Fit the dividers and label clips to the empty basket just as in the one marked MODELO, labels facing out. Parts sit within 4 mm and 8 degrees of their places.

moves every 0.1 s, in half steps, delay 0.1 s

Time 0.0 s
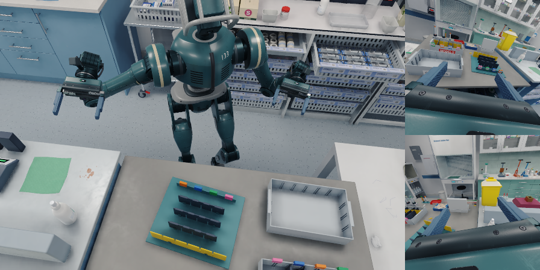C554 R402661386499514401402481498110e378720464 L585708436462518409408496538110e591762522

hold
B501501496
B502505485
B505511471
B507516457
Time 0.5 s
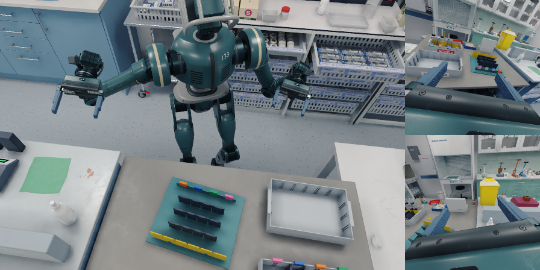C554 R400661388497514401402482501110e378720466 L584708433460519410409496540110e592762520

B509520445
B511523436
B513525429
B513526426
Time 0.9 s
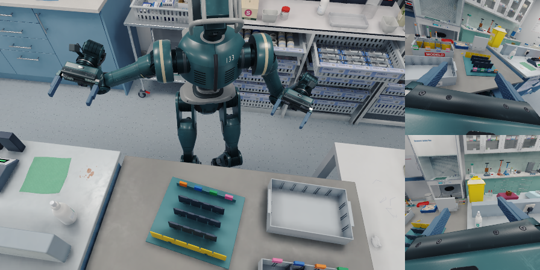C554 R390661405480514403403482517110e381720484 L580708418445519419417496555110e601762504

B513527426
B512526429
B511523435
B510519444
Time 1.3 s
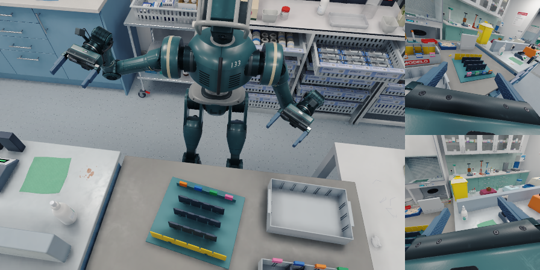C554 R383661429460514410409481538110e391720508 L571708400429518432431496572110e610762479

B508516455
B505511468
B502506483
hold
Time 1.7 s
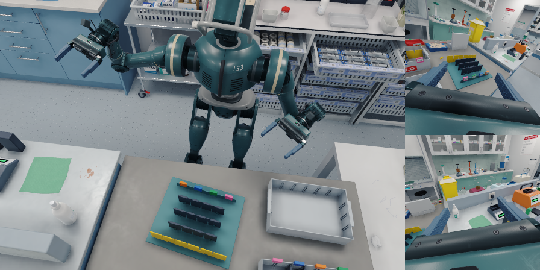C554 R381661442449514415415481549110e399720522 L563708391421519442440496580110e612762463

B500500499
B501501498
B501502495
B501503493
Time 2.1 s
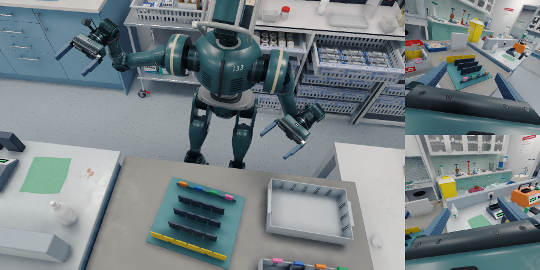C554 R380661443448514416415482549110e400720523 L563708391421519442440496580110e612762461

B501503491
B502504490
B502504489
B502505488
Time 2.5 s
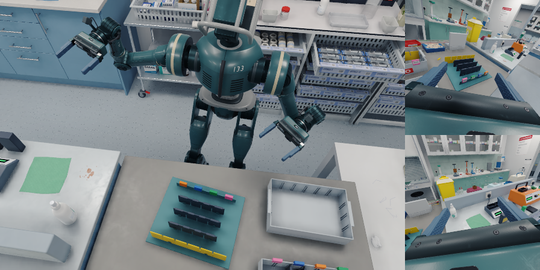C554 R380661446446514417416481551110e402720525 L561708389419519444443496582110e612762459

B502505486
B502505485
B503506484
B503506484
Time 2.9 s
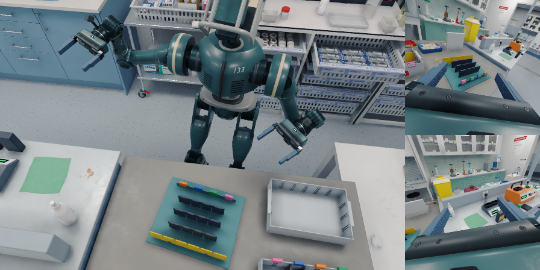C554 R380661450443514419418481554110e405720529 L559708386417519447446496584110e613762454

B503506483
B502506482
B503507482
B503507482
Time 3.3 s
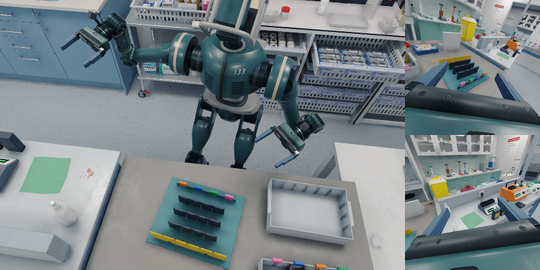C554 R380661456439514422421481559110e409720533 L555708383415519452450496587110e612762448

B503507482
B502506483
B502506483
B503506484
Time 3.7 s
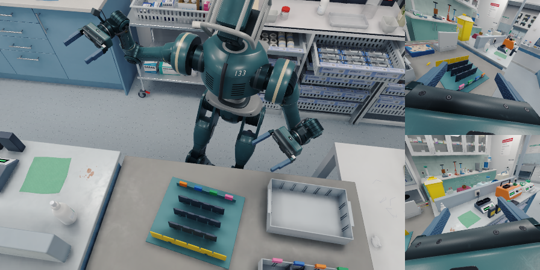C554 R380661463434514426425481563110e413720538 L551708380412519457455496589110e612762441

B503506484
B503505485
B502505486
B502504488
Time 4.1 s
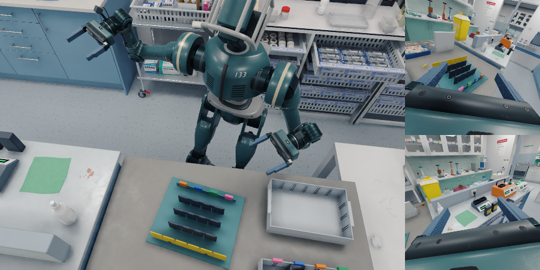C554 R381661468431514429428481567110e417720541 L547708377410519461460496591110e611762436

B501504489
B501504490
B501503491
B501502493
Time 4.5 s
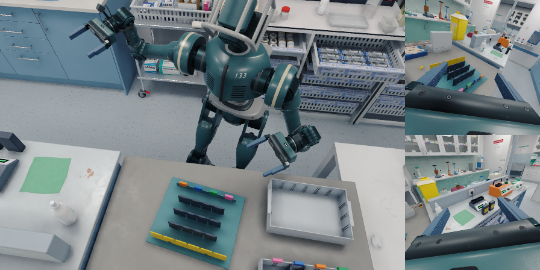C554 R382661472429514431430481569110e420720544 L545708375409519464463496593110e611762432

B501502495
B501502497
hold
hold
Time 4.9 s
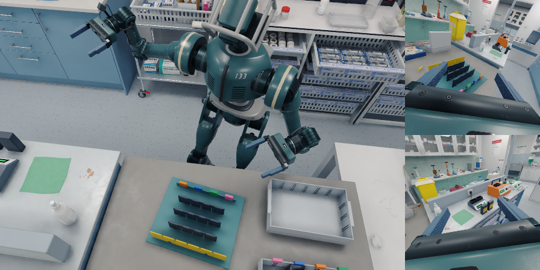C554 R382661473428514432431481570110e422720545 L544708375408519465464496593110e610762430

B500500499
B500500498
B500501497
B501502496
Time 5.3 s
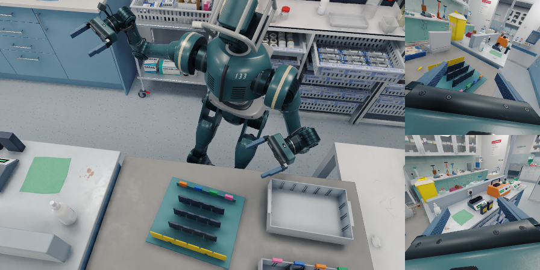C554 R382661474428514432431481570110e422720545 L544708375408519465464496593110e610762429

B501502495
B501502494
B501502493
B501503493
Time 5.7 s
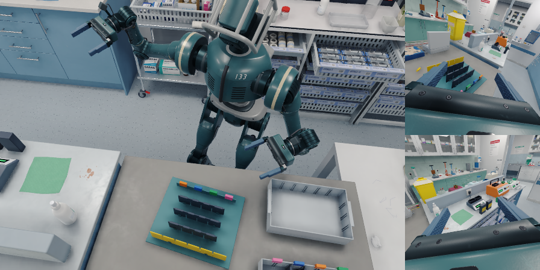C554 R382661475427514433432481571110e423720546 L543708374408519467465496594110e610762428

B501503493
B501503492
B501503491
B502503491
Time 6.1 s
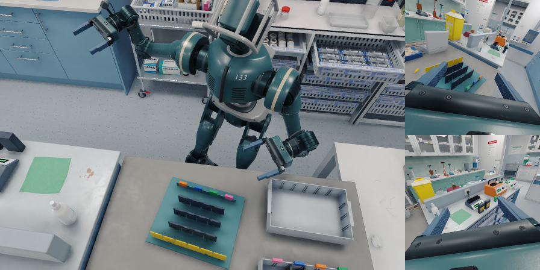C554 R383661478425514435434481573110e426720548 L541708373407519469468496595110e609762425

B502503492
B501503492
B501503491
B501503491
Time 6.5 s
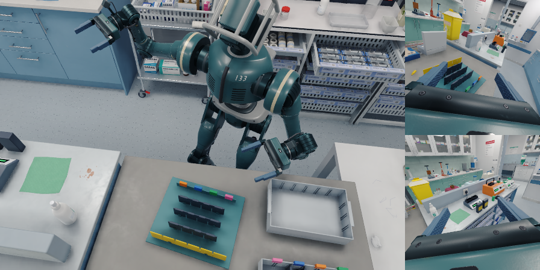C554 R383661481423514437436481574110e428720550 L539708371406519471470496595110e609762422

B502503492
B501503492
B501503492
B501503493
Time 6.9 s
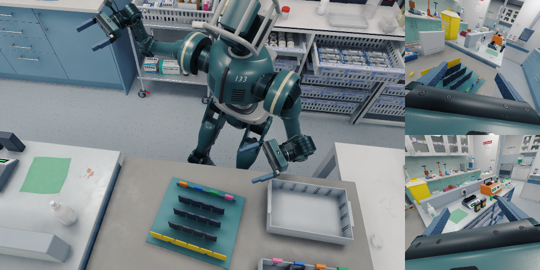C554 R384661483422514439438481576110e430720551 L536708370405519474473496596110e608762419

B501502494
B501502495
B501501496
B501501496
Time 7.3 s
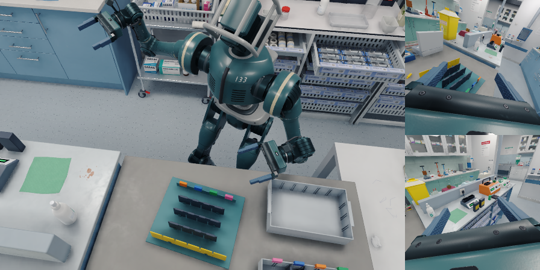C554 R385661485421514441439481577110e432720552 L535708370405519475474496597110e607762417

hold
B500501498
hold
hold
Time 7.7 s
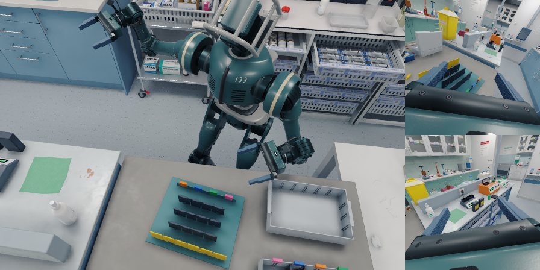C554 R385661486420514441440481577110e433720553 L534708369405519476475496597110e607762416

hold
L484508486502504494460
L471516469504510486460
L457524453504514480460
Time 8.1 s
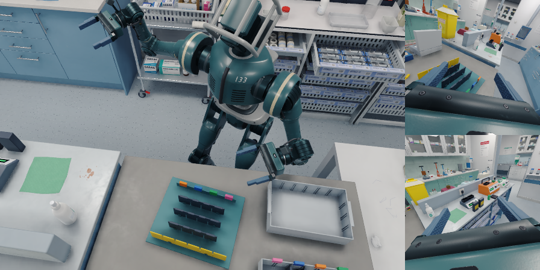C554 R385661486420514441440481577110e433720553 L532709367405522478477496597103e607762414

L447528445505516476460
L443528441505518472460e484452408
L446528439505518472460e472450411
L446530439503518472460e466450421
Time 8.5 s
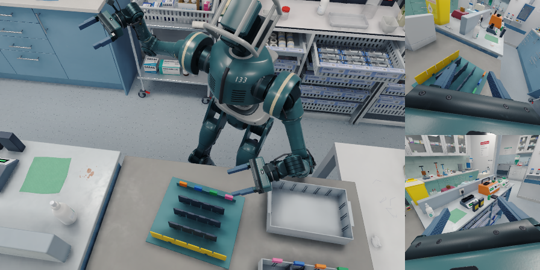C554 R385661486420514441440481577110e433719553 L521715356409540492489495599067e606753397

L445530441501518472468e458448427
L445530441499518474500e450448433
L446530439499518474500e439448440
L446530437497518474500e431446446
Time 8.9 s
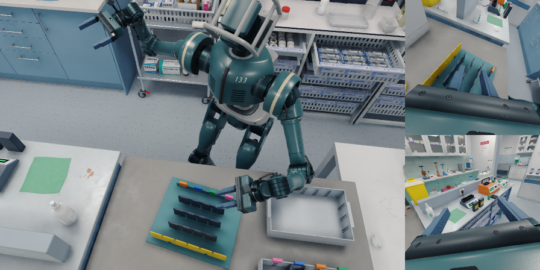C554 R385661486420514441440481577110e433720553 L510722343418557504502496600031e597742381

L446530439495518474500e427444452
L446536439495518474500e423442460
L446540439493518474500e419438466
L446550439491518474500e415438476
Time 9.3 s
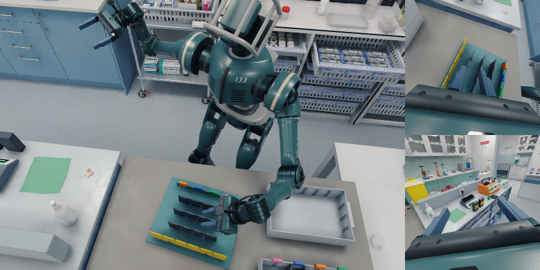C554 R385661486420514441440481578110e433719553 L498729329432573513515497599030e582730370

L447560441491518476500
L455568453491514480500
L467570465492510486500
L481558480494506492500
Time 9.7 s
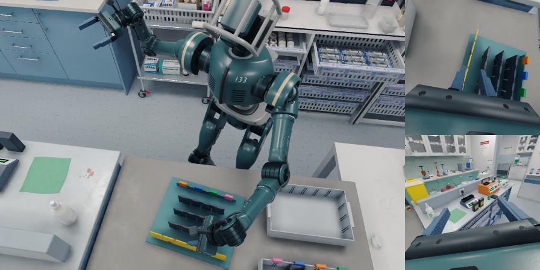C554 R385661486420514441440481577110e433719553 L489742318447584515526499597030e565717366

L490540492
L496520498
L500508500
hold
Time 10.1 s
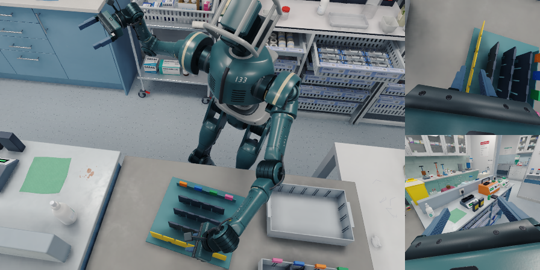C554 R385661486420514441440481577110e433720553 L487749316450585515528500596030e560715367

hold
L490514506500502498500
L482530512498506496500
L482540512
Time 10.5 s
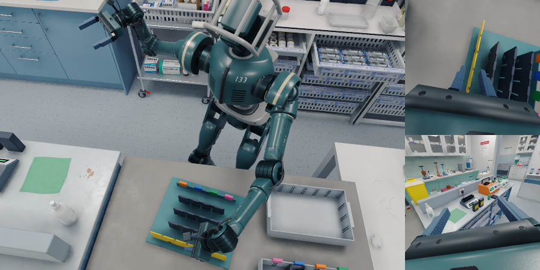C554 R385661486420514441440481577110e433720553 L486751317451586515529500596030e559715367

L490542508498502498494
L496536504
L500526500
L500514500
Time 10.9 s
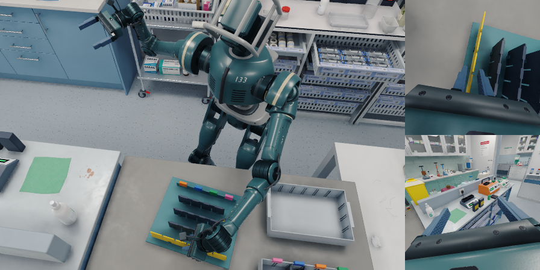C554 R385661486420514441440481577110e433720553 L484758318452586515531501595024e557718369

hold
hold
L500500500500502500476
hold
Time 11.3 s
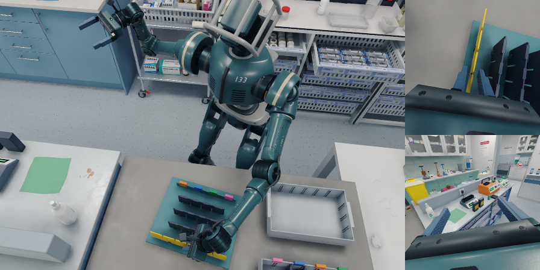C554 R385661486420514441440481577110e433720553 L484760318452586515531501595024e557718369

hold
hold
hold
hold
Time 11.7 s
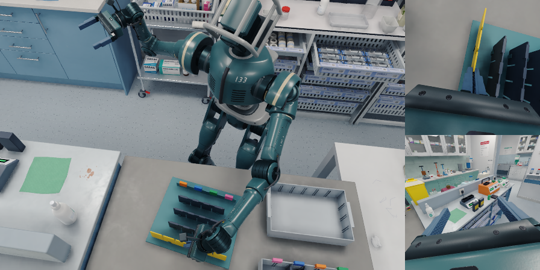C554 R385661486420514441440481577110e433720553 L484760318452586515532501595002e557718369

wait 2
L500472500
L500442500
L506414500
L520406502
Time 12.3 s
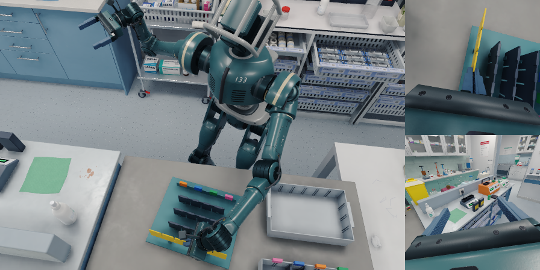C554 R385661486420514441440481577110e433720553 L484752318452586515532501595002e557716368

L552416507502498502500e546504487
L582442514
L602470517502498500500
L608484519500496500500
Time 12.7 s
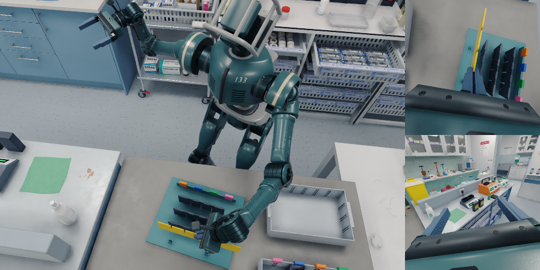C554 R385661486420514441440481577110e433720553 L496737320451586514530501595002e567716366

L610494521
L610498521502498500500e608518513
L610500519502496500500e608508517
L610500519e605504523
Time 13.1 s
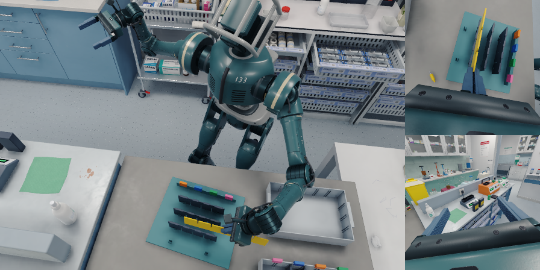C554 R385661486420514441440481577110e433720553 L520735324451586513527501596002e589723367

L608500519500498500500e611488527
L608500519500496500500e611478533
L610500519502496500500
L608498519502496500500
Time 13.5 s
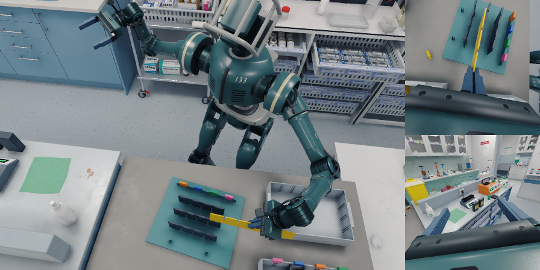C554 R385661486420514441440481577110e433720553 L540736328450586512525501597002e612721373

L604498519
L598498518500498500500e579468550
L596498516e557492549
L596500516500498500500e539516547
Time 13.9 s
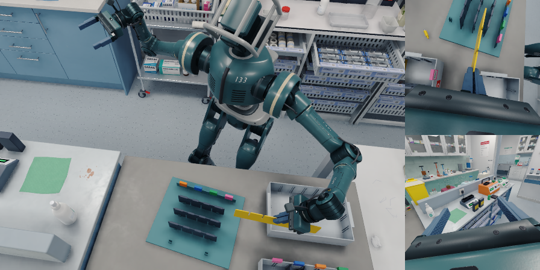C554 R385661486420514441439481577110e433720553 L565736333449585511522500598002e632714383

L600502518e531526547
L606504519500496498500e533520549
L602504517e533510549
L594508516502496500500e529502543
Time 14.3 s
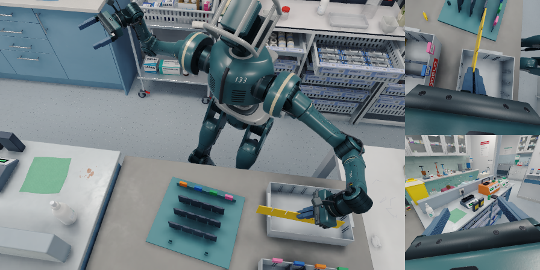C554 R385661486420514441440481577110e433720553 L586736336449585509519501598002e639718394

L572514512e523498535
L548518507e517496524
L526514503e510496514
Le504498506
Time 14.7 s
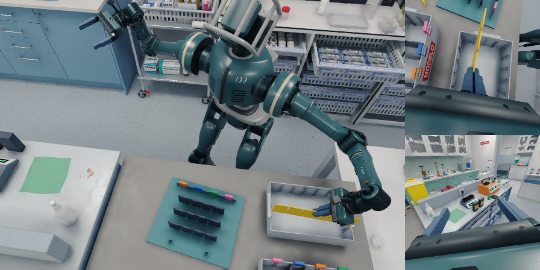C554 R385661486420514441440481577110e433720553 L600738339448585510518500598002e644718401

hold
hold
L502504500
L502516500500494498500
L502530498502490498500
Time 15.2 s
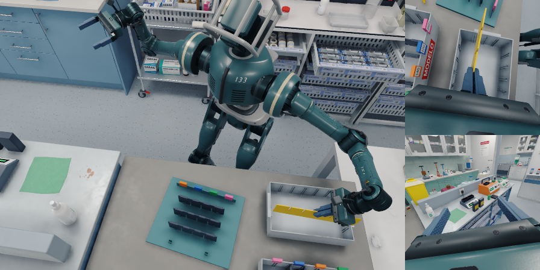C554 R385661486420514441440481577110e433720553 L601739339448585510518500598002e645717402

L502542498502492498500
L502548498500496498500
L502550500
L502552500
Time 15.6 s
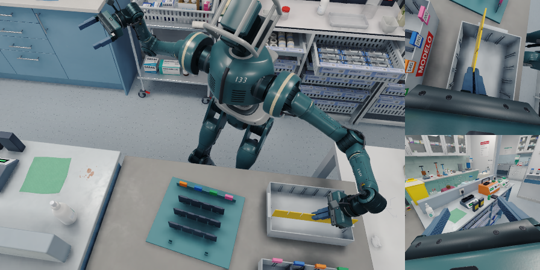C554 R385661486420514441440481577110e433720553 L601747339449586508513499599002e645720404

L502552498
L502552498
L502546500
L502536500500498500500
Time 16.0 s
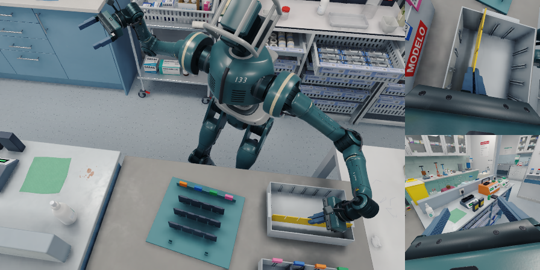C554 R385661486420514441440481577110e433720553 L601758338449586508513499599002e645723406

L502520500
hold
hold
L500502500500500500516
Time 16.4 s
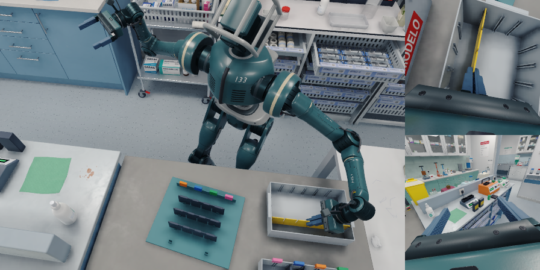C554 R385661486420514441440481577110e433719553 L601763339449586507512499599002e644725407

hold
hold
hold
hold
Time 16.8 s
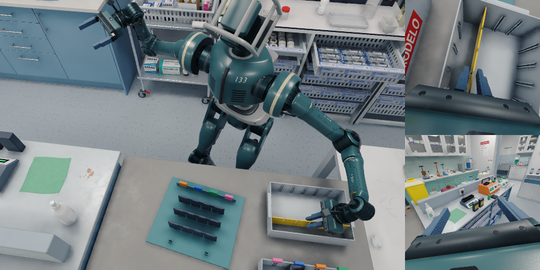C554 R385661486420514441440481577110e433720553 L601763339449586508512499599018e644725407

hold
hold
L502500500e492514500
Le484526498
L500496500500500500512e486524498
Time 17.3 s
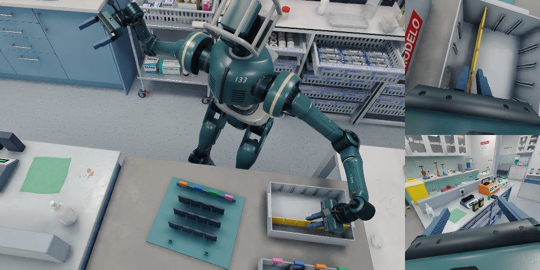C554 R385661486420514441440481577110e433719553 L601763339449586507512499599018e644726407

L498472500e498498494
L492442500
L464428499500502500500
L432430496500504500500
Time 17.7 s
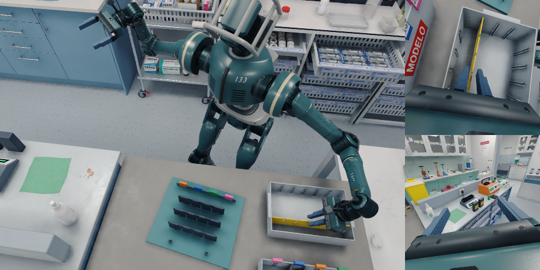C554 R385661486420514441440481577110e433719553 L600755338449586507512499599019e643727406

L408452494500506500500
L394476491500506502500
L388492491502506502500e481464450
L390498489500504502500e475464447
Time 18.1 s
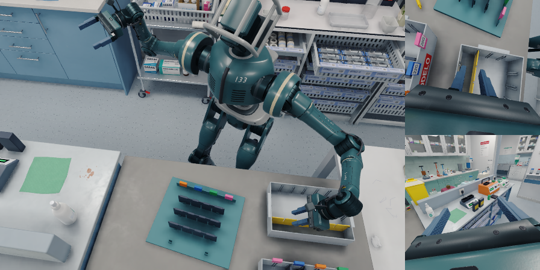C554 R385661486420514441440481578110e433720553 L580746337450586509517499599030e641719397

L398500489500504502500e469472449
L408502492500504502500e459498455
L406502492500504502500
L394504491500504502500
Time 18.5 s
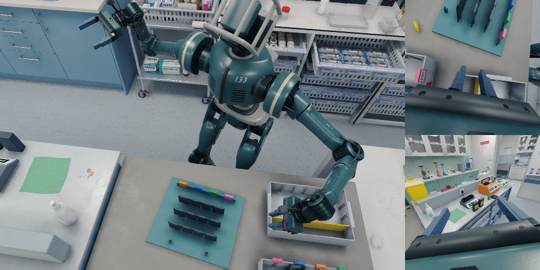C554 R385661486420514441440481578110e433719553 L559746335450586512520499598030e635714386

L386502489500506502500
L384500491500506502500
L386500491500506502500
L386502491500506502500
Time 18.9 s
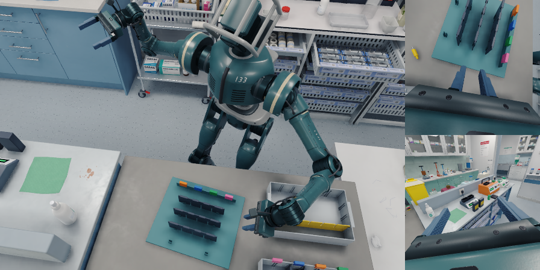C554 R385661486420514441440481578110e433719553 L534746333450585514524499597030e616723376

L386504489
L386504489498504500500
L390508491498506502500
L398512491500506502500
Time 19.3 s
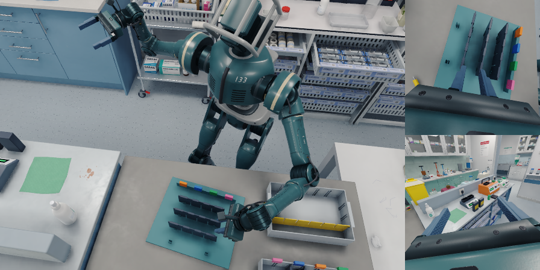C554 R385661486420514441440481578110e433719553 L513746331450586515528499596030e594725369

L420518492
L448522495498502500500
L474520497
L490510498
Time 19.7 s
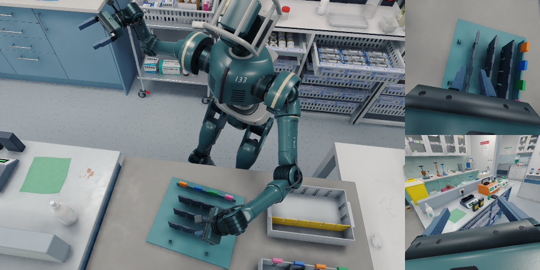C554 R385661486420514441440481577110e433719553 L495749330451585517531499595030e578724367

L498502500500500502500
hold
hold
L498520502500500498500
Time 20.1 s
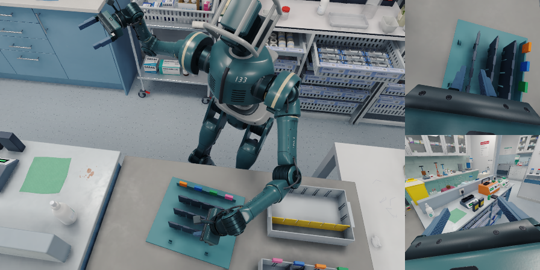C554 R385661486420514441440481577110e433720553 L494751329450585516532500595030e577724368

L496540504498500498494
L498544504498500498500
L502532500
L502518500
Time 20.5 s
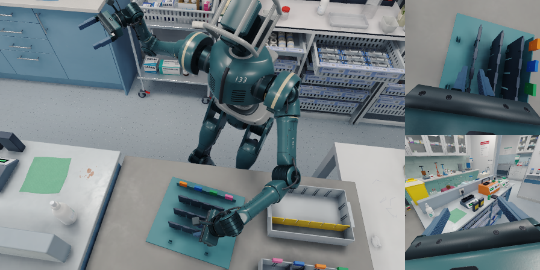C554 R385661486420514441440481577110e433720553 L493758330451586516532501595024e577726369

hold
hold
L500498500500500500476
hold
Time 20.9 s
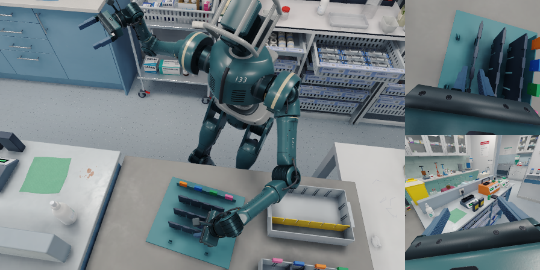C554 R385661486420514441440481577110e433720553 L494759330451586516532501595024e577727369

hold
hold
hold
hold
L500474500
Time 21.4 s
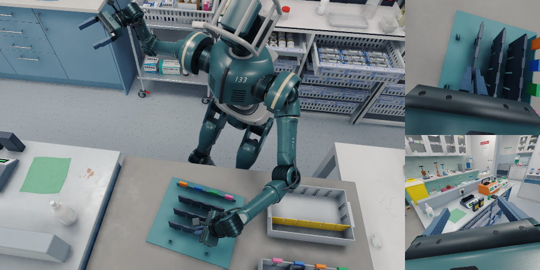C554 R385661486420514441440481577110e433720553 L494759330451586516532501595007e577727369

L500444500
L500416500500498500500
L504402500500496500500e494468486
L522400499502488500500
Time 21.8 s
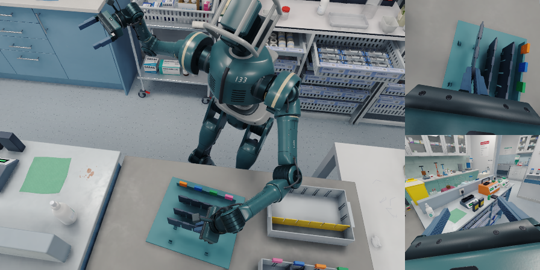C554 R385661486420514441440481577110e433720553 L494746330451586515530501595007e577723367

L542414499502478500500
L558442497500470500500
L566468498500466500500
L568488498502464500500
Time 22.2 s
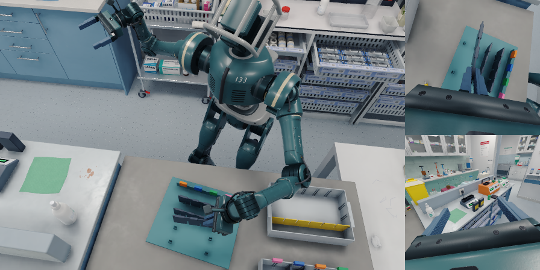C554 R385661486420514441440481577110e433720553 L503731329449586506513501599007e584719365

L568496498502464500500
L568498498500464500500
L568500498500464500500e566508520
L568500498500464500500
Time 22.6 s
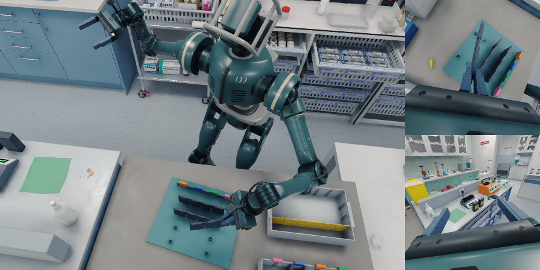C554 R385661486420514441440481577110e433720553 L518729329449586492485501599007e600720368

L570500498502464500500
L570498496500464500500
L570498496500464500500
L570500498500464500500
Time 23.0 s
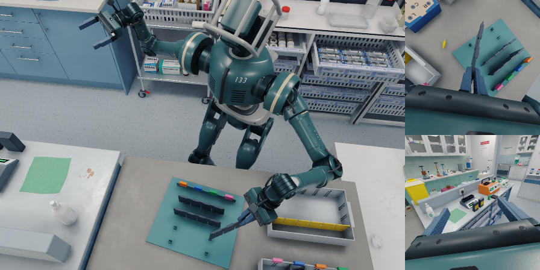C554 R385661486420514441440481577110e433720553 L531729328452585480462500593007e614720373

L570500498502464500500
L570500498500464500500
L570498498500464498500e559462535
L570498500500464498500e553456535
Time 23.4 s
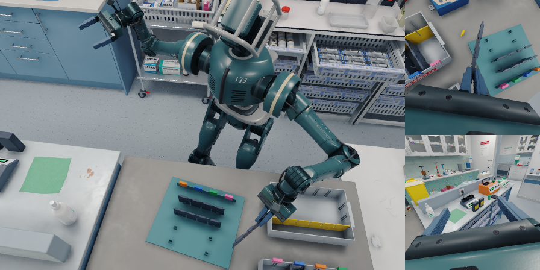C554 R385661486420514441440481577110e433720553 L547730328458585468439500579007e629714381

L566498500500466500500e543476535
L562500500500468500500
L556502499500472500500
L544502499500478500500
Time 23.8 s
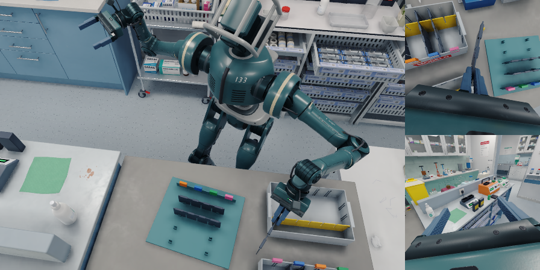C554 R385661486420514441440481577110e433720553 L563729328469585457419500558007e638710388

L530500499500486498500
L514500498500492498500
hold
hold
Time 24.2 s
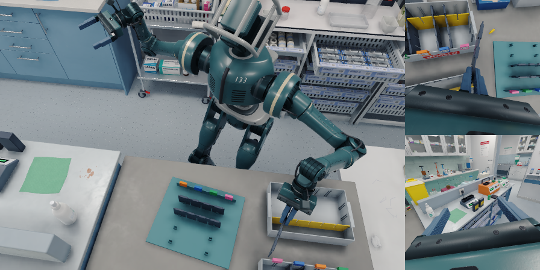C554 R385661486420514441440481577110e433720553 L568729327474585455414500550007e638714391

L500500500
B500500501
B500500508
B499500523
B499501539
B499501553
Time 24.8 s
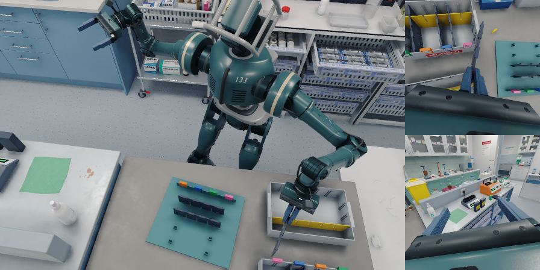C554 R385661482422514439437481576110e431720550 L572729328475585454412500548007e641715394

B498501563
B498501569
B498501570
B498500567
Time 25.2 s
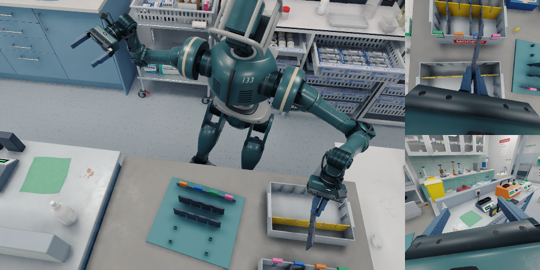C554 R387661458432514428427481565110e422720529 L596730335482585451406500534007e656715413

L500500500 B498500560
B499501549
B499501536
B499500520
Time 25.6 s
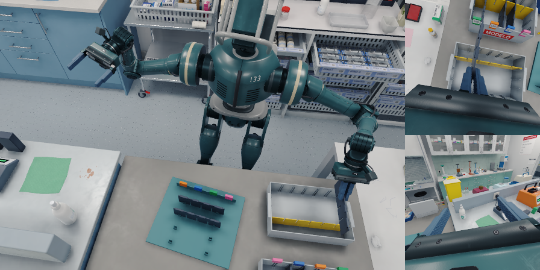C554 R396661427448514415415481549110e416719507 L626729350493585448401500514007e667715435

hold
hold
hold
hold
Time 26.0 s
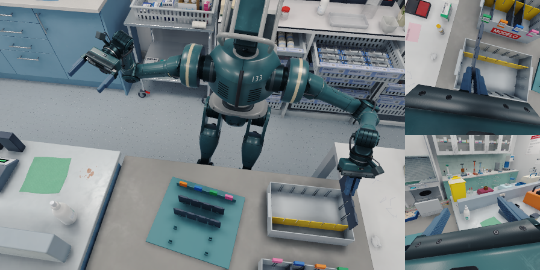C554 R398661423451514414413481546110e415719503 L631729353495585448401500511007e669715439

hold
hold
L492522496500502500500
L486542490
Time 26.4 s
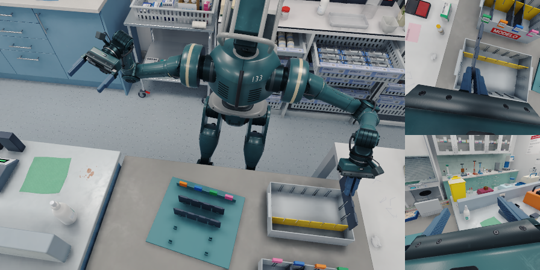C554 R398661423451514414413481546110e415720503 L630730353495585448401500511007e669715439

L486546488500502500500
L488534492
L492518496500502500500
hold
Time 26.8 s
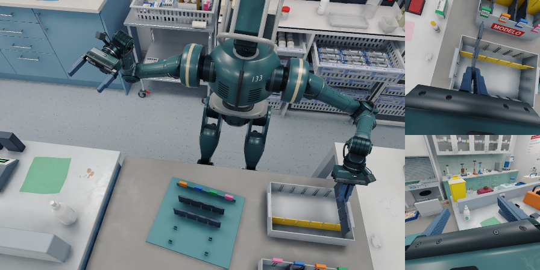C554 R399661422451514414413481546110e415720503 L628738351494585448401500512007e668716439

hold
hold
L502514500498500502500
L502530500
L502542500
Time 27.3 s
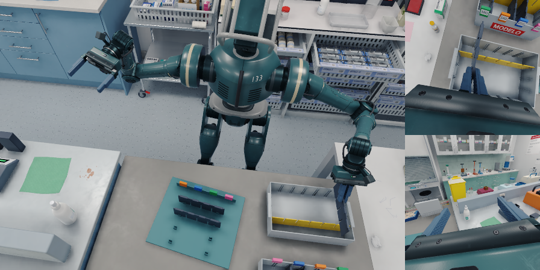C554 R398661423451514414413481546110e415720503 L627739351493585448401500513007e668717440

L500546500500498500500
L500548500
L500548500
L502550500
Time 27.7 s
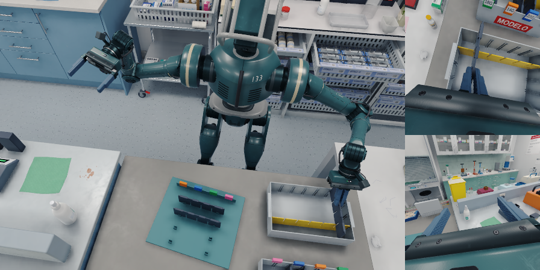C554 R398661423451514414413481546110e415720503 L627748351493585448401499512007e667723443

L502546500
L502542500
L500534500
L500518500
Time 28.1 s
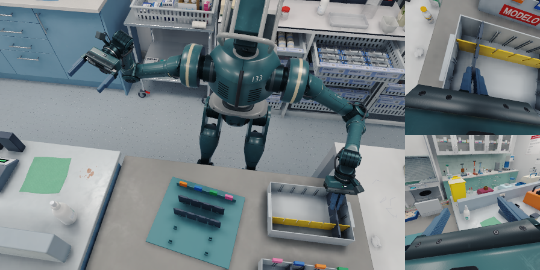C554 R398661423451514414413481546110e415720503 L627758351493585448401499512007e665727445

L500506500
hold
hold
L500502500500500500511
L500496500500500500523
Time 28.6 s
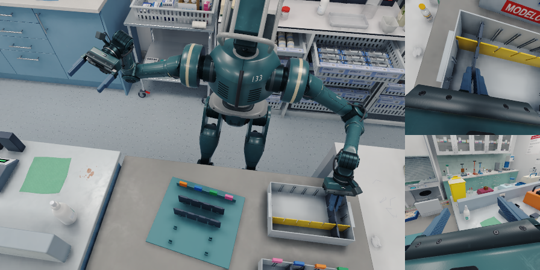C554 R398661423451514414413481546110e415720503 L627761350493585447401499512007e665727445

L498472500
L492444500500504500500
L460436497500516500500
L428442492498526500500
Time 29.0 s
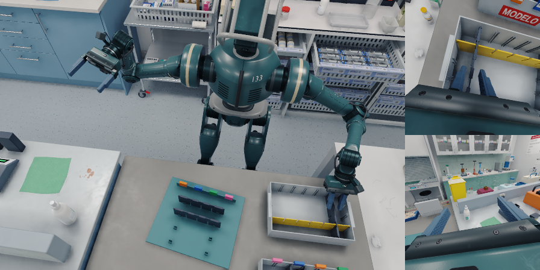C554 R399661423451514414413481546110e415720503 L627755351493585448401499513030e666725444

L408464492500534500500e489488446
L400484492500538502500e473514443
L396496491500540502500e461530443
L396500491500540500500e453538443
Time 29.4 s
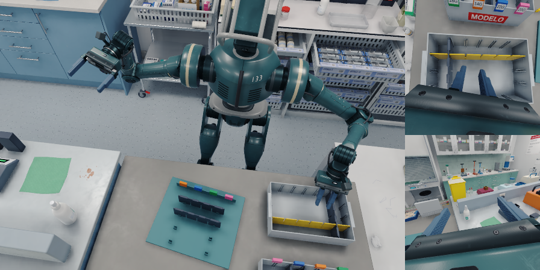C554 R398661423451514414413481546110e415720503 L612747349483585450405500532030e664723433

L398500493500540500500
L398500493500538502500
L398500493500538502500
L398502493500540500500
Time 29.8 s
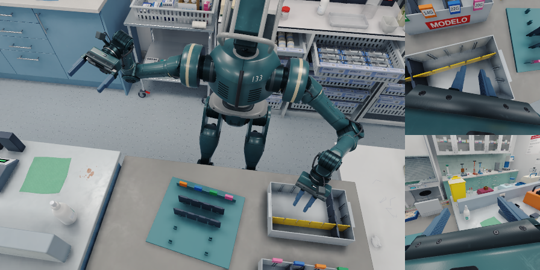C554 R399661423451514414413481546110e415720503 L587747347467585458421500561030e653730420

L398500493500540500500
L398500493500538502500
L398500493500538502500
L398500493498538502500
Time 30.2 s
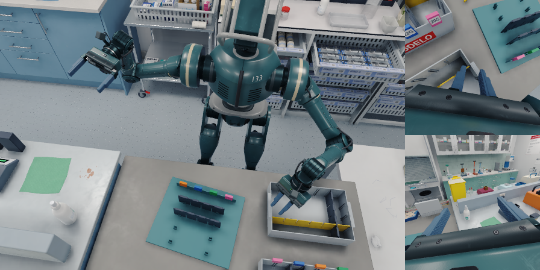C554 R399661423451514414413481546110e415719503 L565747346457585470442500582030e639733408

L400500494498538500500
L400500496500540500500
L400500496500540502500e415494462
L400500494500538502500
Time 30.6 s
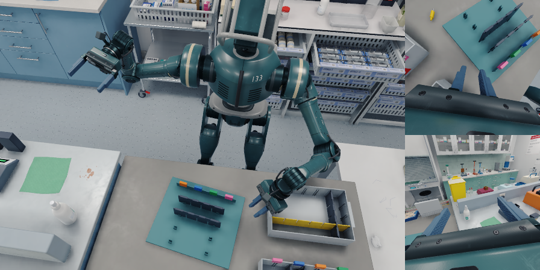C554 R399661423451514414413481546110e415719503 L543747344450585483469500595030e623732398

L402500494500538502500
L402498494498538500500
L402500496498538500500
L402502496498538502500
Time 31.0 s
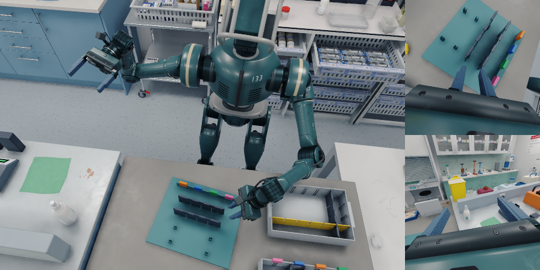C554 R399661422451514414413481546110e415719503 L522747343447585499498500600030e604728390

L410504494500534502500
L420504494498530502500
L442506497498522500500
L464508497498514500500
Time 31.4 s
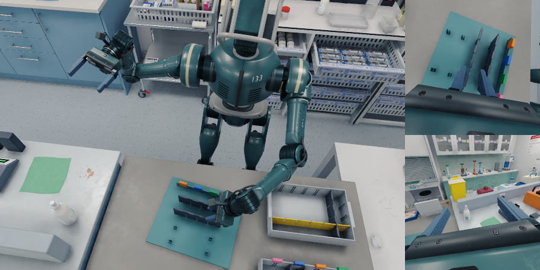C554 R398661422451514414413481546110e415719503 L504747342448585511521500598030e583718387

L482506498500508500500
L494504500
hold
L502500500
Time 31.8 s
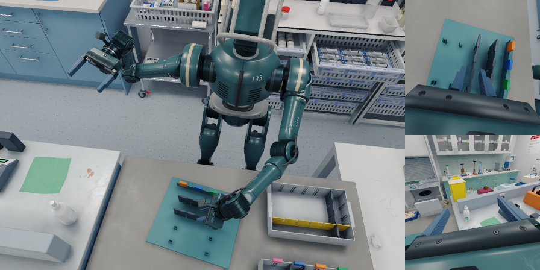C554 R398661422451514414413481546110e415719503 L497748342450585516531500595030e576714387

L502502500
L502524504498500498500
L502544508496500498494
L500548506498500498500
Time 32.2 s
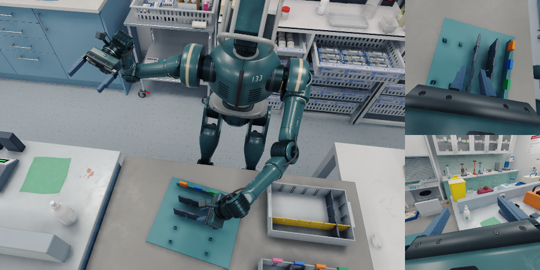C554 R399661423451514414413481546110e415720503 L498750342450585516531501595030e576715388

L502538502
L500522500
L500508500
hold
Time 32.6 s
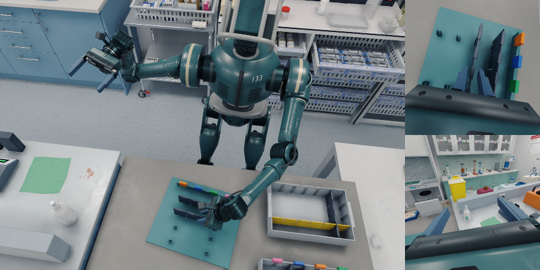C554 R398661423451514414413481546110e415720503 L498758343451586515531501595024e577719389

L500500500500500500476
hold
hold
hold
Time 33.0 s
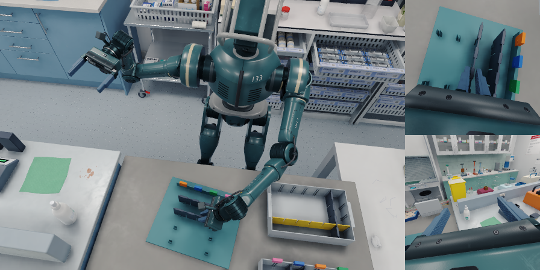C554 R399661423451514414413481546110e415720503 L498758343451586515531501595009e577719389

hold
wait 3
L500472500
L502440500
L508410500500496500500e510474488
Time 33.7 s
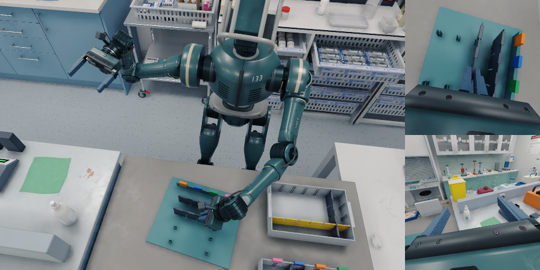C554 R399661422451514414413481546110e415720503 L498758343451586515531501595007e577718389

L518402502500492500500e520480489
L542420505500480500500
L566452506502468500500
L580478506502462500500
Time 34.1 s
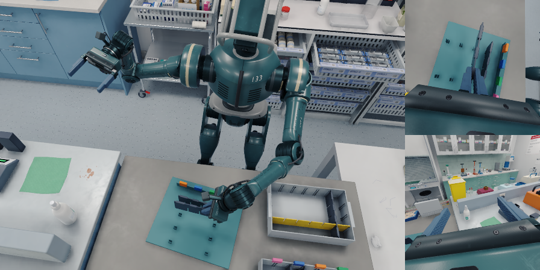C554 R398661423452514414413482546110e415720503 L502738343450586510523502597007e583715386

L580492508502462500500
L578498508502462500500
L578500506502464500500e572532518
L578500506502464500500e567530522
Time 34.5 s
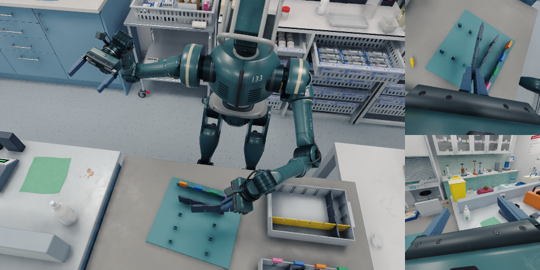C554 R399661422452514414413481546110e415720503 L517735345448586498498502600007e601723388

L578502508502462500500
L580500508500462500500
L580500506500462500500
L580500506502462498500
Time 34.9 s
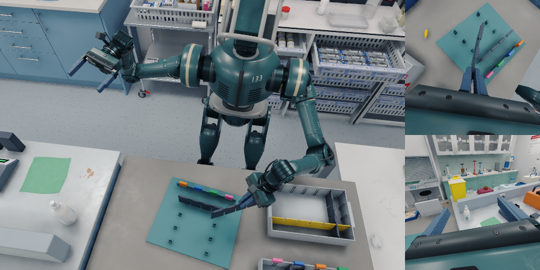C554 R398661422452514414413481546110e415720503 L536735346451585482467501594007e616728393

L580500506502462498500
L580500506500462500500e555510533
L580502508500462500500
L580502508502462500500
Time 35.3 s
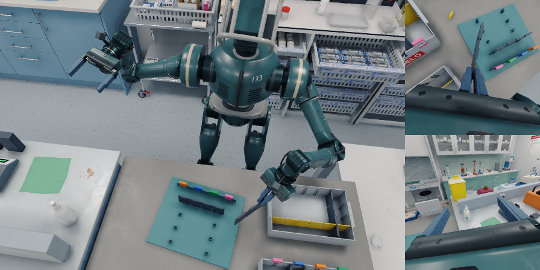C554 R398661422452514414413481546110e415720503 L551735347457585470444501583007e630730399

L580500508502462500500
L582500508500462500500
L582500508500462498500
L582500508500462498500
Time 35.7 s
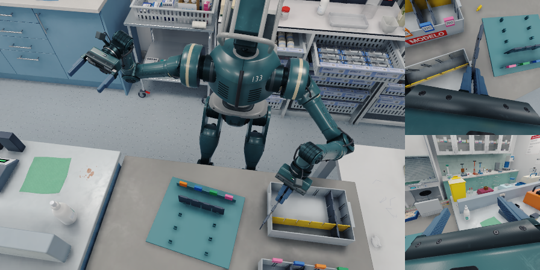C554 R398661422452514414413481546110e415720503 L571735349468585458421500561007e641730407

L582500508500462500500
L582500510500462500500e545490543
L582502510500462500500e541490543
L576506508500466500500
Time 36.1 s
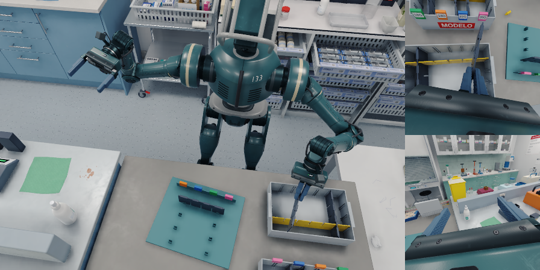C554 R399661423452514414413481546110e415720503 L588735351481585451407500536007e652727416

L566512508500470500500
L548516505500478500500
L530520503500486498500
L512514500
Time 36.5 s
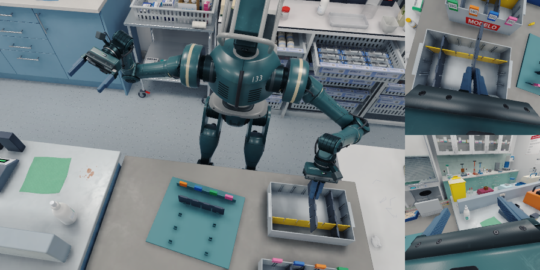C554 R399661423452514414413481546110e415720503 L602737353491585447401499515007e659724425

L502506500500498500500
hold
L500500500
L500502500
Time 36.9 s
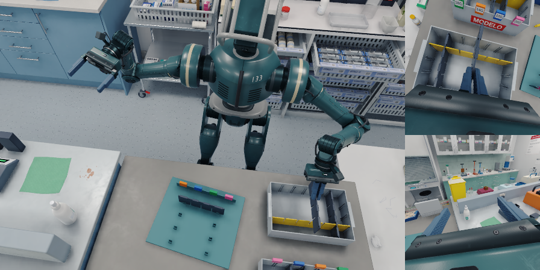C554 R399661423451514414413481546110e415720503 L604739353493585447401500512007e660724426

L500514500
L500530500
L500540500
L500542500
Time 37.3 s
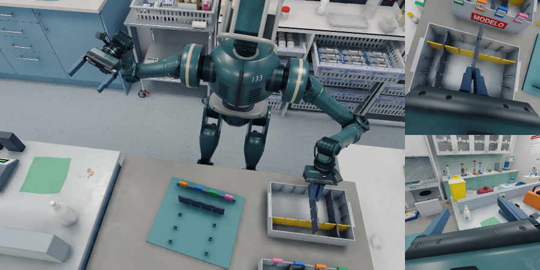C554 R399661423451514414413481546110e415720503 L604744353493585447401500512007e660725428

L500542500
L500542500
L500544500
L500542500
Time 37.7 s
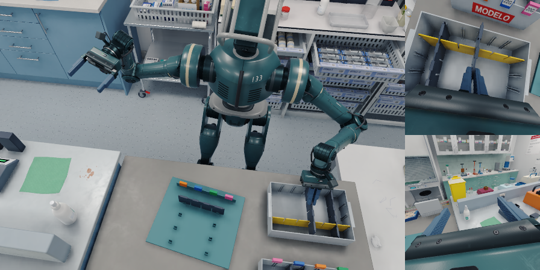C554 R398661423451514414413481546110e415720503 L604753353493585447401499512007e660728431

L500536500
L502528500
L502516500
hold
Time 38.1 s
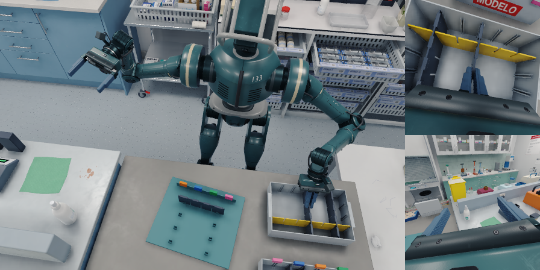C554 R398661423451514414413481546110e415720503 L604760353493585447401499512007e660730433

hold
L500502500502500500511
L500494500500500500523
L500472500
L494446500500504500500
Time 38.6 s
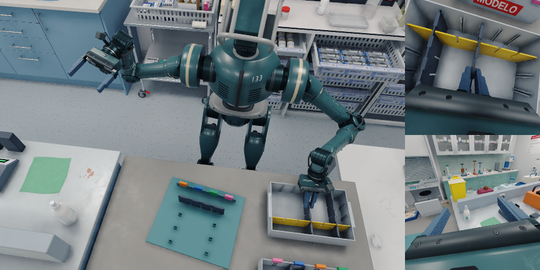C554 R399661423451514414413481546110e415720503 L604760353493585447401499512015e660730434

L466440501502516500500
L438450500500528500500
L424470500500536500500
L420488500500540500500
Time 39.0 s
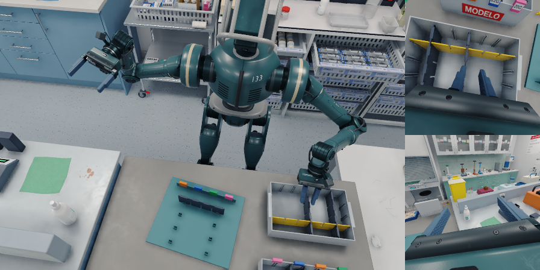C554 R399661423451514414413481546110e415720503 L597748353487585448403499523030e658728427

L418498500500540500500
L418500500500540502500
L420500500500538502500
L420500502500538500500
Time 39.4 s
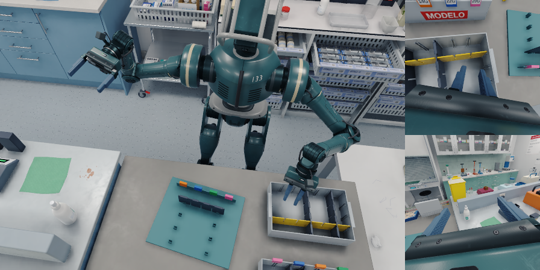C554 R399661423451514414413481546110e415719503 L580747353473585454414500550030e650732418

L420500502500540500500
L420500502502540500500
L422500502500538500500
L422500502500538502500
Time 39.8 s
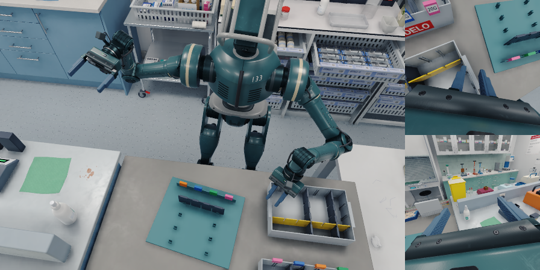C554 R399661423451514414413481546110e415719503 L565747353463585463429500571030e640734410

L422500502500540502500
L422500502500540500500e439506468
L422500502500538500500
L422500504500538500500
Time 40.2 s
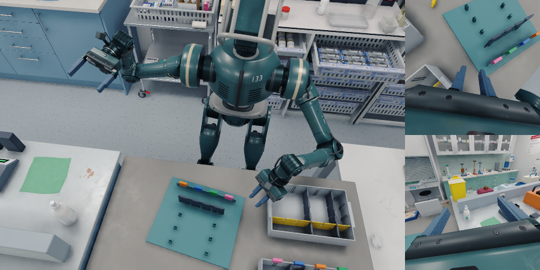C554 R399661423451514414413481546110e415719503 L548747354454585476453500588030e628735402

L424500504500538502500
L424500504500538502500
L424500502500538500500
L422500502498540500500
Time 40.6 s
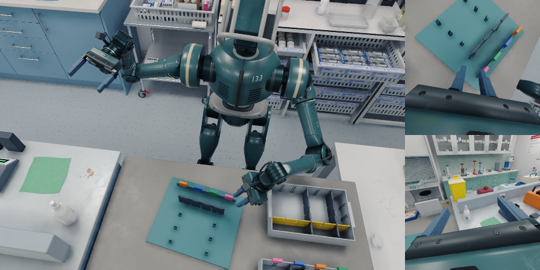C554 R399661423451514414413481546110e415720503 L529747355449585492483499599030e615734396

L424500504498540502500
L426502504500538502500
L432506502500534500500
L438510502498530500500
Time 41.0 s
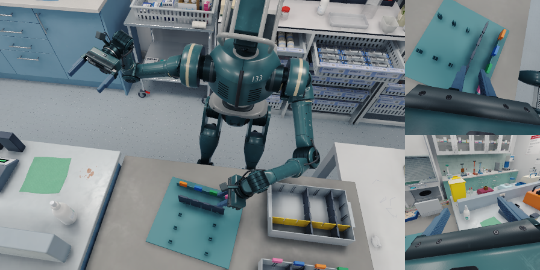C554 R399661423451514414413481546110e415720503 L513747355449586507513500599030e600729390

L454516503498524502500
L472518501500514502500
L488512500500506500500
hold
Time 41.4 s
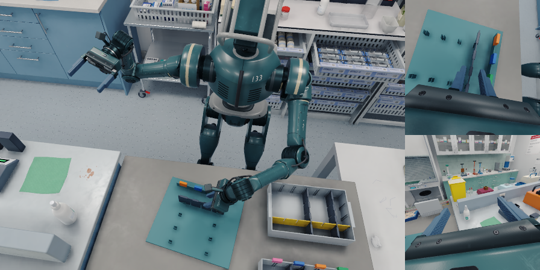C554 R398661423451514414413481546110e415719503 L503750356451586516531500595030e589725389

hold
hold
L500520500498500498500
L498538502496500498494
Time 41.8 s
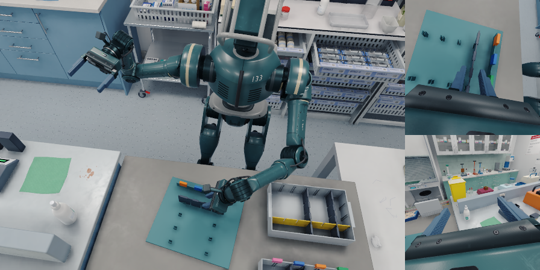C554 R399661423451514414413481546110e415720503 L502751356451586516531500595030e588725389

L498540502498500498500
L500532502
L500518500
hold
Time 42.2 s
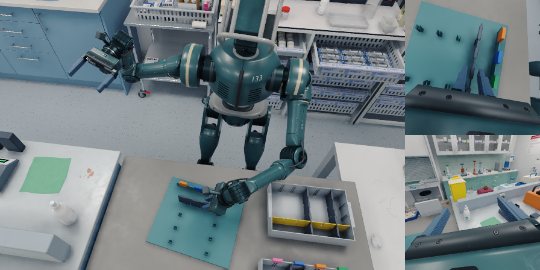C554 R399661423451514414413481546110e415720503 L502758356452587515532501595024e588728391

hold
L500498500500500500476
hold
hold
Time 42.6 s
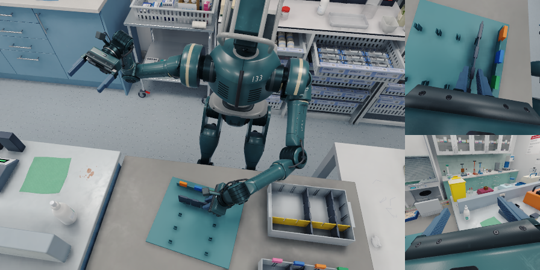C554 R399661423451514414413481546110e415720503 L502759356452587515531501595015e588728391

hold
hold
hold
L500472500e496494498
L500440500e494482492
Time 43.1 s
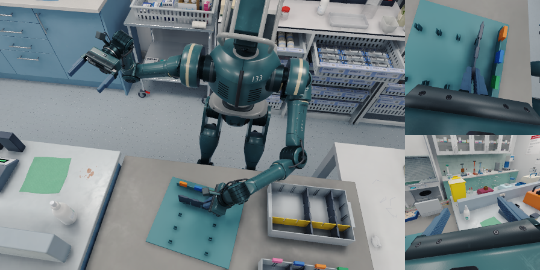C554 R399661423451514414413481546110e415720503 L502759356452587515531501595007e588728391

L504412500500496500500
L514402500500490500500
L536420499500480500500
L556450497502468500500
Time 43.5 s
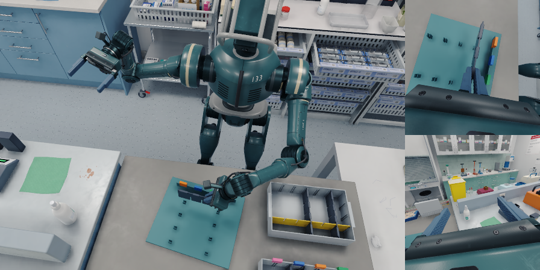C554 R398661422451514414413481546110e415720503 L503745356452587514529501596007e589723388

L566478498502464500500
L566490498502462500500
L566498498502462500500e558526515
L566500498500462500500
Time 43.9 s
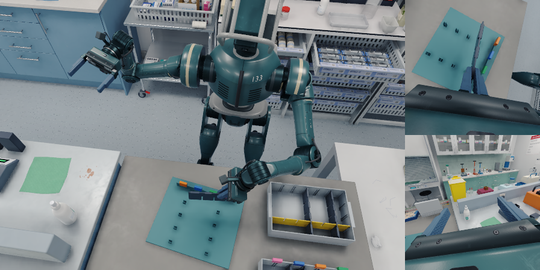C554 R399661422452514414413481546110e415720503 L516735355450586500502501600007e602724388

L566502498500462498500
L566500498500462498500
L566500498502462500500
L566500498502462500500
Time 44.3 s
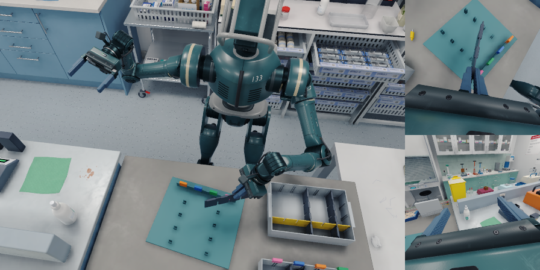C554 R399661423452514414413481546110e415720503 L530735355451586486474501596007e614728392

L568500498500464498500
L568500498500464498500
L568500498500462500500e543508525
L568500500500462500500
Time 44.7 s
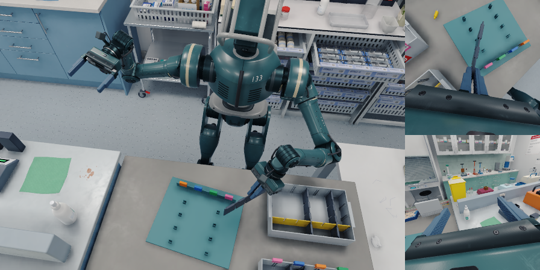C554 R399661423452514414413481546110e415720503 L545735354457586473448501586007e625730397

L568502500500462500500
L568500498500462500500
L570500498500462500500
L570500500502462498500
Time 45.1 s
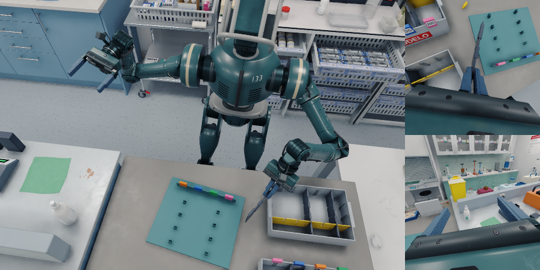C554 R399661423452514414413481546110e415720503 L558735354464586463428500570007e635731403

L570500500502462498500
L570498500500462500500
L570502502500462500500
L568502502500462500500e529498527
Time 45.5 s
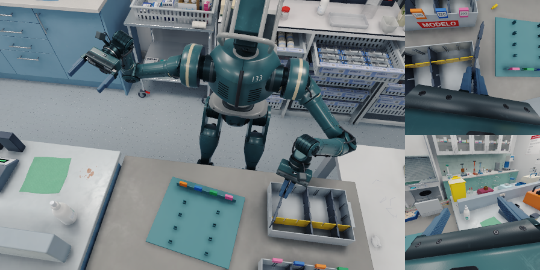C554 R398661422452514414413481546110e415720503 L575735354478586454410500543007e643729409

L564504500500464500500
L556510499500470498500
L542514501500478498500
L526518501500486500500
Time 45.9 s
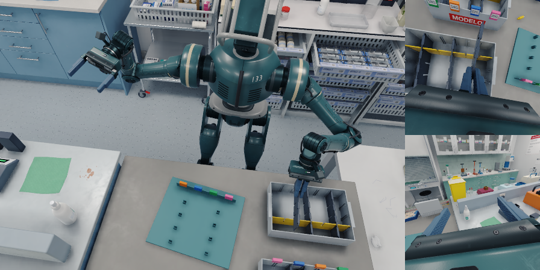C554 R398661422452514414413481546110e415720503 L587736354489586450402500521007e650728415

L512512500
hold
hold
hold
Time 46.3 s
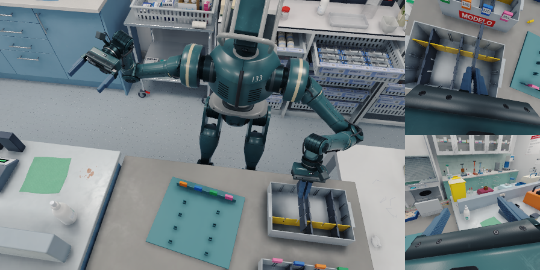C554 R399661423451514414413481546110e415720503 L592739355493586449401500513007e652728417

hold
L500516500
L500532500498498500500
L500540500
L500542500
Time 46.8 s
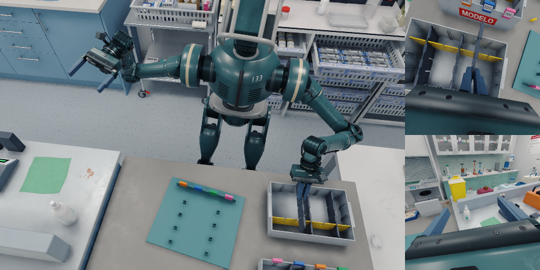C554 R399661422451514414413481546110e415720503 L592743355494585448401500512007e652729419

L502546500
L502546500
L500544500
L500544500500500498500
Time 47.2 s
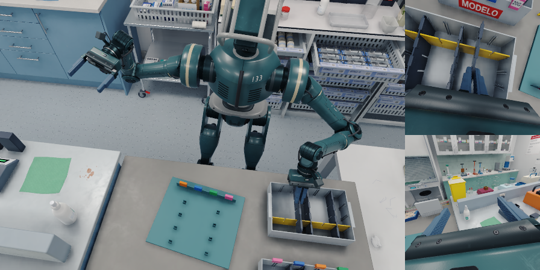C554 R398661423451514414413481546110e415720503 L592753355493585448401499512007e654731423

L502538500
L502530500
L502518500
hold
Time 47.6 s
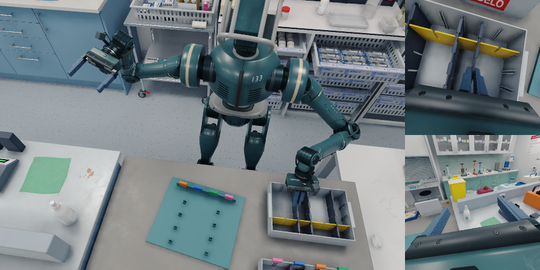C554 R398661423451514414413481546110e415720503 L592760354494585448401500512007e654733426

hold
L500502500500500500511
L500496500500500500523
L498472500
L492446500500504500500
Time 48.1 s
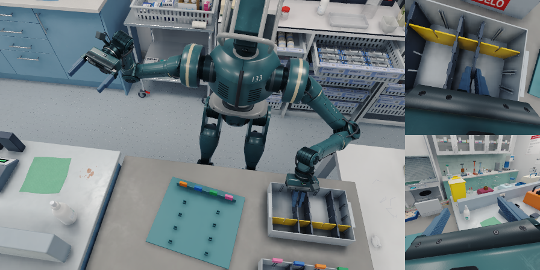C554 R399661422451514414413481546110e415720503 L592760354494585448401500512015e654734426

L472440503500516500500
L448450507500530500500
L436470510500538500500
L434488510500538500500
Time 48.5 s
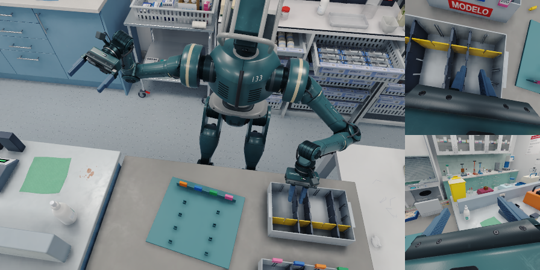C554 R399661423451514414413481546110e415720503 L588750355490585449402500520030e652732420

L434498510502540500500
L434500510502540500500
L434500510500540500500
L434500512500540502500
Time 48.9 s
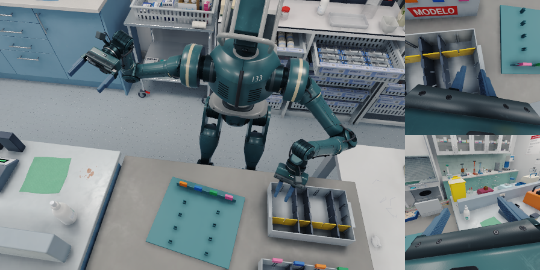C554 R399661423451514414413481546110e415719503 L574747357476586454412501547030e646733414

L434500512500540502500
L436500512500538500500
L436500512502538500500
L436500512502540500500
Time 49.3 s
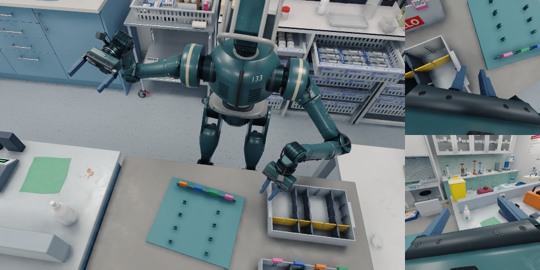C554 R399661423451514414413481546110e415719503 L558747360463586465432501573030e639735409

L436500512500540500500
L436500512500538500500
L436500512500538502500
L438500512500540502500
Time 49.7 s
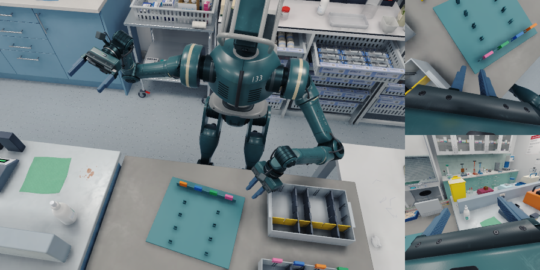C554 R399661423451514414413481546110e415719503 L546747362456586476453501588030e630735403

L438500514500540500500e449502479
L438500514500538500500
L438500514500538500500
L440502512500540500500
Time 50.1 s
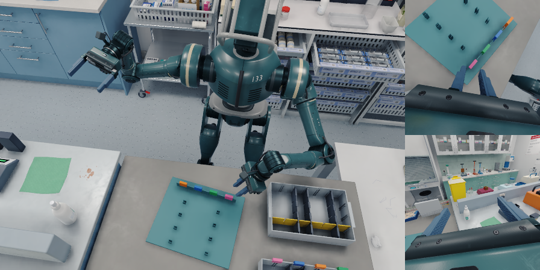C554 R399661423451514414413481546110e415719503 L530747366451587492485500599030e619735398

L440504512500540500500
L440508512500538500500
L444516513500536500500
L452526511500532502500
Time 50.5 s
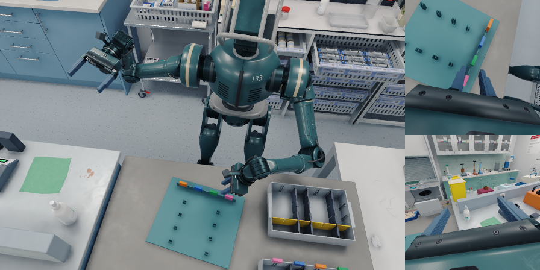C554 R399661423451514414413481546110e415720503 L517748368451587507514500599030e607732393

L468534507500520502500
L484532504500510500500
L494520502
hold
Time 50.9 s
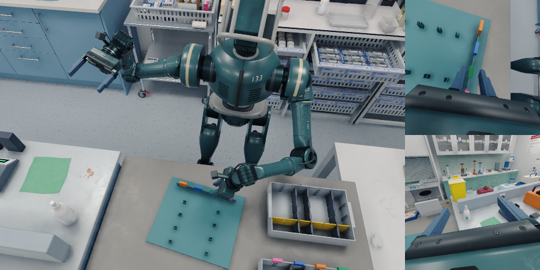C554 R398661422451514414413481546110e415720503 L510754370453587515530500595030e600733393

hold
hold
L500522500498500498500
L498540502496500498494
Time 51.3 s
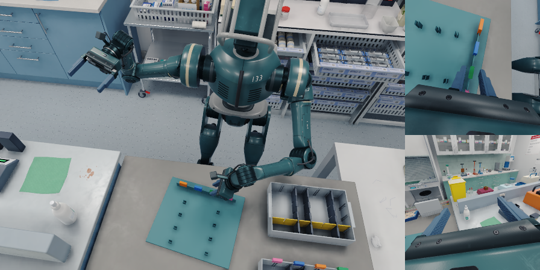C554 R399661423451514414413481546110e415720503 L510756370453587515531500595030e600733393

L498542502
L500532500
L502518498
L500506500
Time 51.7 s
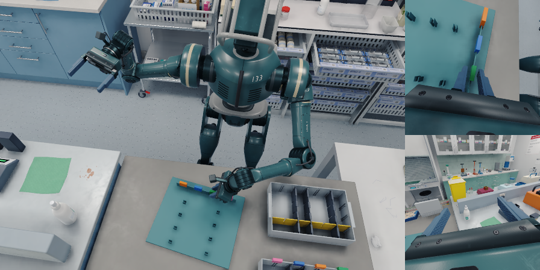C554 R399661423451514414413481546110e415720503 L509764370454588514531501595024e600736395

hold
L500500502500500500476
hold
L500500500
hold
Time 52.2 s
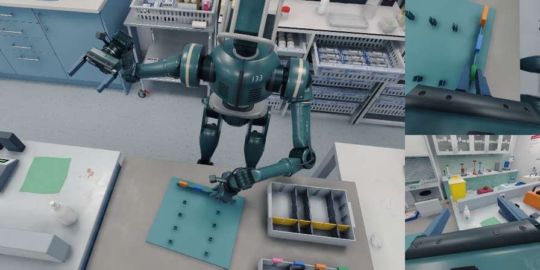C554 R399661423451514414413481546110e415720503 L509764370454588514531501595015e601736395

hold
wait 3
L500472500
L504442500e494482488
L524422499e510478486
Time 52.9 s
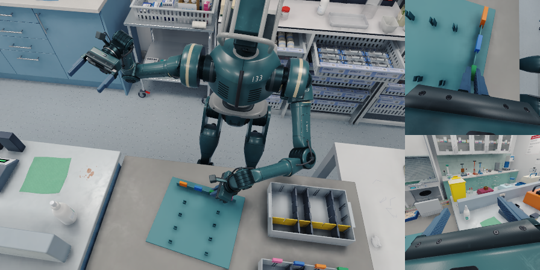C554 R399661422451514414413481546110e415720503 L509762370454588514531501595008e600735394

L550420499502498500500
L580438498502496500500
L600462498500496500500
L608484501500496500500
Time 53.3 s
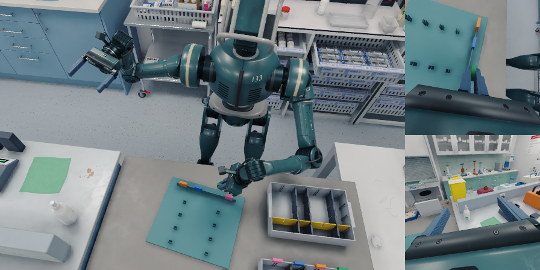C554 R398661422452514414413481546110e415720503 L517748370454588513530501595008e607731392

L610494501502496500500
L610498499502496500500e589502536
L610500499500496500500
L610500499500496500500
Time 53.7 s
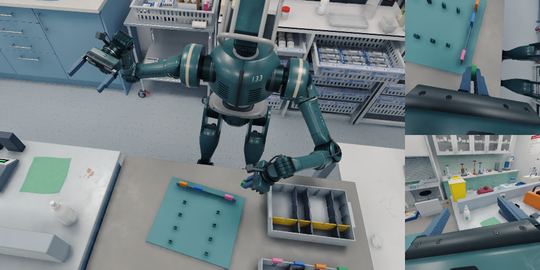C554 R399661423452514414413481546110e415720503 L540744370453587512526501596008e627731398

L610498499500496500500
L610498499500496498500
L610500499500496498500
L610500499500494500500
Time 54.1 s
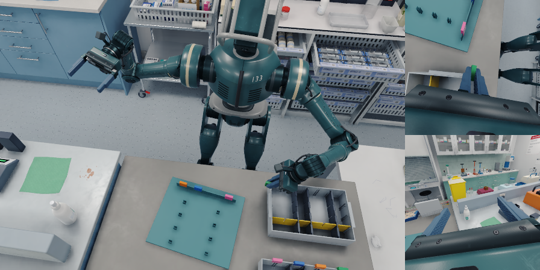C554 R399661423452514414413481546110e415720503 L567744370452587510523501597008e645727409

L610498499
L610498497500496500500
L610498497500494500500
L610498497
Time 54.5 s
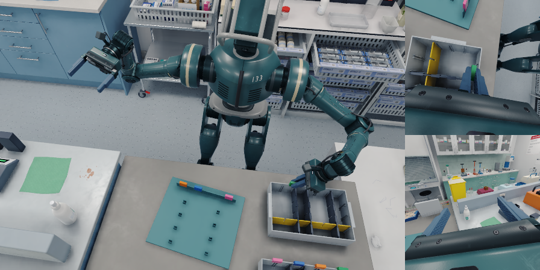C554 R399661423452514414413481546110e415720503 L587744370452587509520501598008e661718422

L610498497500496498500e541434553
L610500499500494498500e535422551
L608500497e531392545
L598500496498496500500e515374530
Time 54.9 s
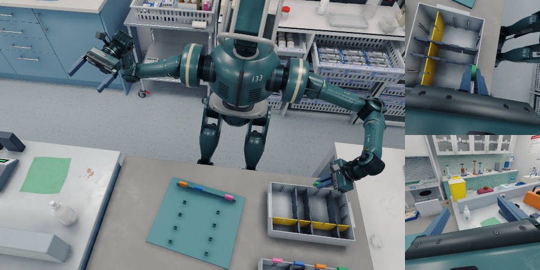C554 R399661422452514414413481546110e415720503 L614744369451587508515500599008e670703435

L588500496498496498500e504402518
L566504498
L544506499500498500500
L522504501
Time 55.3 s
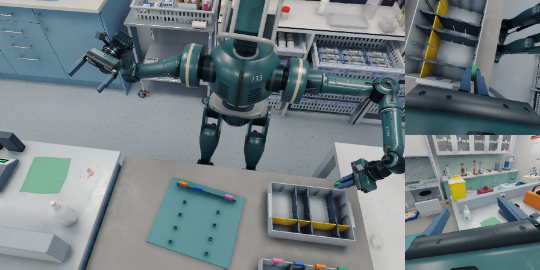C554 R398661423451514414413481546110e415720503 L631744369451587506513500599008e672684439

hold
L500502500
hold
hold
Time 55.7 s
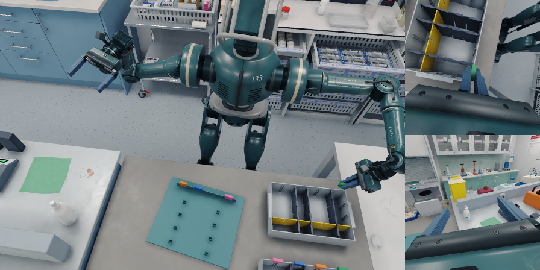C554 R398661423451514414413481546110e415720503 L635745369451587506513500599008e672683439

L500510504
L500522506502500498500
L502528506
L502528504502502498500
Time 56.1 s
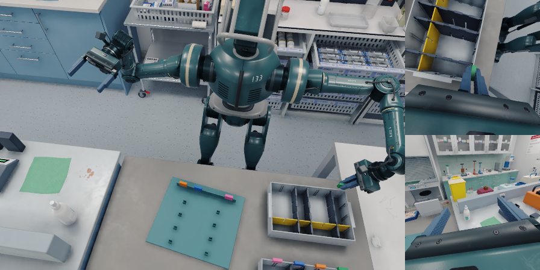C554 R398661423451514414413481546110e415720503 L635747370451587506513500599008e672683439

L502528502
L502526500
L502524500
L500522500
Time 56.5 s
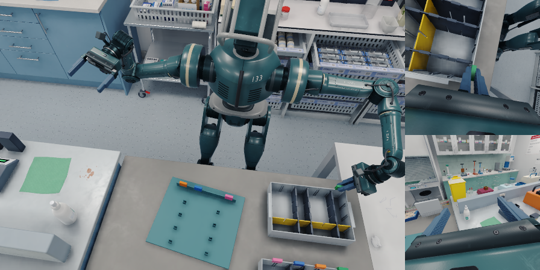C554 R399661422451514414413481546110e415720503 L636753370452587508513499599008e672686439

hold
L500504500
hold
hold
L500500500500500500510
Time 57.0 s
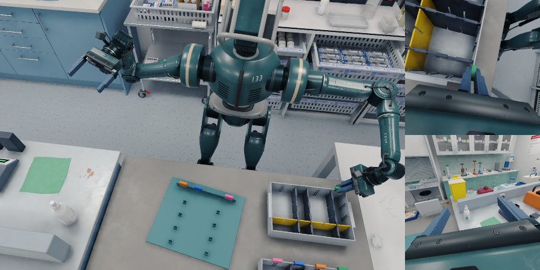C554 R398661423451514414413481546110e415720503 L636756370452587508513499599008e672688438

L498496500500500500522
L494472500
L484450502
L448454505500502500500
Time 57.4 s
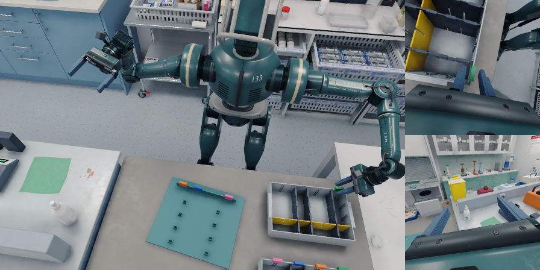C554 R399661422451514414413481546110e415720503 L635754370452587508513499599030e672687438

L408474508500504500500
L388492509502504502500
L388500509502504502500
L388500509
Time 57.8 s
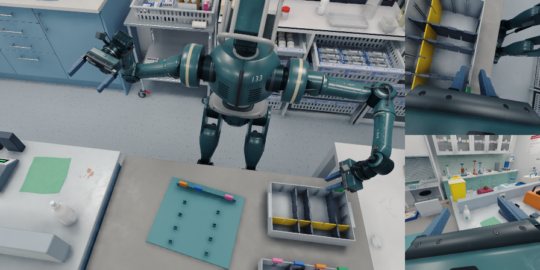C554 R398661423451514414413481546110e415720503 L619747372452588509516498599030e672695437

L388500509500504500500
L386502509
L386502507502504502500
L386502507
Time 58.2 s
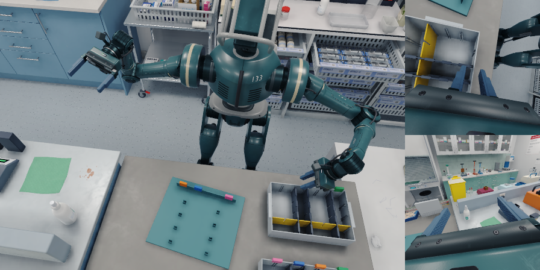C554 R398661423451514414413481546110e415719503 L595747373453588509518499598030e664716427

L388502509500504502500
L388502509500504502500
L388502509500504502500
L386502507500504502500
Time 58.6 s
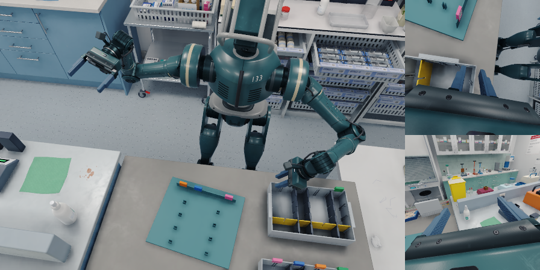C554 R399661423451514414413481546110e415719503 L570747375453587511521499598030e650727414

L386500507500504502500
L388500507
L388502507500502500500
L388502507500504500500
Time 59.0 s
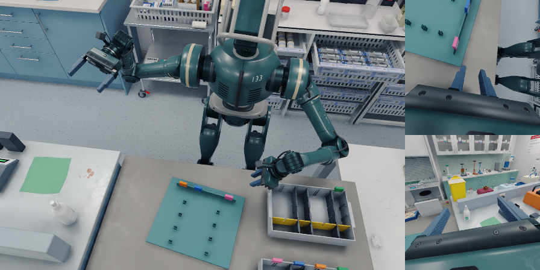C554 R399661423451514414413481546110e415719503 L546747376452587512523500597030e632732402

L386502507500504502500e399508467
L386500507500504502500e399506475
L388500509500504502500
L388500507500504502500
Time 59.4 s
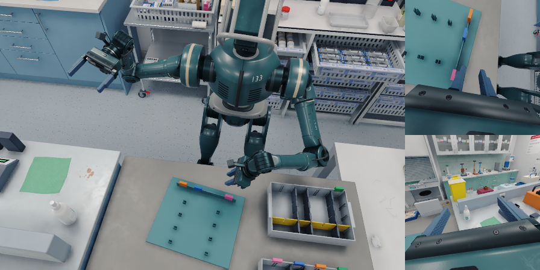C554 R399661422451514414413481546110e415719503 L521747378453587513526500596030e611734395

L388502507
L388506507500502500500
L390510505500504502500
L398520505
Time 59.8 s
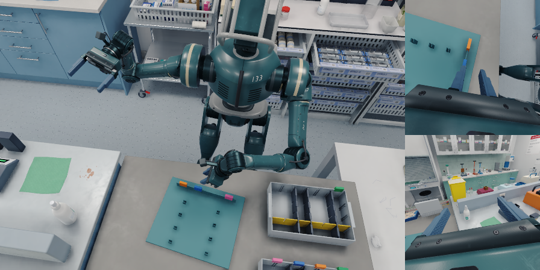C554 R399661423451514414413481546110e415719503 L497748379453587515529500596030e590731392

L414528504500502502500
L444532503e452504517
L474530499
L492522498
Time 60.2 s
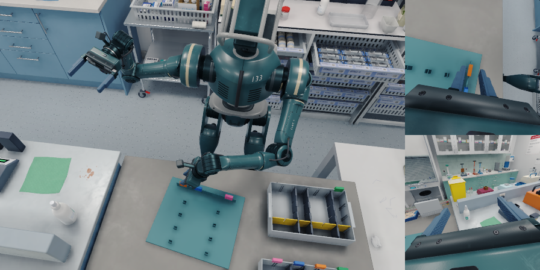C554 R398661423451514414413481546110e415720503 L479753381453587516531500595030e574728394

hold
hold
L502500500
L502504500
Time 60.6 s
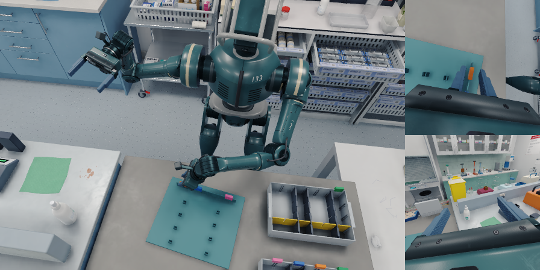C554 R399661423451514414413481546110e415719503 L478755380452587516531500595030e573729395

L500520498498500498500
L500536498496500498494
L500538500
L502530500
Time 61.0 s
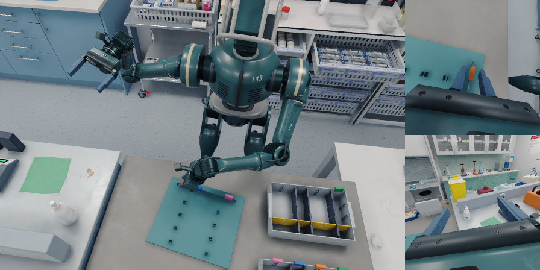C554 R398661423451514414413481546110e415720503 L478759380453587515531501595024e573731396

L500516500
hold
hold
L500498500500500500476
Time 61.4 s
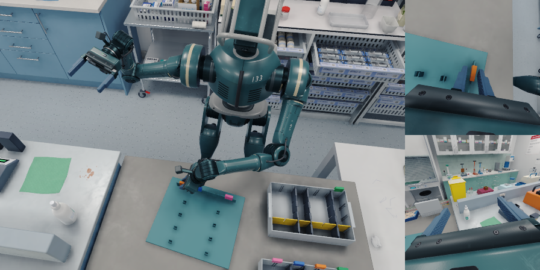C554 R399661423451514414413481546110e415720503 L478763380453587514531501595024e574732396

hold
L500500500
hold
hold
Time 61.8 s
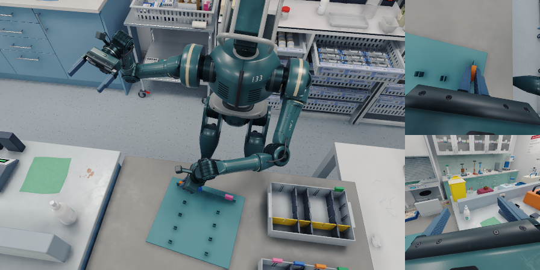C554 R399661423451514414413481546110e415720503 L478763380453587514531501595009e574732396

hold
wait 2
L500472498
L506442498
L526422499
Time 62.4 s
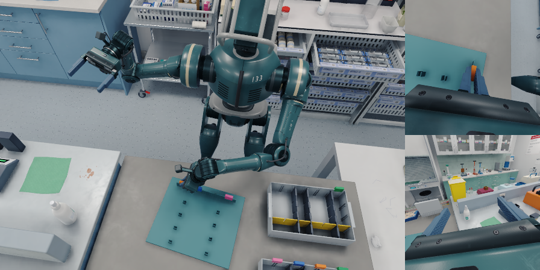C554 R398661422451514414413481546110e415720503 L478759380453587514531501595008e574731396

L554422497
L584440496502498500500e562500484
L602464495502496500500e580516492
L610486495
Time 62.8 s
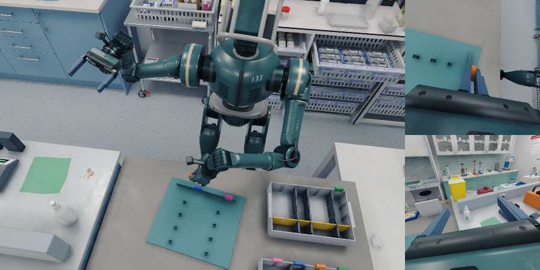C554 R398661423452514414413482546110e415720503 L489746379453587513530501595008e582728392

L612496495500496498500
L612500495
L614502495502496500500
L614502495502496500500
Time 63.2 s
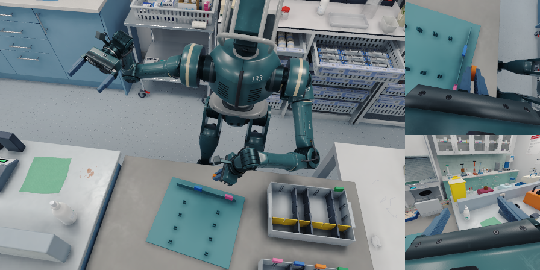C554 R398661422452514414413481546110e415720503 L512744378453587512527501596008e602732392

L612500495500496500500e595508528
L612500495500496500500
L612500495
L612500495500496500500
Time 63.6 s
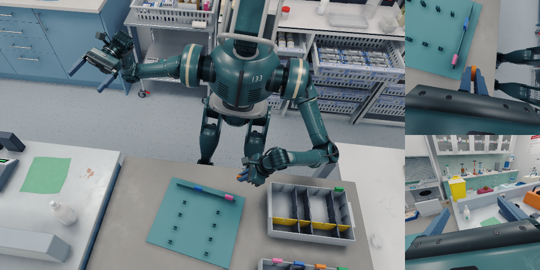C554 R398661422452514414413481546110e415720503 L539744377451587511523501597008e624733398

L612500495
L612500495500496498500
L612498493500496498500
L612498493500496500500
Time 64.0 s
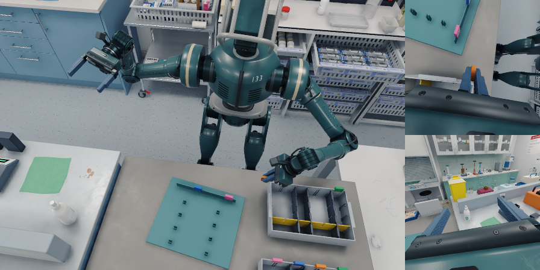C554 R399661423452514414413481546110e415720503 L560744376451587509521501598008e644729409

L610498493500496500500
L610500495500496500500e564454566
L610500495500496500500
L612500493500496500500
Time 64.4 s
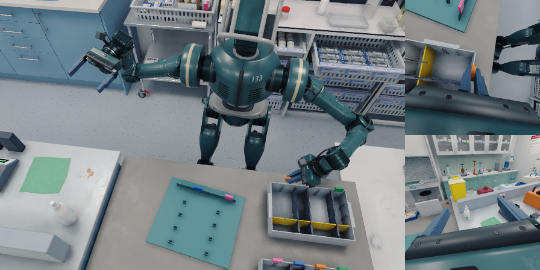C554 R398661423452514414413482546110e415720503 L587744375450586508518501598008e660720423

L608500493500496498500
L594502492500496498500
L578504494e527374535
L560508493498498500500e510364516
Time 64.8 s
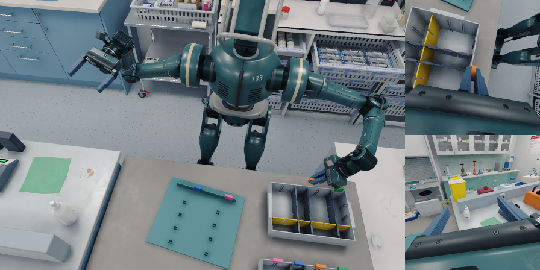C554 R399661423452514414413481546110e415720503 L609745374450586507515500599008e670703436

L544514493498498498500e500406508
L528514497e498462504
hold
L504502500500498500500
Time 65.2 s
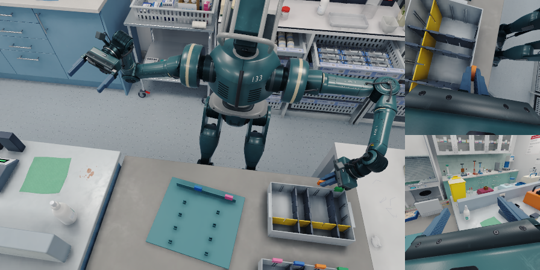C554 R398661422451514414413481546110e415720503 L617747373451587507514500599008e671684438

L500500500
hold
hold
L500514498
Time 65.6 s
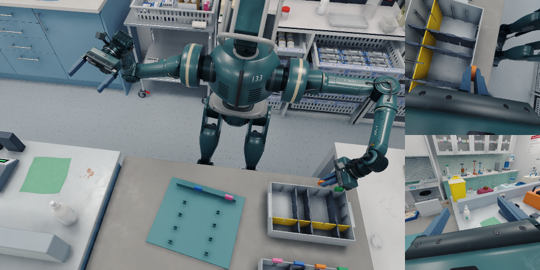C554 R399661423451514414413481546110e415720503 L617747373450587506513500599008e671683438

L500526496502500500500
L500530498
L502528500
L502526500
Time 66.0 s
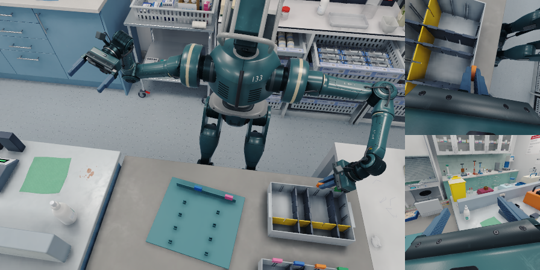C554 R399661422451514414413481546110e415720503 L617751373450586507513499599008e672689438

L500524500
hold
L500504500
hold
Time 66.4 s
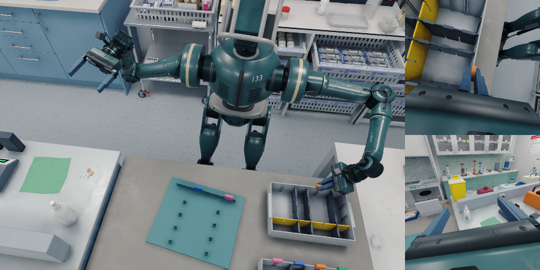C554 R399661423451514414413481546110e415720503 L617756373450586507513499599008e672693437

hold
L500502500500500500510
L498496500500500498522
L494474500
L486452500500500500500
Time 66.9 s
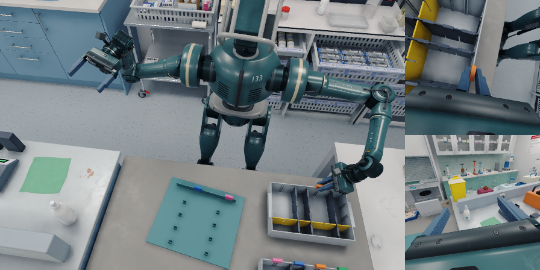C554 R398661423451514414413481546110e415720503 L617756373450587507513499599013e672693437

L462458503500502502500
L436478504
L422492504502502500500
L404496504502504500500
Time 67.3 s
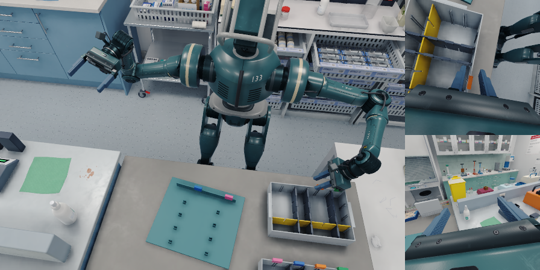C554 R399661423451514414413481546110e415720503 L610748373451587507514500599030e671702436

L390500503500506500500
L384502503500506500500
L386502503500506500500
L386500503500506502500
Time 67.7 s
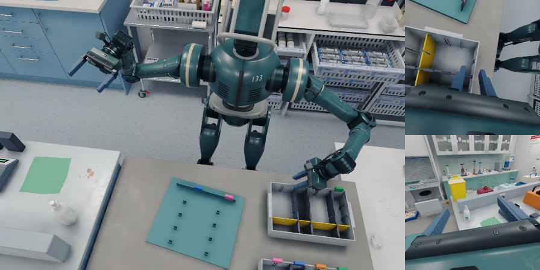C554 R399661423451514414413481546110e415719503 L587747373452587509517500599030e661720424

L384500503500504502500
L384502503502504500500
L386502503502506500500
L386502501
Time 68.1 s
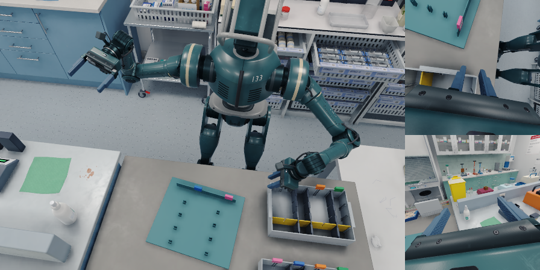C554 R399661423451514414413481546110e415719503 L563747374452587511521499598030e644729410

L386502501500504500500
L386502503500506500500
L386502503
L386500503498504502500
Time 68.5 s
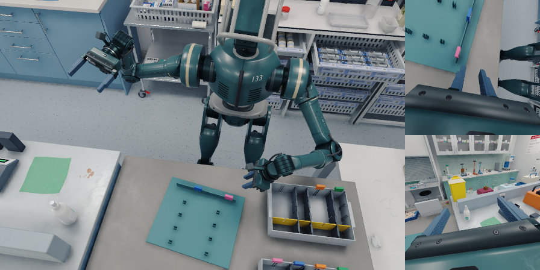C554 R399661423451514414413481546110e415719503 L541747374453587513524499597030e624733398

L386500501498504502500
L384504501500506500500e396496481
L388510501e396494489
L396518501500504500500
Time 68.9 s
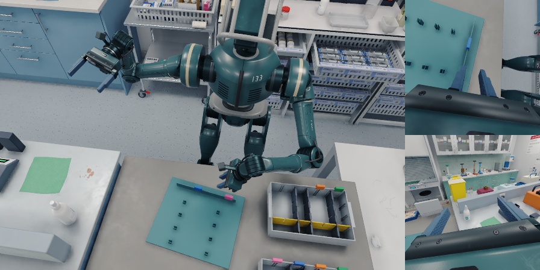C554 R399661423451514414413481546110e415719503 L513748374454587514529500596030e603732392

L414524502
L444528501500502502500
L472528499
L490518498
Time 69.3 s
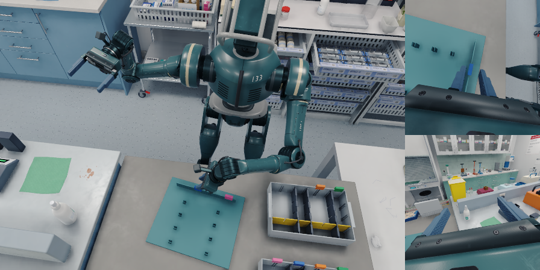C554 R398661423451514414413481546110e415719503 L496751375454588515531499595030e587730392

hold
hold
L502504500
L502522502498500500500
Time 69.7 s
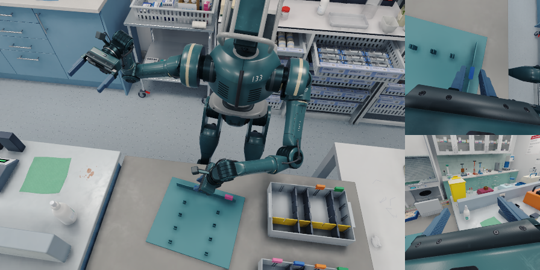C554 R398661423451514414413481546110e415720503 L494754375454587516531500595030e586731393

L500542502496500498494
L500544502
L500534500
L502520498
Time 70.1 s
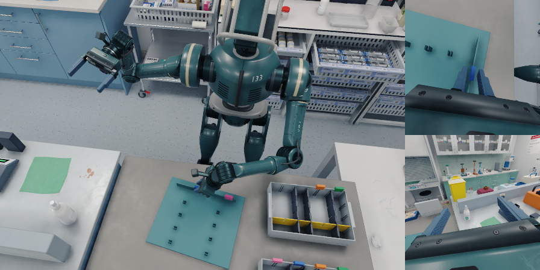C554 R398661423451514414413481546110e415720503 L494762375454588514531501595024e587733394

hold
L500500500
L500500502500500500476
hold
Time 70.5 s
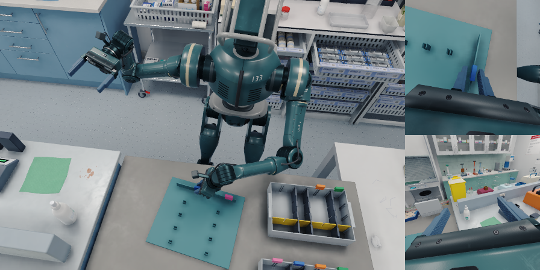C554 R399661423451514414413481546110e415720503 L494764375454588514531501595023e587734395

L500500500
hold
hold
hold
L500470500
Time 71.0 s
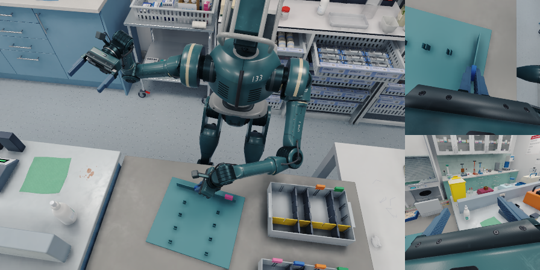C554 R399661423451514414413481546110e415720503 L494764375454588514531501595008e587734395

L504440500
L528420499500498500500e514478484
L558420499
L586440500502496500500
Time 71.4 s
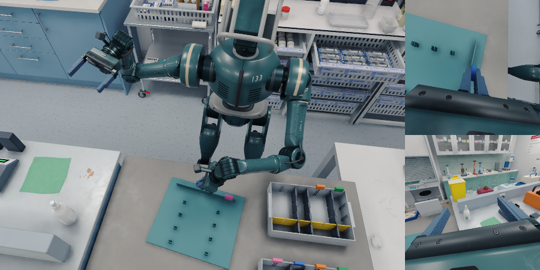C554 R398661423451514414413482546110e415720503 L498751375454588513530501595008e588731392

L604466501502496500500
L612486501500496500500
L614496501500494500500e598514520
L616500501502494500500e597512528
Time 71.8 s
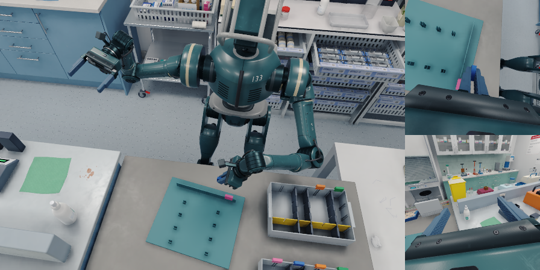C554 R399661422452514414413481546110e415720503 L520744375453588511527502596008e606731392

L616502501502496500500e599506534
L616502501500496500500
L616500501500494498500
L614500499500494498500
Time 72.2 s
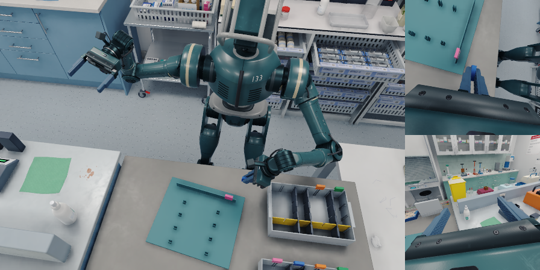C554 R399661422452514414413481546110e415720503 L544744375452587510523501597008e627732399

L614500499502496500500
L614500501502496500500
L614498501500494500500
L614498499500494500500
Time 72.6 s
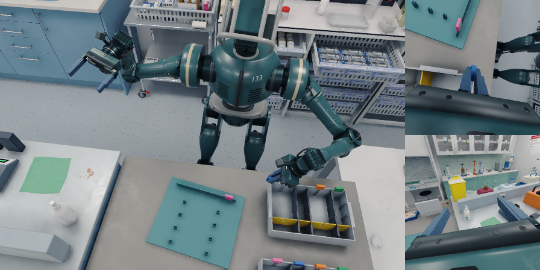C554 R399661422452514414413481546110e415720503 L569744375452587509519500598008e647727411

L612500499500494500500
L604504499e562446568
L592506498498496498500e550444561
L568512498
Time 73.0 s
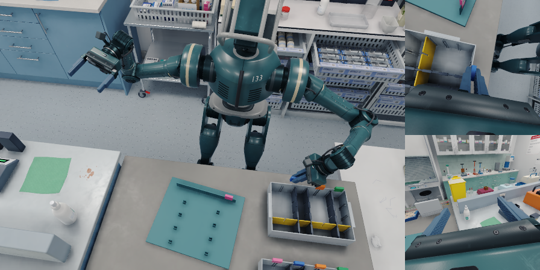C554 R399661423452514414413481546110e415720503 L592745375451587507515500599008e663716427

L540514499500498500500
L518510498
hold
hold
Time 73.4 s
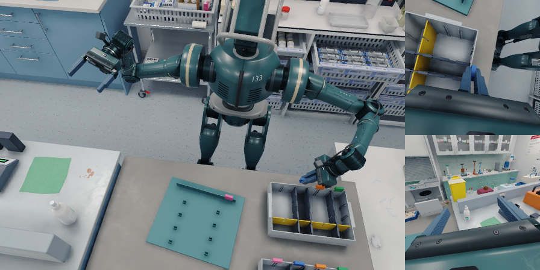C554 R399661423451514414413481546110e415720503 L600747375451587507514500599008e669709433

hold
L500514498500500498500
L500526494
L500530494500498498500
L500528498
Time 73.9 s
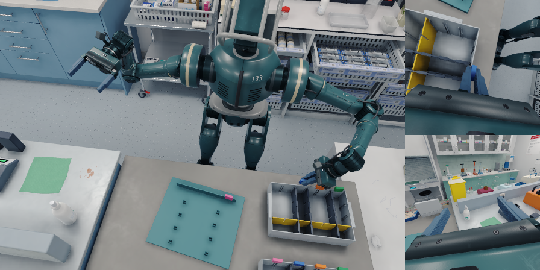C554 R399661423451514414413481546110e415720503 L600750375452587507514500599008e668710433

L500526500
L500522500
L500514500
hold
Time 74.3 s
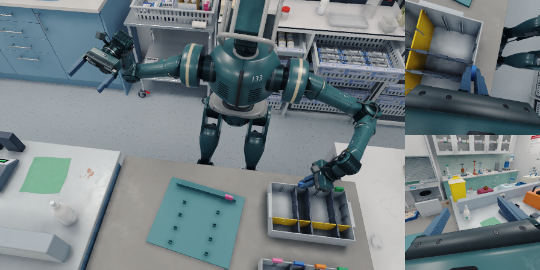C554 R399661423451514414413481546110e415720503 L600755374452588506513500599008e668712433

hold
L500500500500500500510
L500496500500500500522
L498476500
L490456500
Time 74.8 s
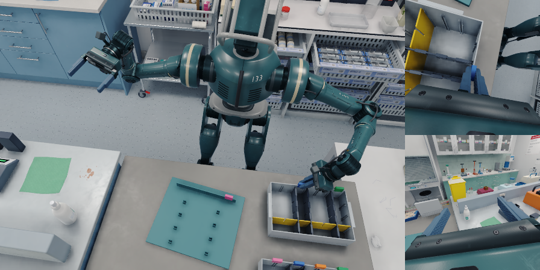C554 R399661422451514414413481546110e415720503 L599755374452588506513500599008e668712433

L458460495500504500500
L420476490500506500500
L400490488502508500500
L398496487502506500500
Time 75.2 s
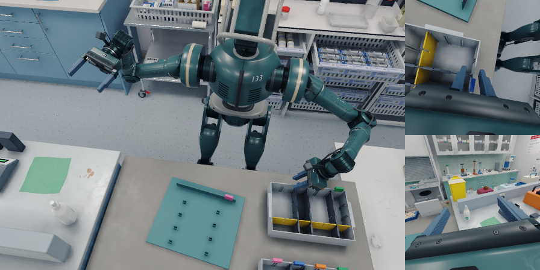C554 R399661422451514414413481546110e415720503 L588748373453588507516500599030e663718426

L398500487500506500500
L398502487500508500500
L398502487500508500500
L398502487500506502500
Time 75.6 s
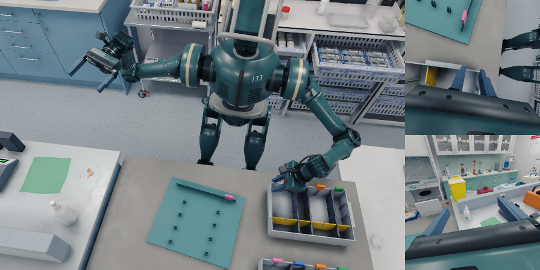C554 R399661423451514414413481546110e415719503 L566747370454588510521500598030e647728411

L398502487500506502500
L398502487500508500500
L398506487500508500500
L400512488500506500500e413508468
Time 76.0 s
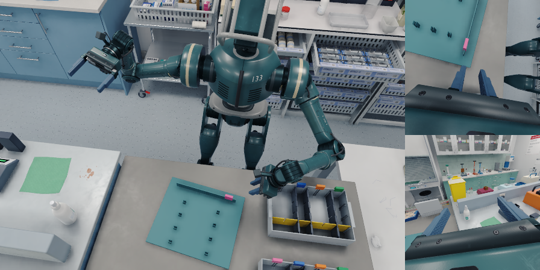C554 R399661423451514414413481546110e415719503 L544748367455588513527500596030e629731400

L412520488500506502500e423510478
L428524490e438508486
L456528493498502500500
L478526497498502500500
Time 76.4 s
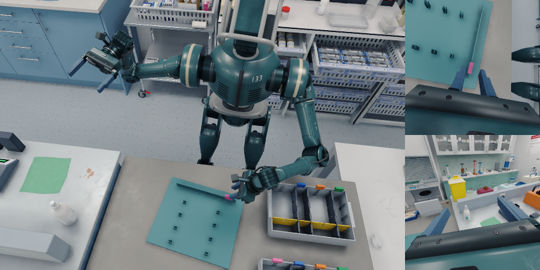C554 R398661422451514414413481546110e415720503 L527752365455588515530500595030e612732394

L492516500
hold
hold
hold
L500522502500500498500
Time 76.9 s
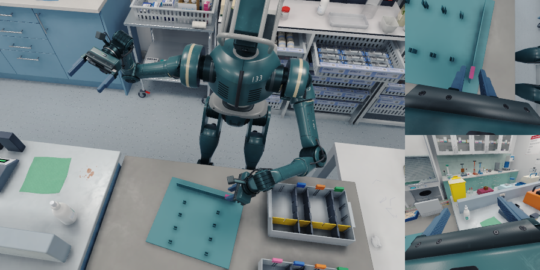C554 R399661423451514414413481546110e415720503 L525755365455588515531500595030e610733394

L500542504500500498494
L500544502500500498500
L502532500
L502518500
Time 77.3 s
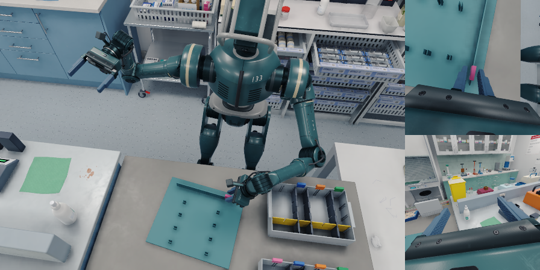C554 R399661422451514414413481546110e415720503 L525761365456589515531500595024e611735396

hold
hold
L500500500500500500476
hold
hold
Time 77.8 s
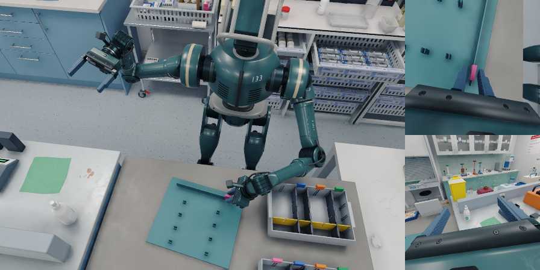C554 R399661423451514414413481546110e415720503 L525764365456589515531500595024e611736396

hold
hold
hold
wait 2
L500470500
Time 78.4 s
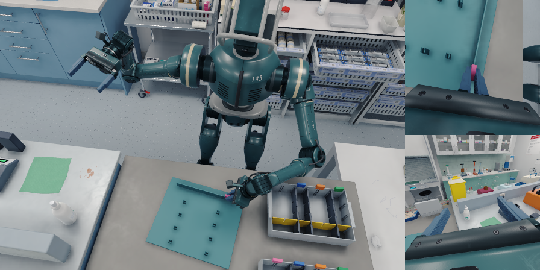C554 R399661423451514414413481546110e415720503 L525764365456589515531500595008e611736396

L504440502
L528420507500496500500
L556420511500494500500
L584440516500494502500e566490514
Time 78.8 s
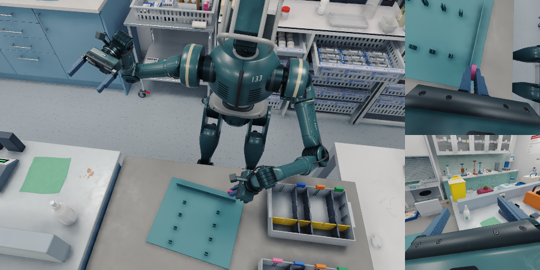C554 R398661422451514414413481546110e415720503 L529751366456589513529500596008e613732394

L599464522500492502500
L609486525502490500500
L613496525502490500500
L613500523502490500500
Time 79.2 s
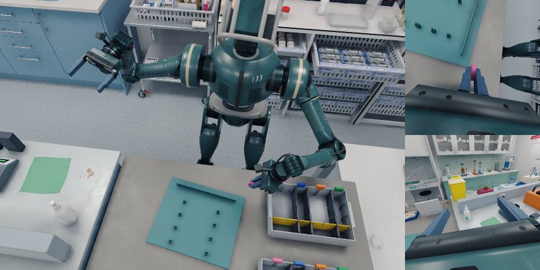C554 R399661423452514414413481546110e415720503 L551744370454588510523501597008e630731400

L611500523500490500500
L603502523500492500500
L592506520500492500500
L568510514
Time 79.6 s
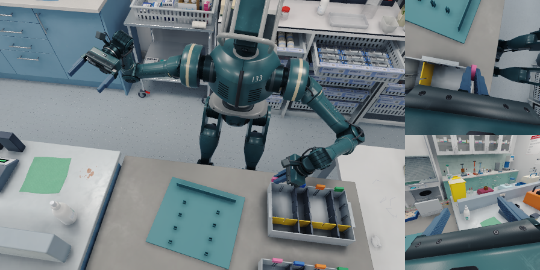C554 R399661423452514414413481546110e415720503 L573745375453588507516501599008e651726414

L542512507500496498500
L520508502
L506504500
hold
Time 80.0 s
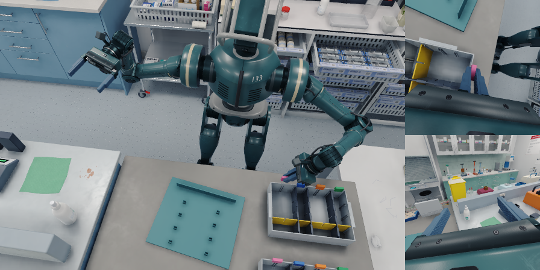C554 R398661423452514414413481546110e415720503 L581746377453588506513500599008e660721423

hold
L500514498
L500526496500500498500
L502532496e494518506
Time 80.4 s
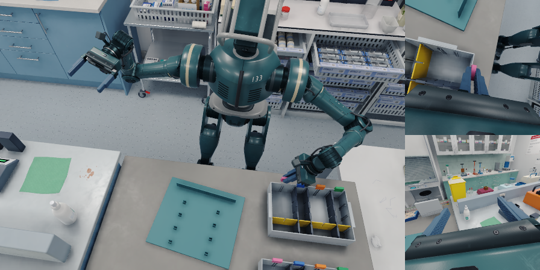C554 R398661423451514414413481546110e415720503 L581748377453588506513500599008e660721423

L502528498e496514508
L500526500e500508506
L500522500
L500514498
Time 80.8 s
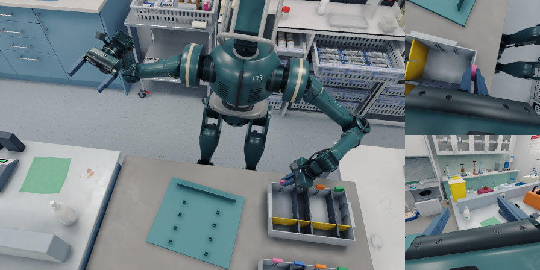C554 R399661423451514414413481546110e415720503 L581754376454589506513500599008e659724424

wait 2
L500504500
L500504500500500500510
L500502500
L498496498500500500528
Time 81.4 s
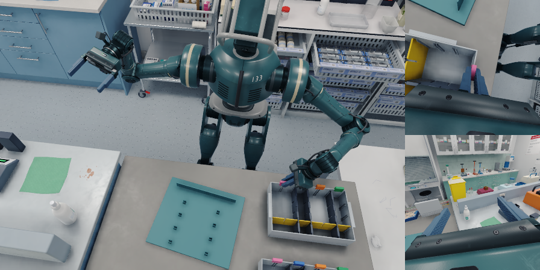C554 R398661423451514414413481546110e415720503 L582755376454588506513500599012e659724425

L498470500
L496442500
L480418496
L460410491
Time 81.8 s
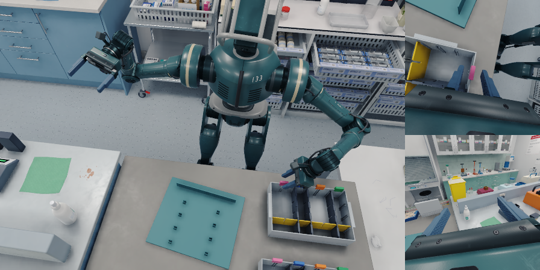C554 R399661422451514414413481546110e415720503 L581751376454588506513500599040e659723423

L446418489
L444432489
L454450489e461486451
L468468491e481478470
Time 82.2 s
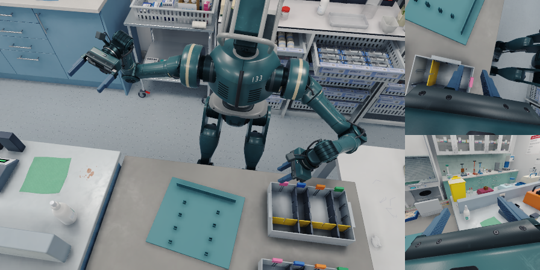C554 R398661423451514414413481546110e415720503 L571732374454589506513500599040e649722409

L484484496e494484486
hold
hold
hold
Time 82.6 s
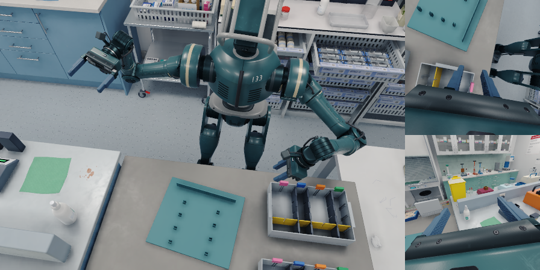C554 R399661423451514414413481546110e415720503 L567728373454589506513501599040e646719405

L520510500500500500490
L544520503
L570530504
L586536504
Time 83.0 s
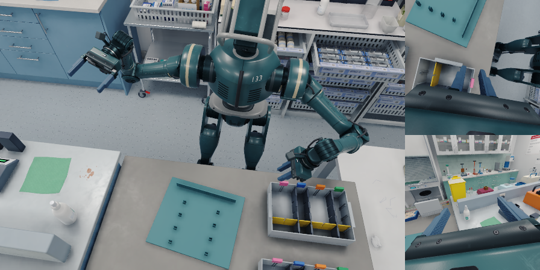C554 R398661422452514414413481546110e415720503 L571730373454589506513500599030e650719408

L592540504500500502500
L590540504
L576544502
L558546501
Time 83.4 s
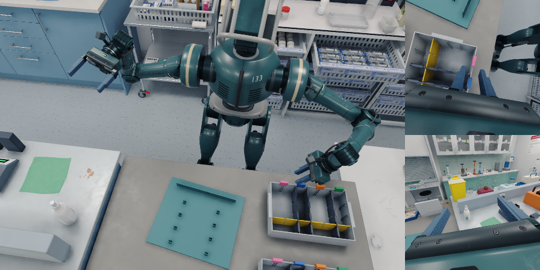C554 R399661423452514414413481546110e415720503 L592739374453588506513500599030e664713425

L534540501
L514530500498498500500
L502518500
hold
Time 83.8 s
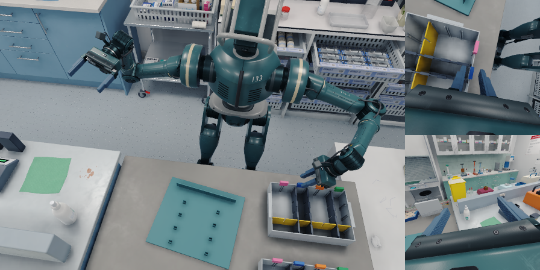C554 R399661423452514414413481546110e415720503 L598747374453588506513500599030e668707432

hold
hold
L500520500502500500500
L500538500502502500494
L500540500
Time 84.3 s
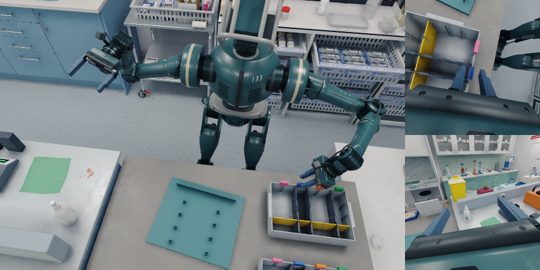C554 R398661423451514414413481546110e415720503 L598749375453588506513500599030e668707432

L500530500
L502516500
L500506500
L500500500
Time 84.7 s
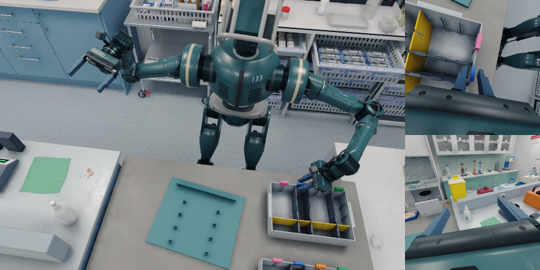C554 R399661423451514414413481546110e415720503 L598755375452588507514500599024e668709432

L500500500500500500476
hold
hold
hold
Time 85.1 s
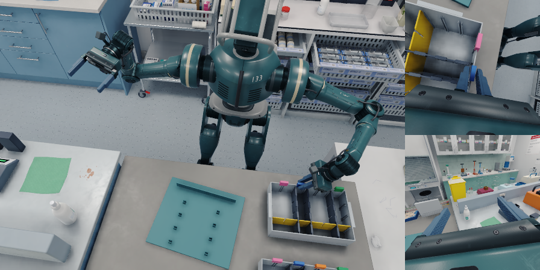C554 R399661423451514414413481546110e415720503 L598755375452588507514500599017e668709432

hold
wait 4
L502500498
L504500498
L504500500
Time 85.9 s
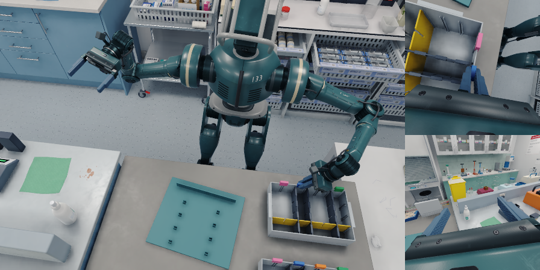C554 R399661423451514414413481546110e415720503 L599755374453588507514500599008e668709432

L504500500
hold
hold
hold
L500500500500500500518
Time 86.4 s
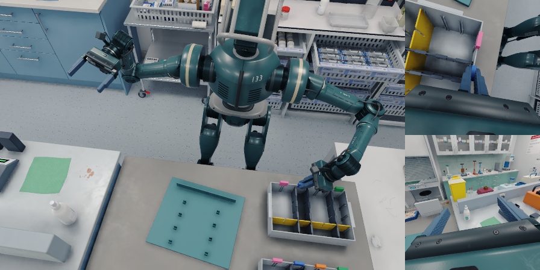C554 R399661423451514414413481546110e415720503 L599755374452588507514500599008e668709433

hold
L498500500
hold
hold
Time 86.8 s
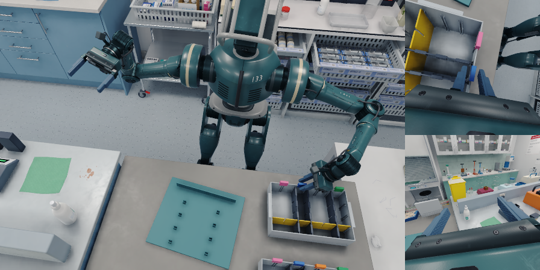C554 R399661423451514414413481546110e415720503 L599755374452588507514500599026e668709433

hold
L500484500500500500514
L500456500
L496424500
L486402502
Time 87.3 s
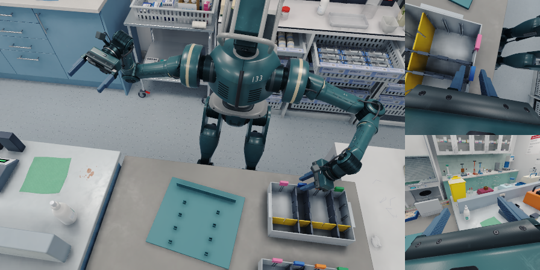C554 R399661422451514414413481546110e415720503 L599751374453588507513500599037e668708432

L470400499
L450416497
L444438495
L456458497
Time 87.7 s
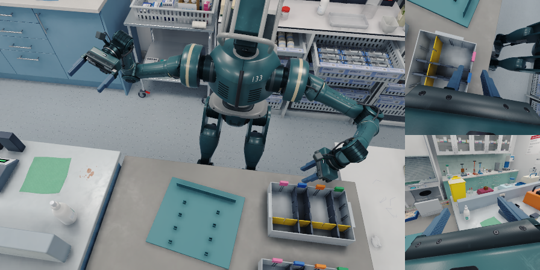C554 R399661423451514414413481546110e415720503 L593732374453588506513500599040e664711424

L474476497502500502500
hold
hold
hold
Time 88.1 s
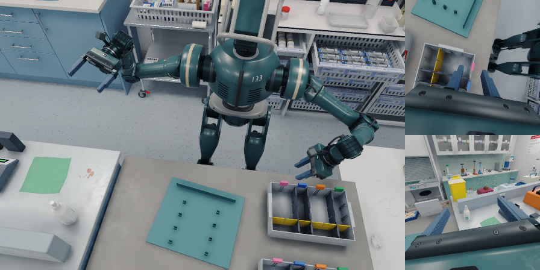C554 R399661423451514414413481546110e415719503 L587725373453588507513500599040e659713417

hold
hold
hold
hold
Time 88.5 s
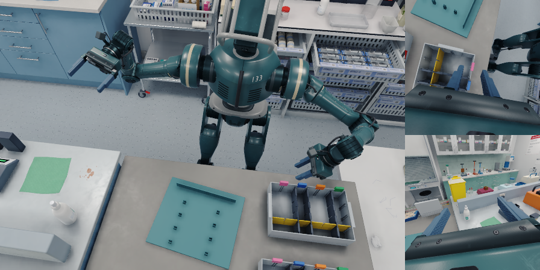C554 R399661423451514414413481546110e415720503 L587726373452588507513500599040e659713417

hold
hold
hold
hold
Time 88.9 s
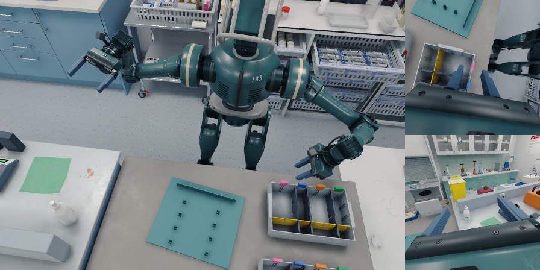C554 R399661423451514414413481546110e415720503 L587726373452588507513500599040e659713417

done
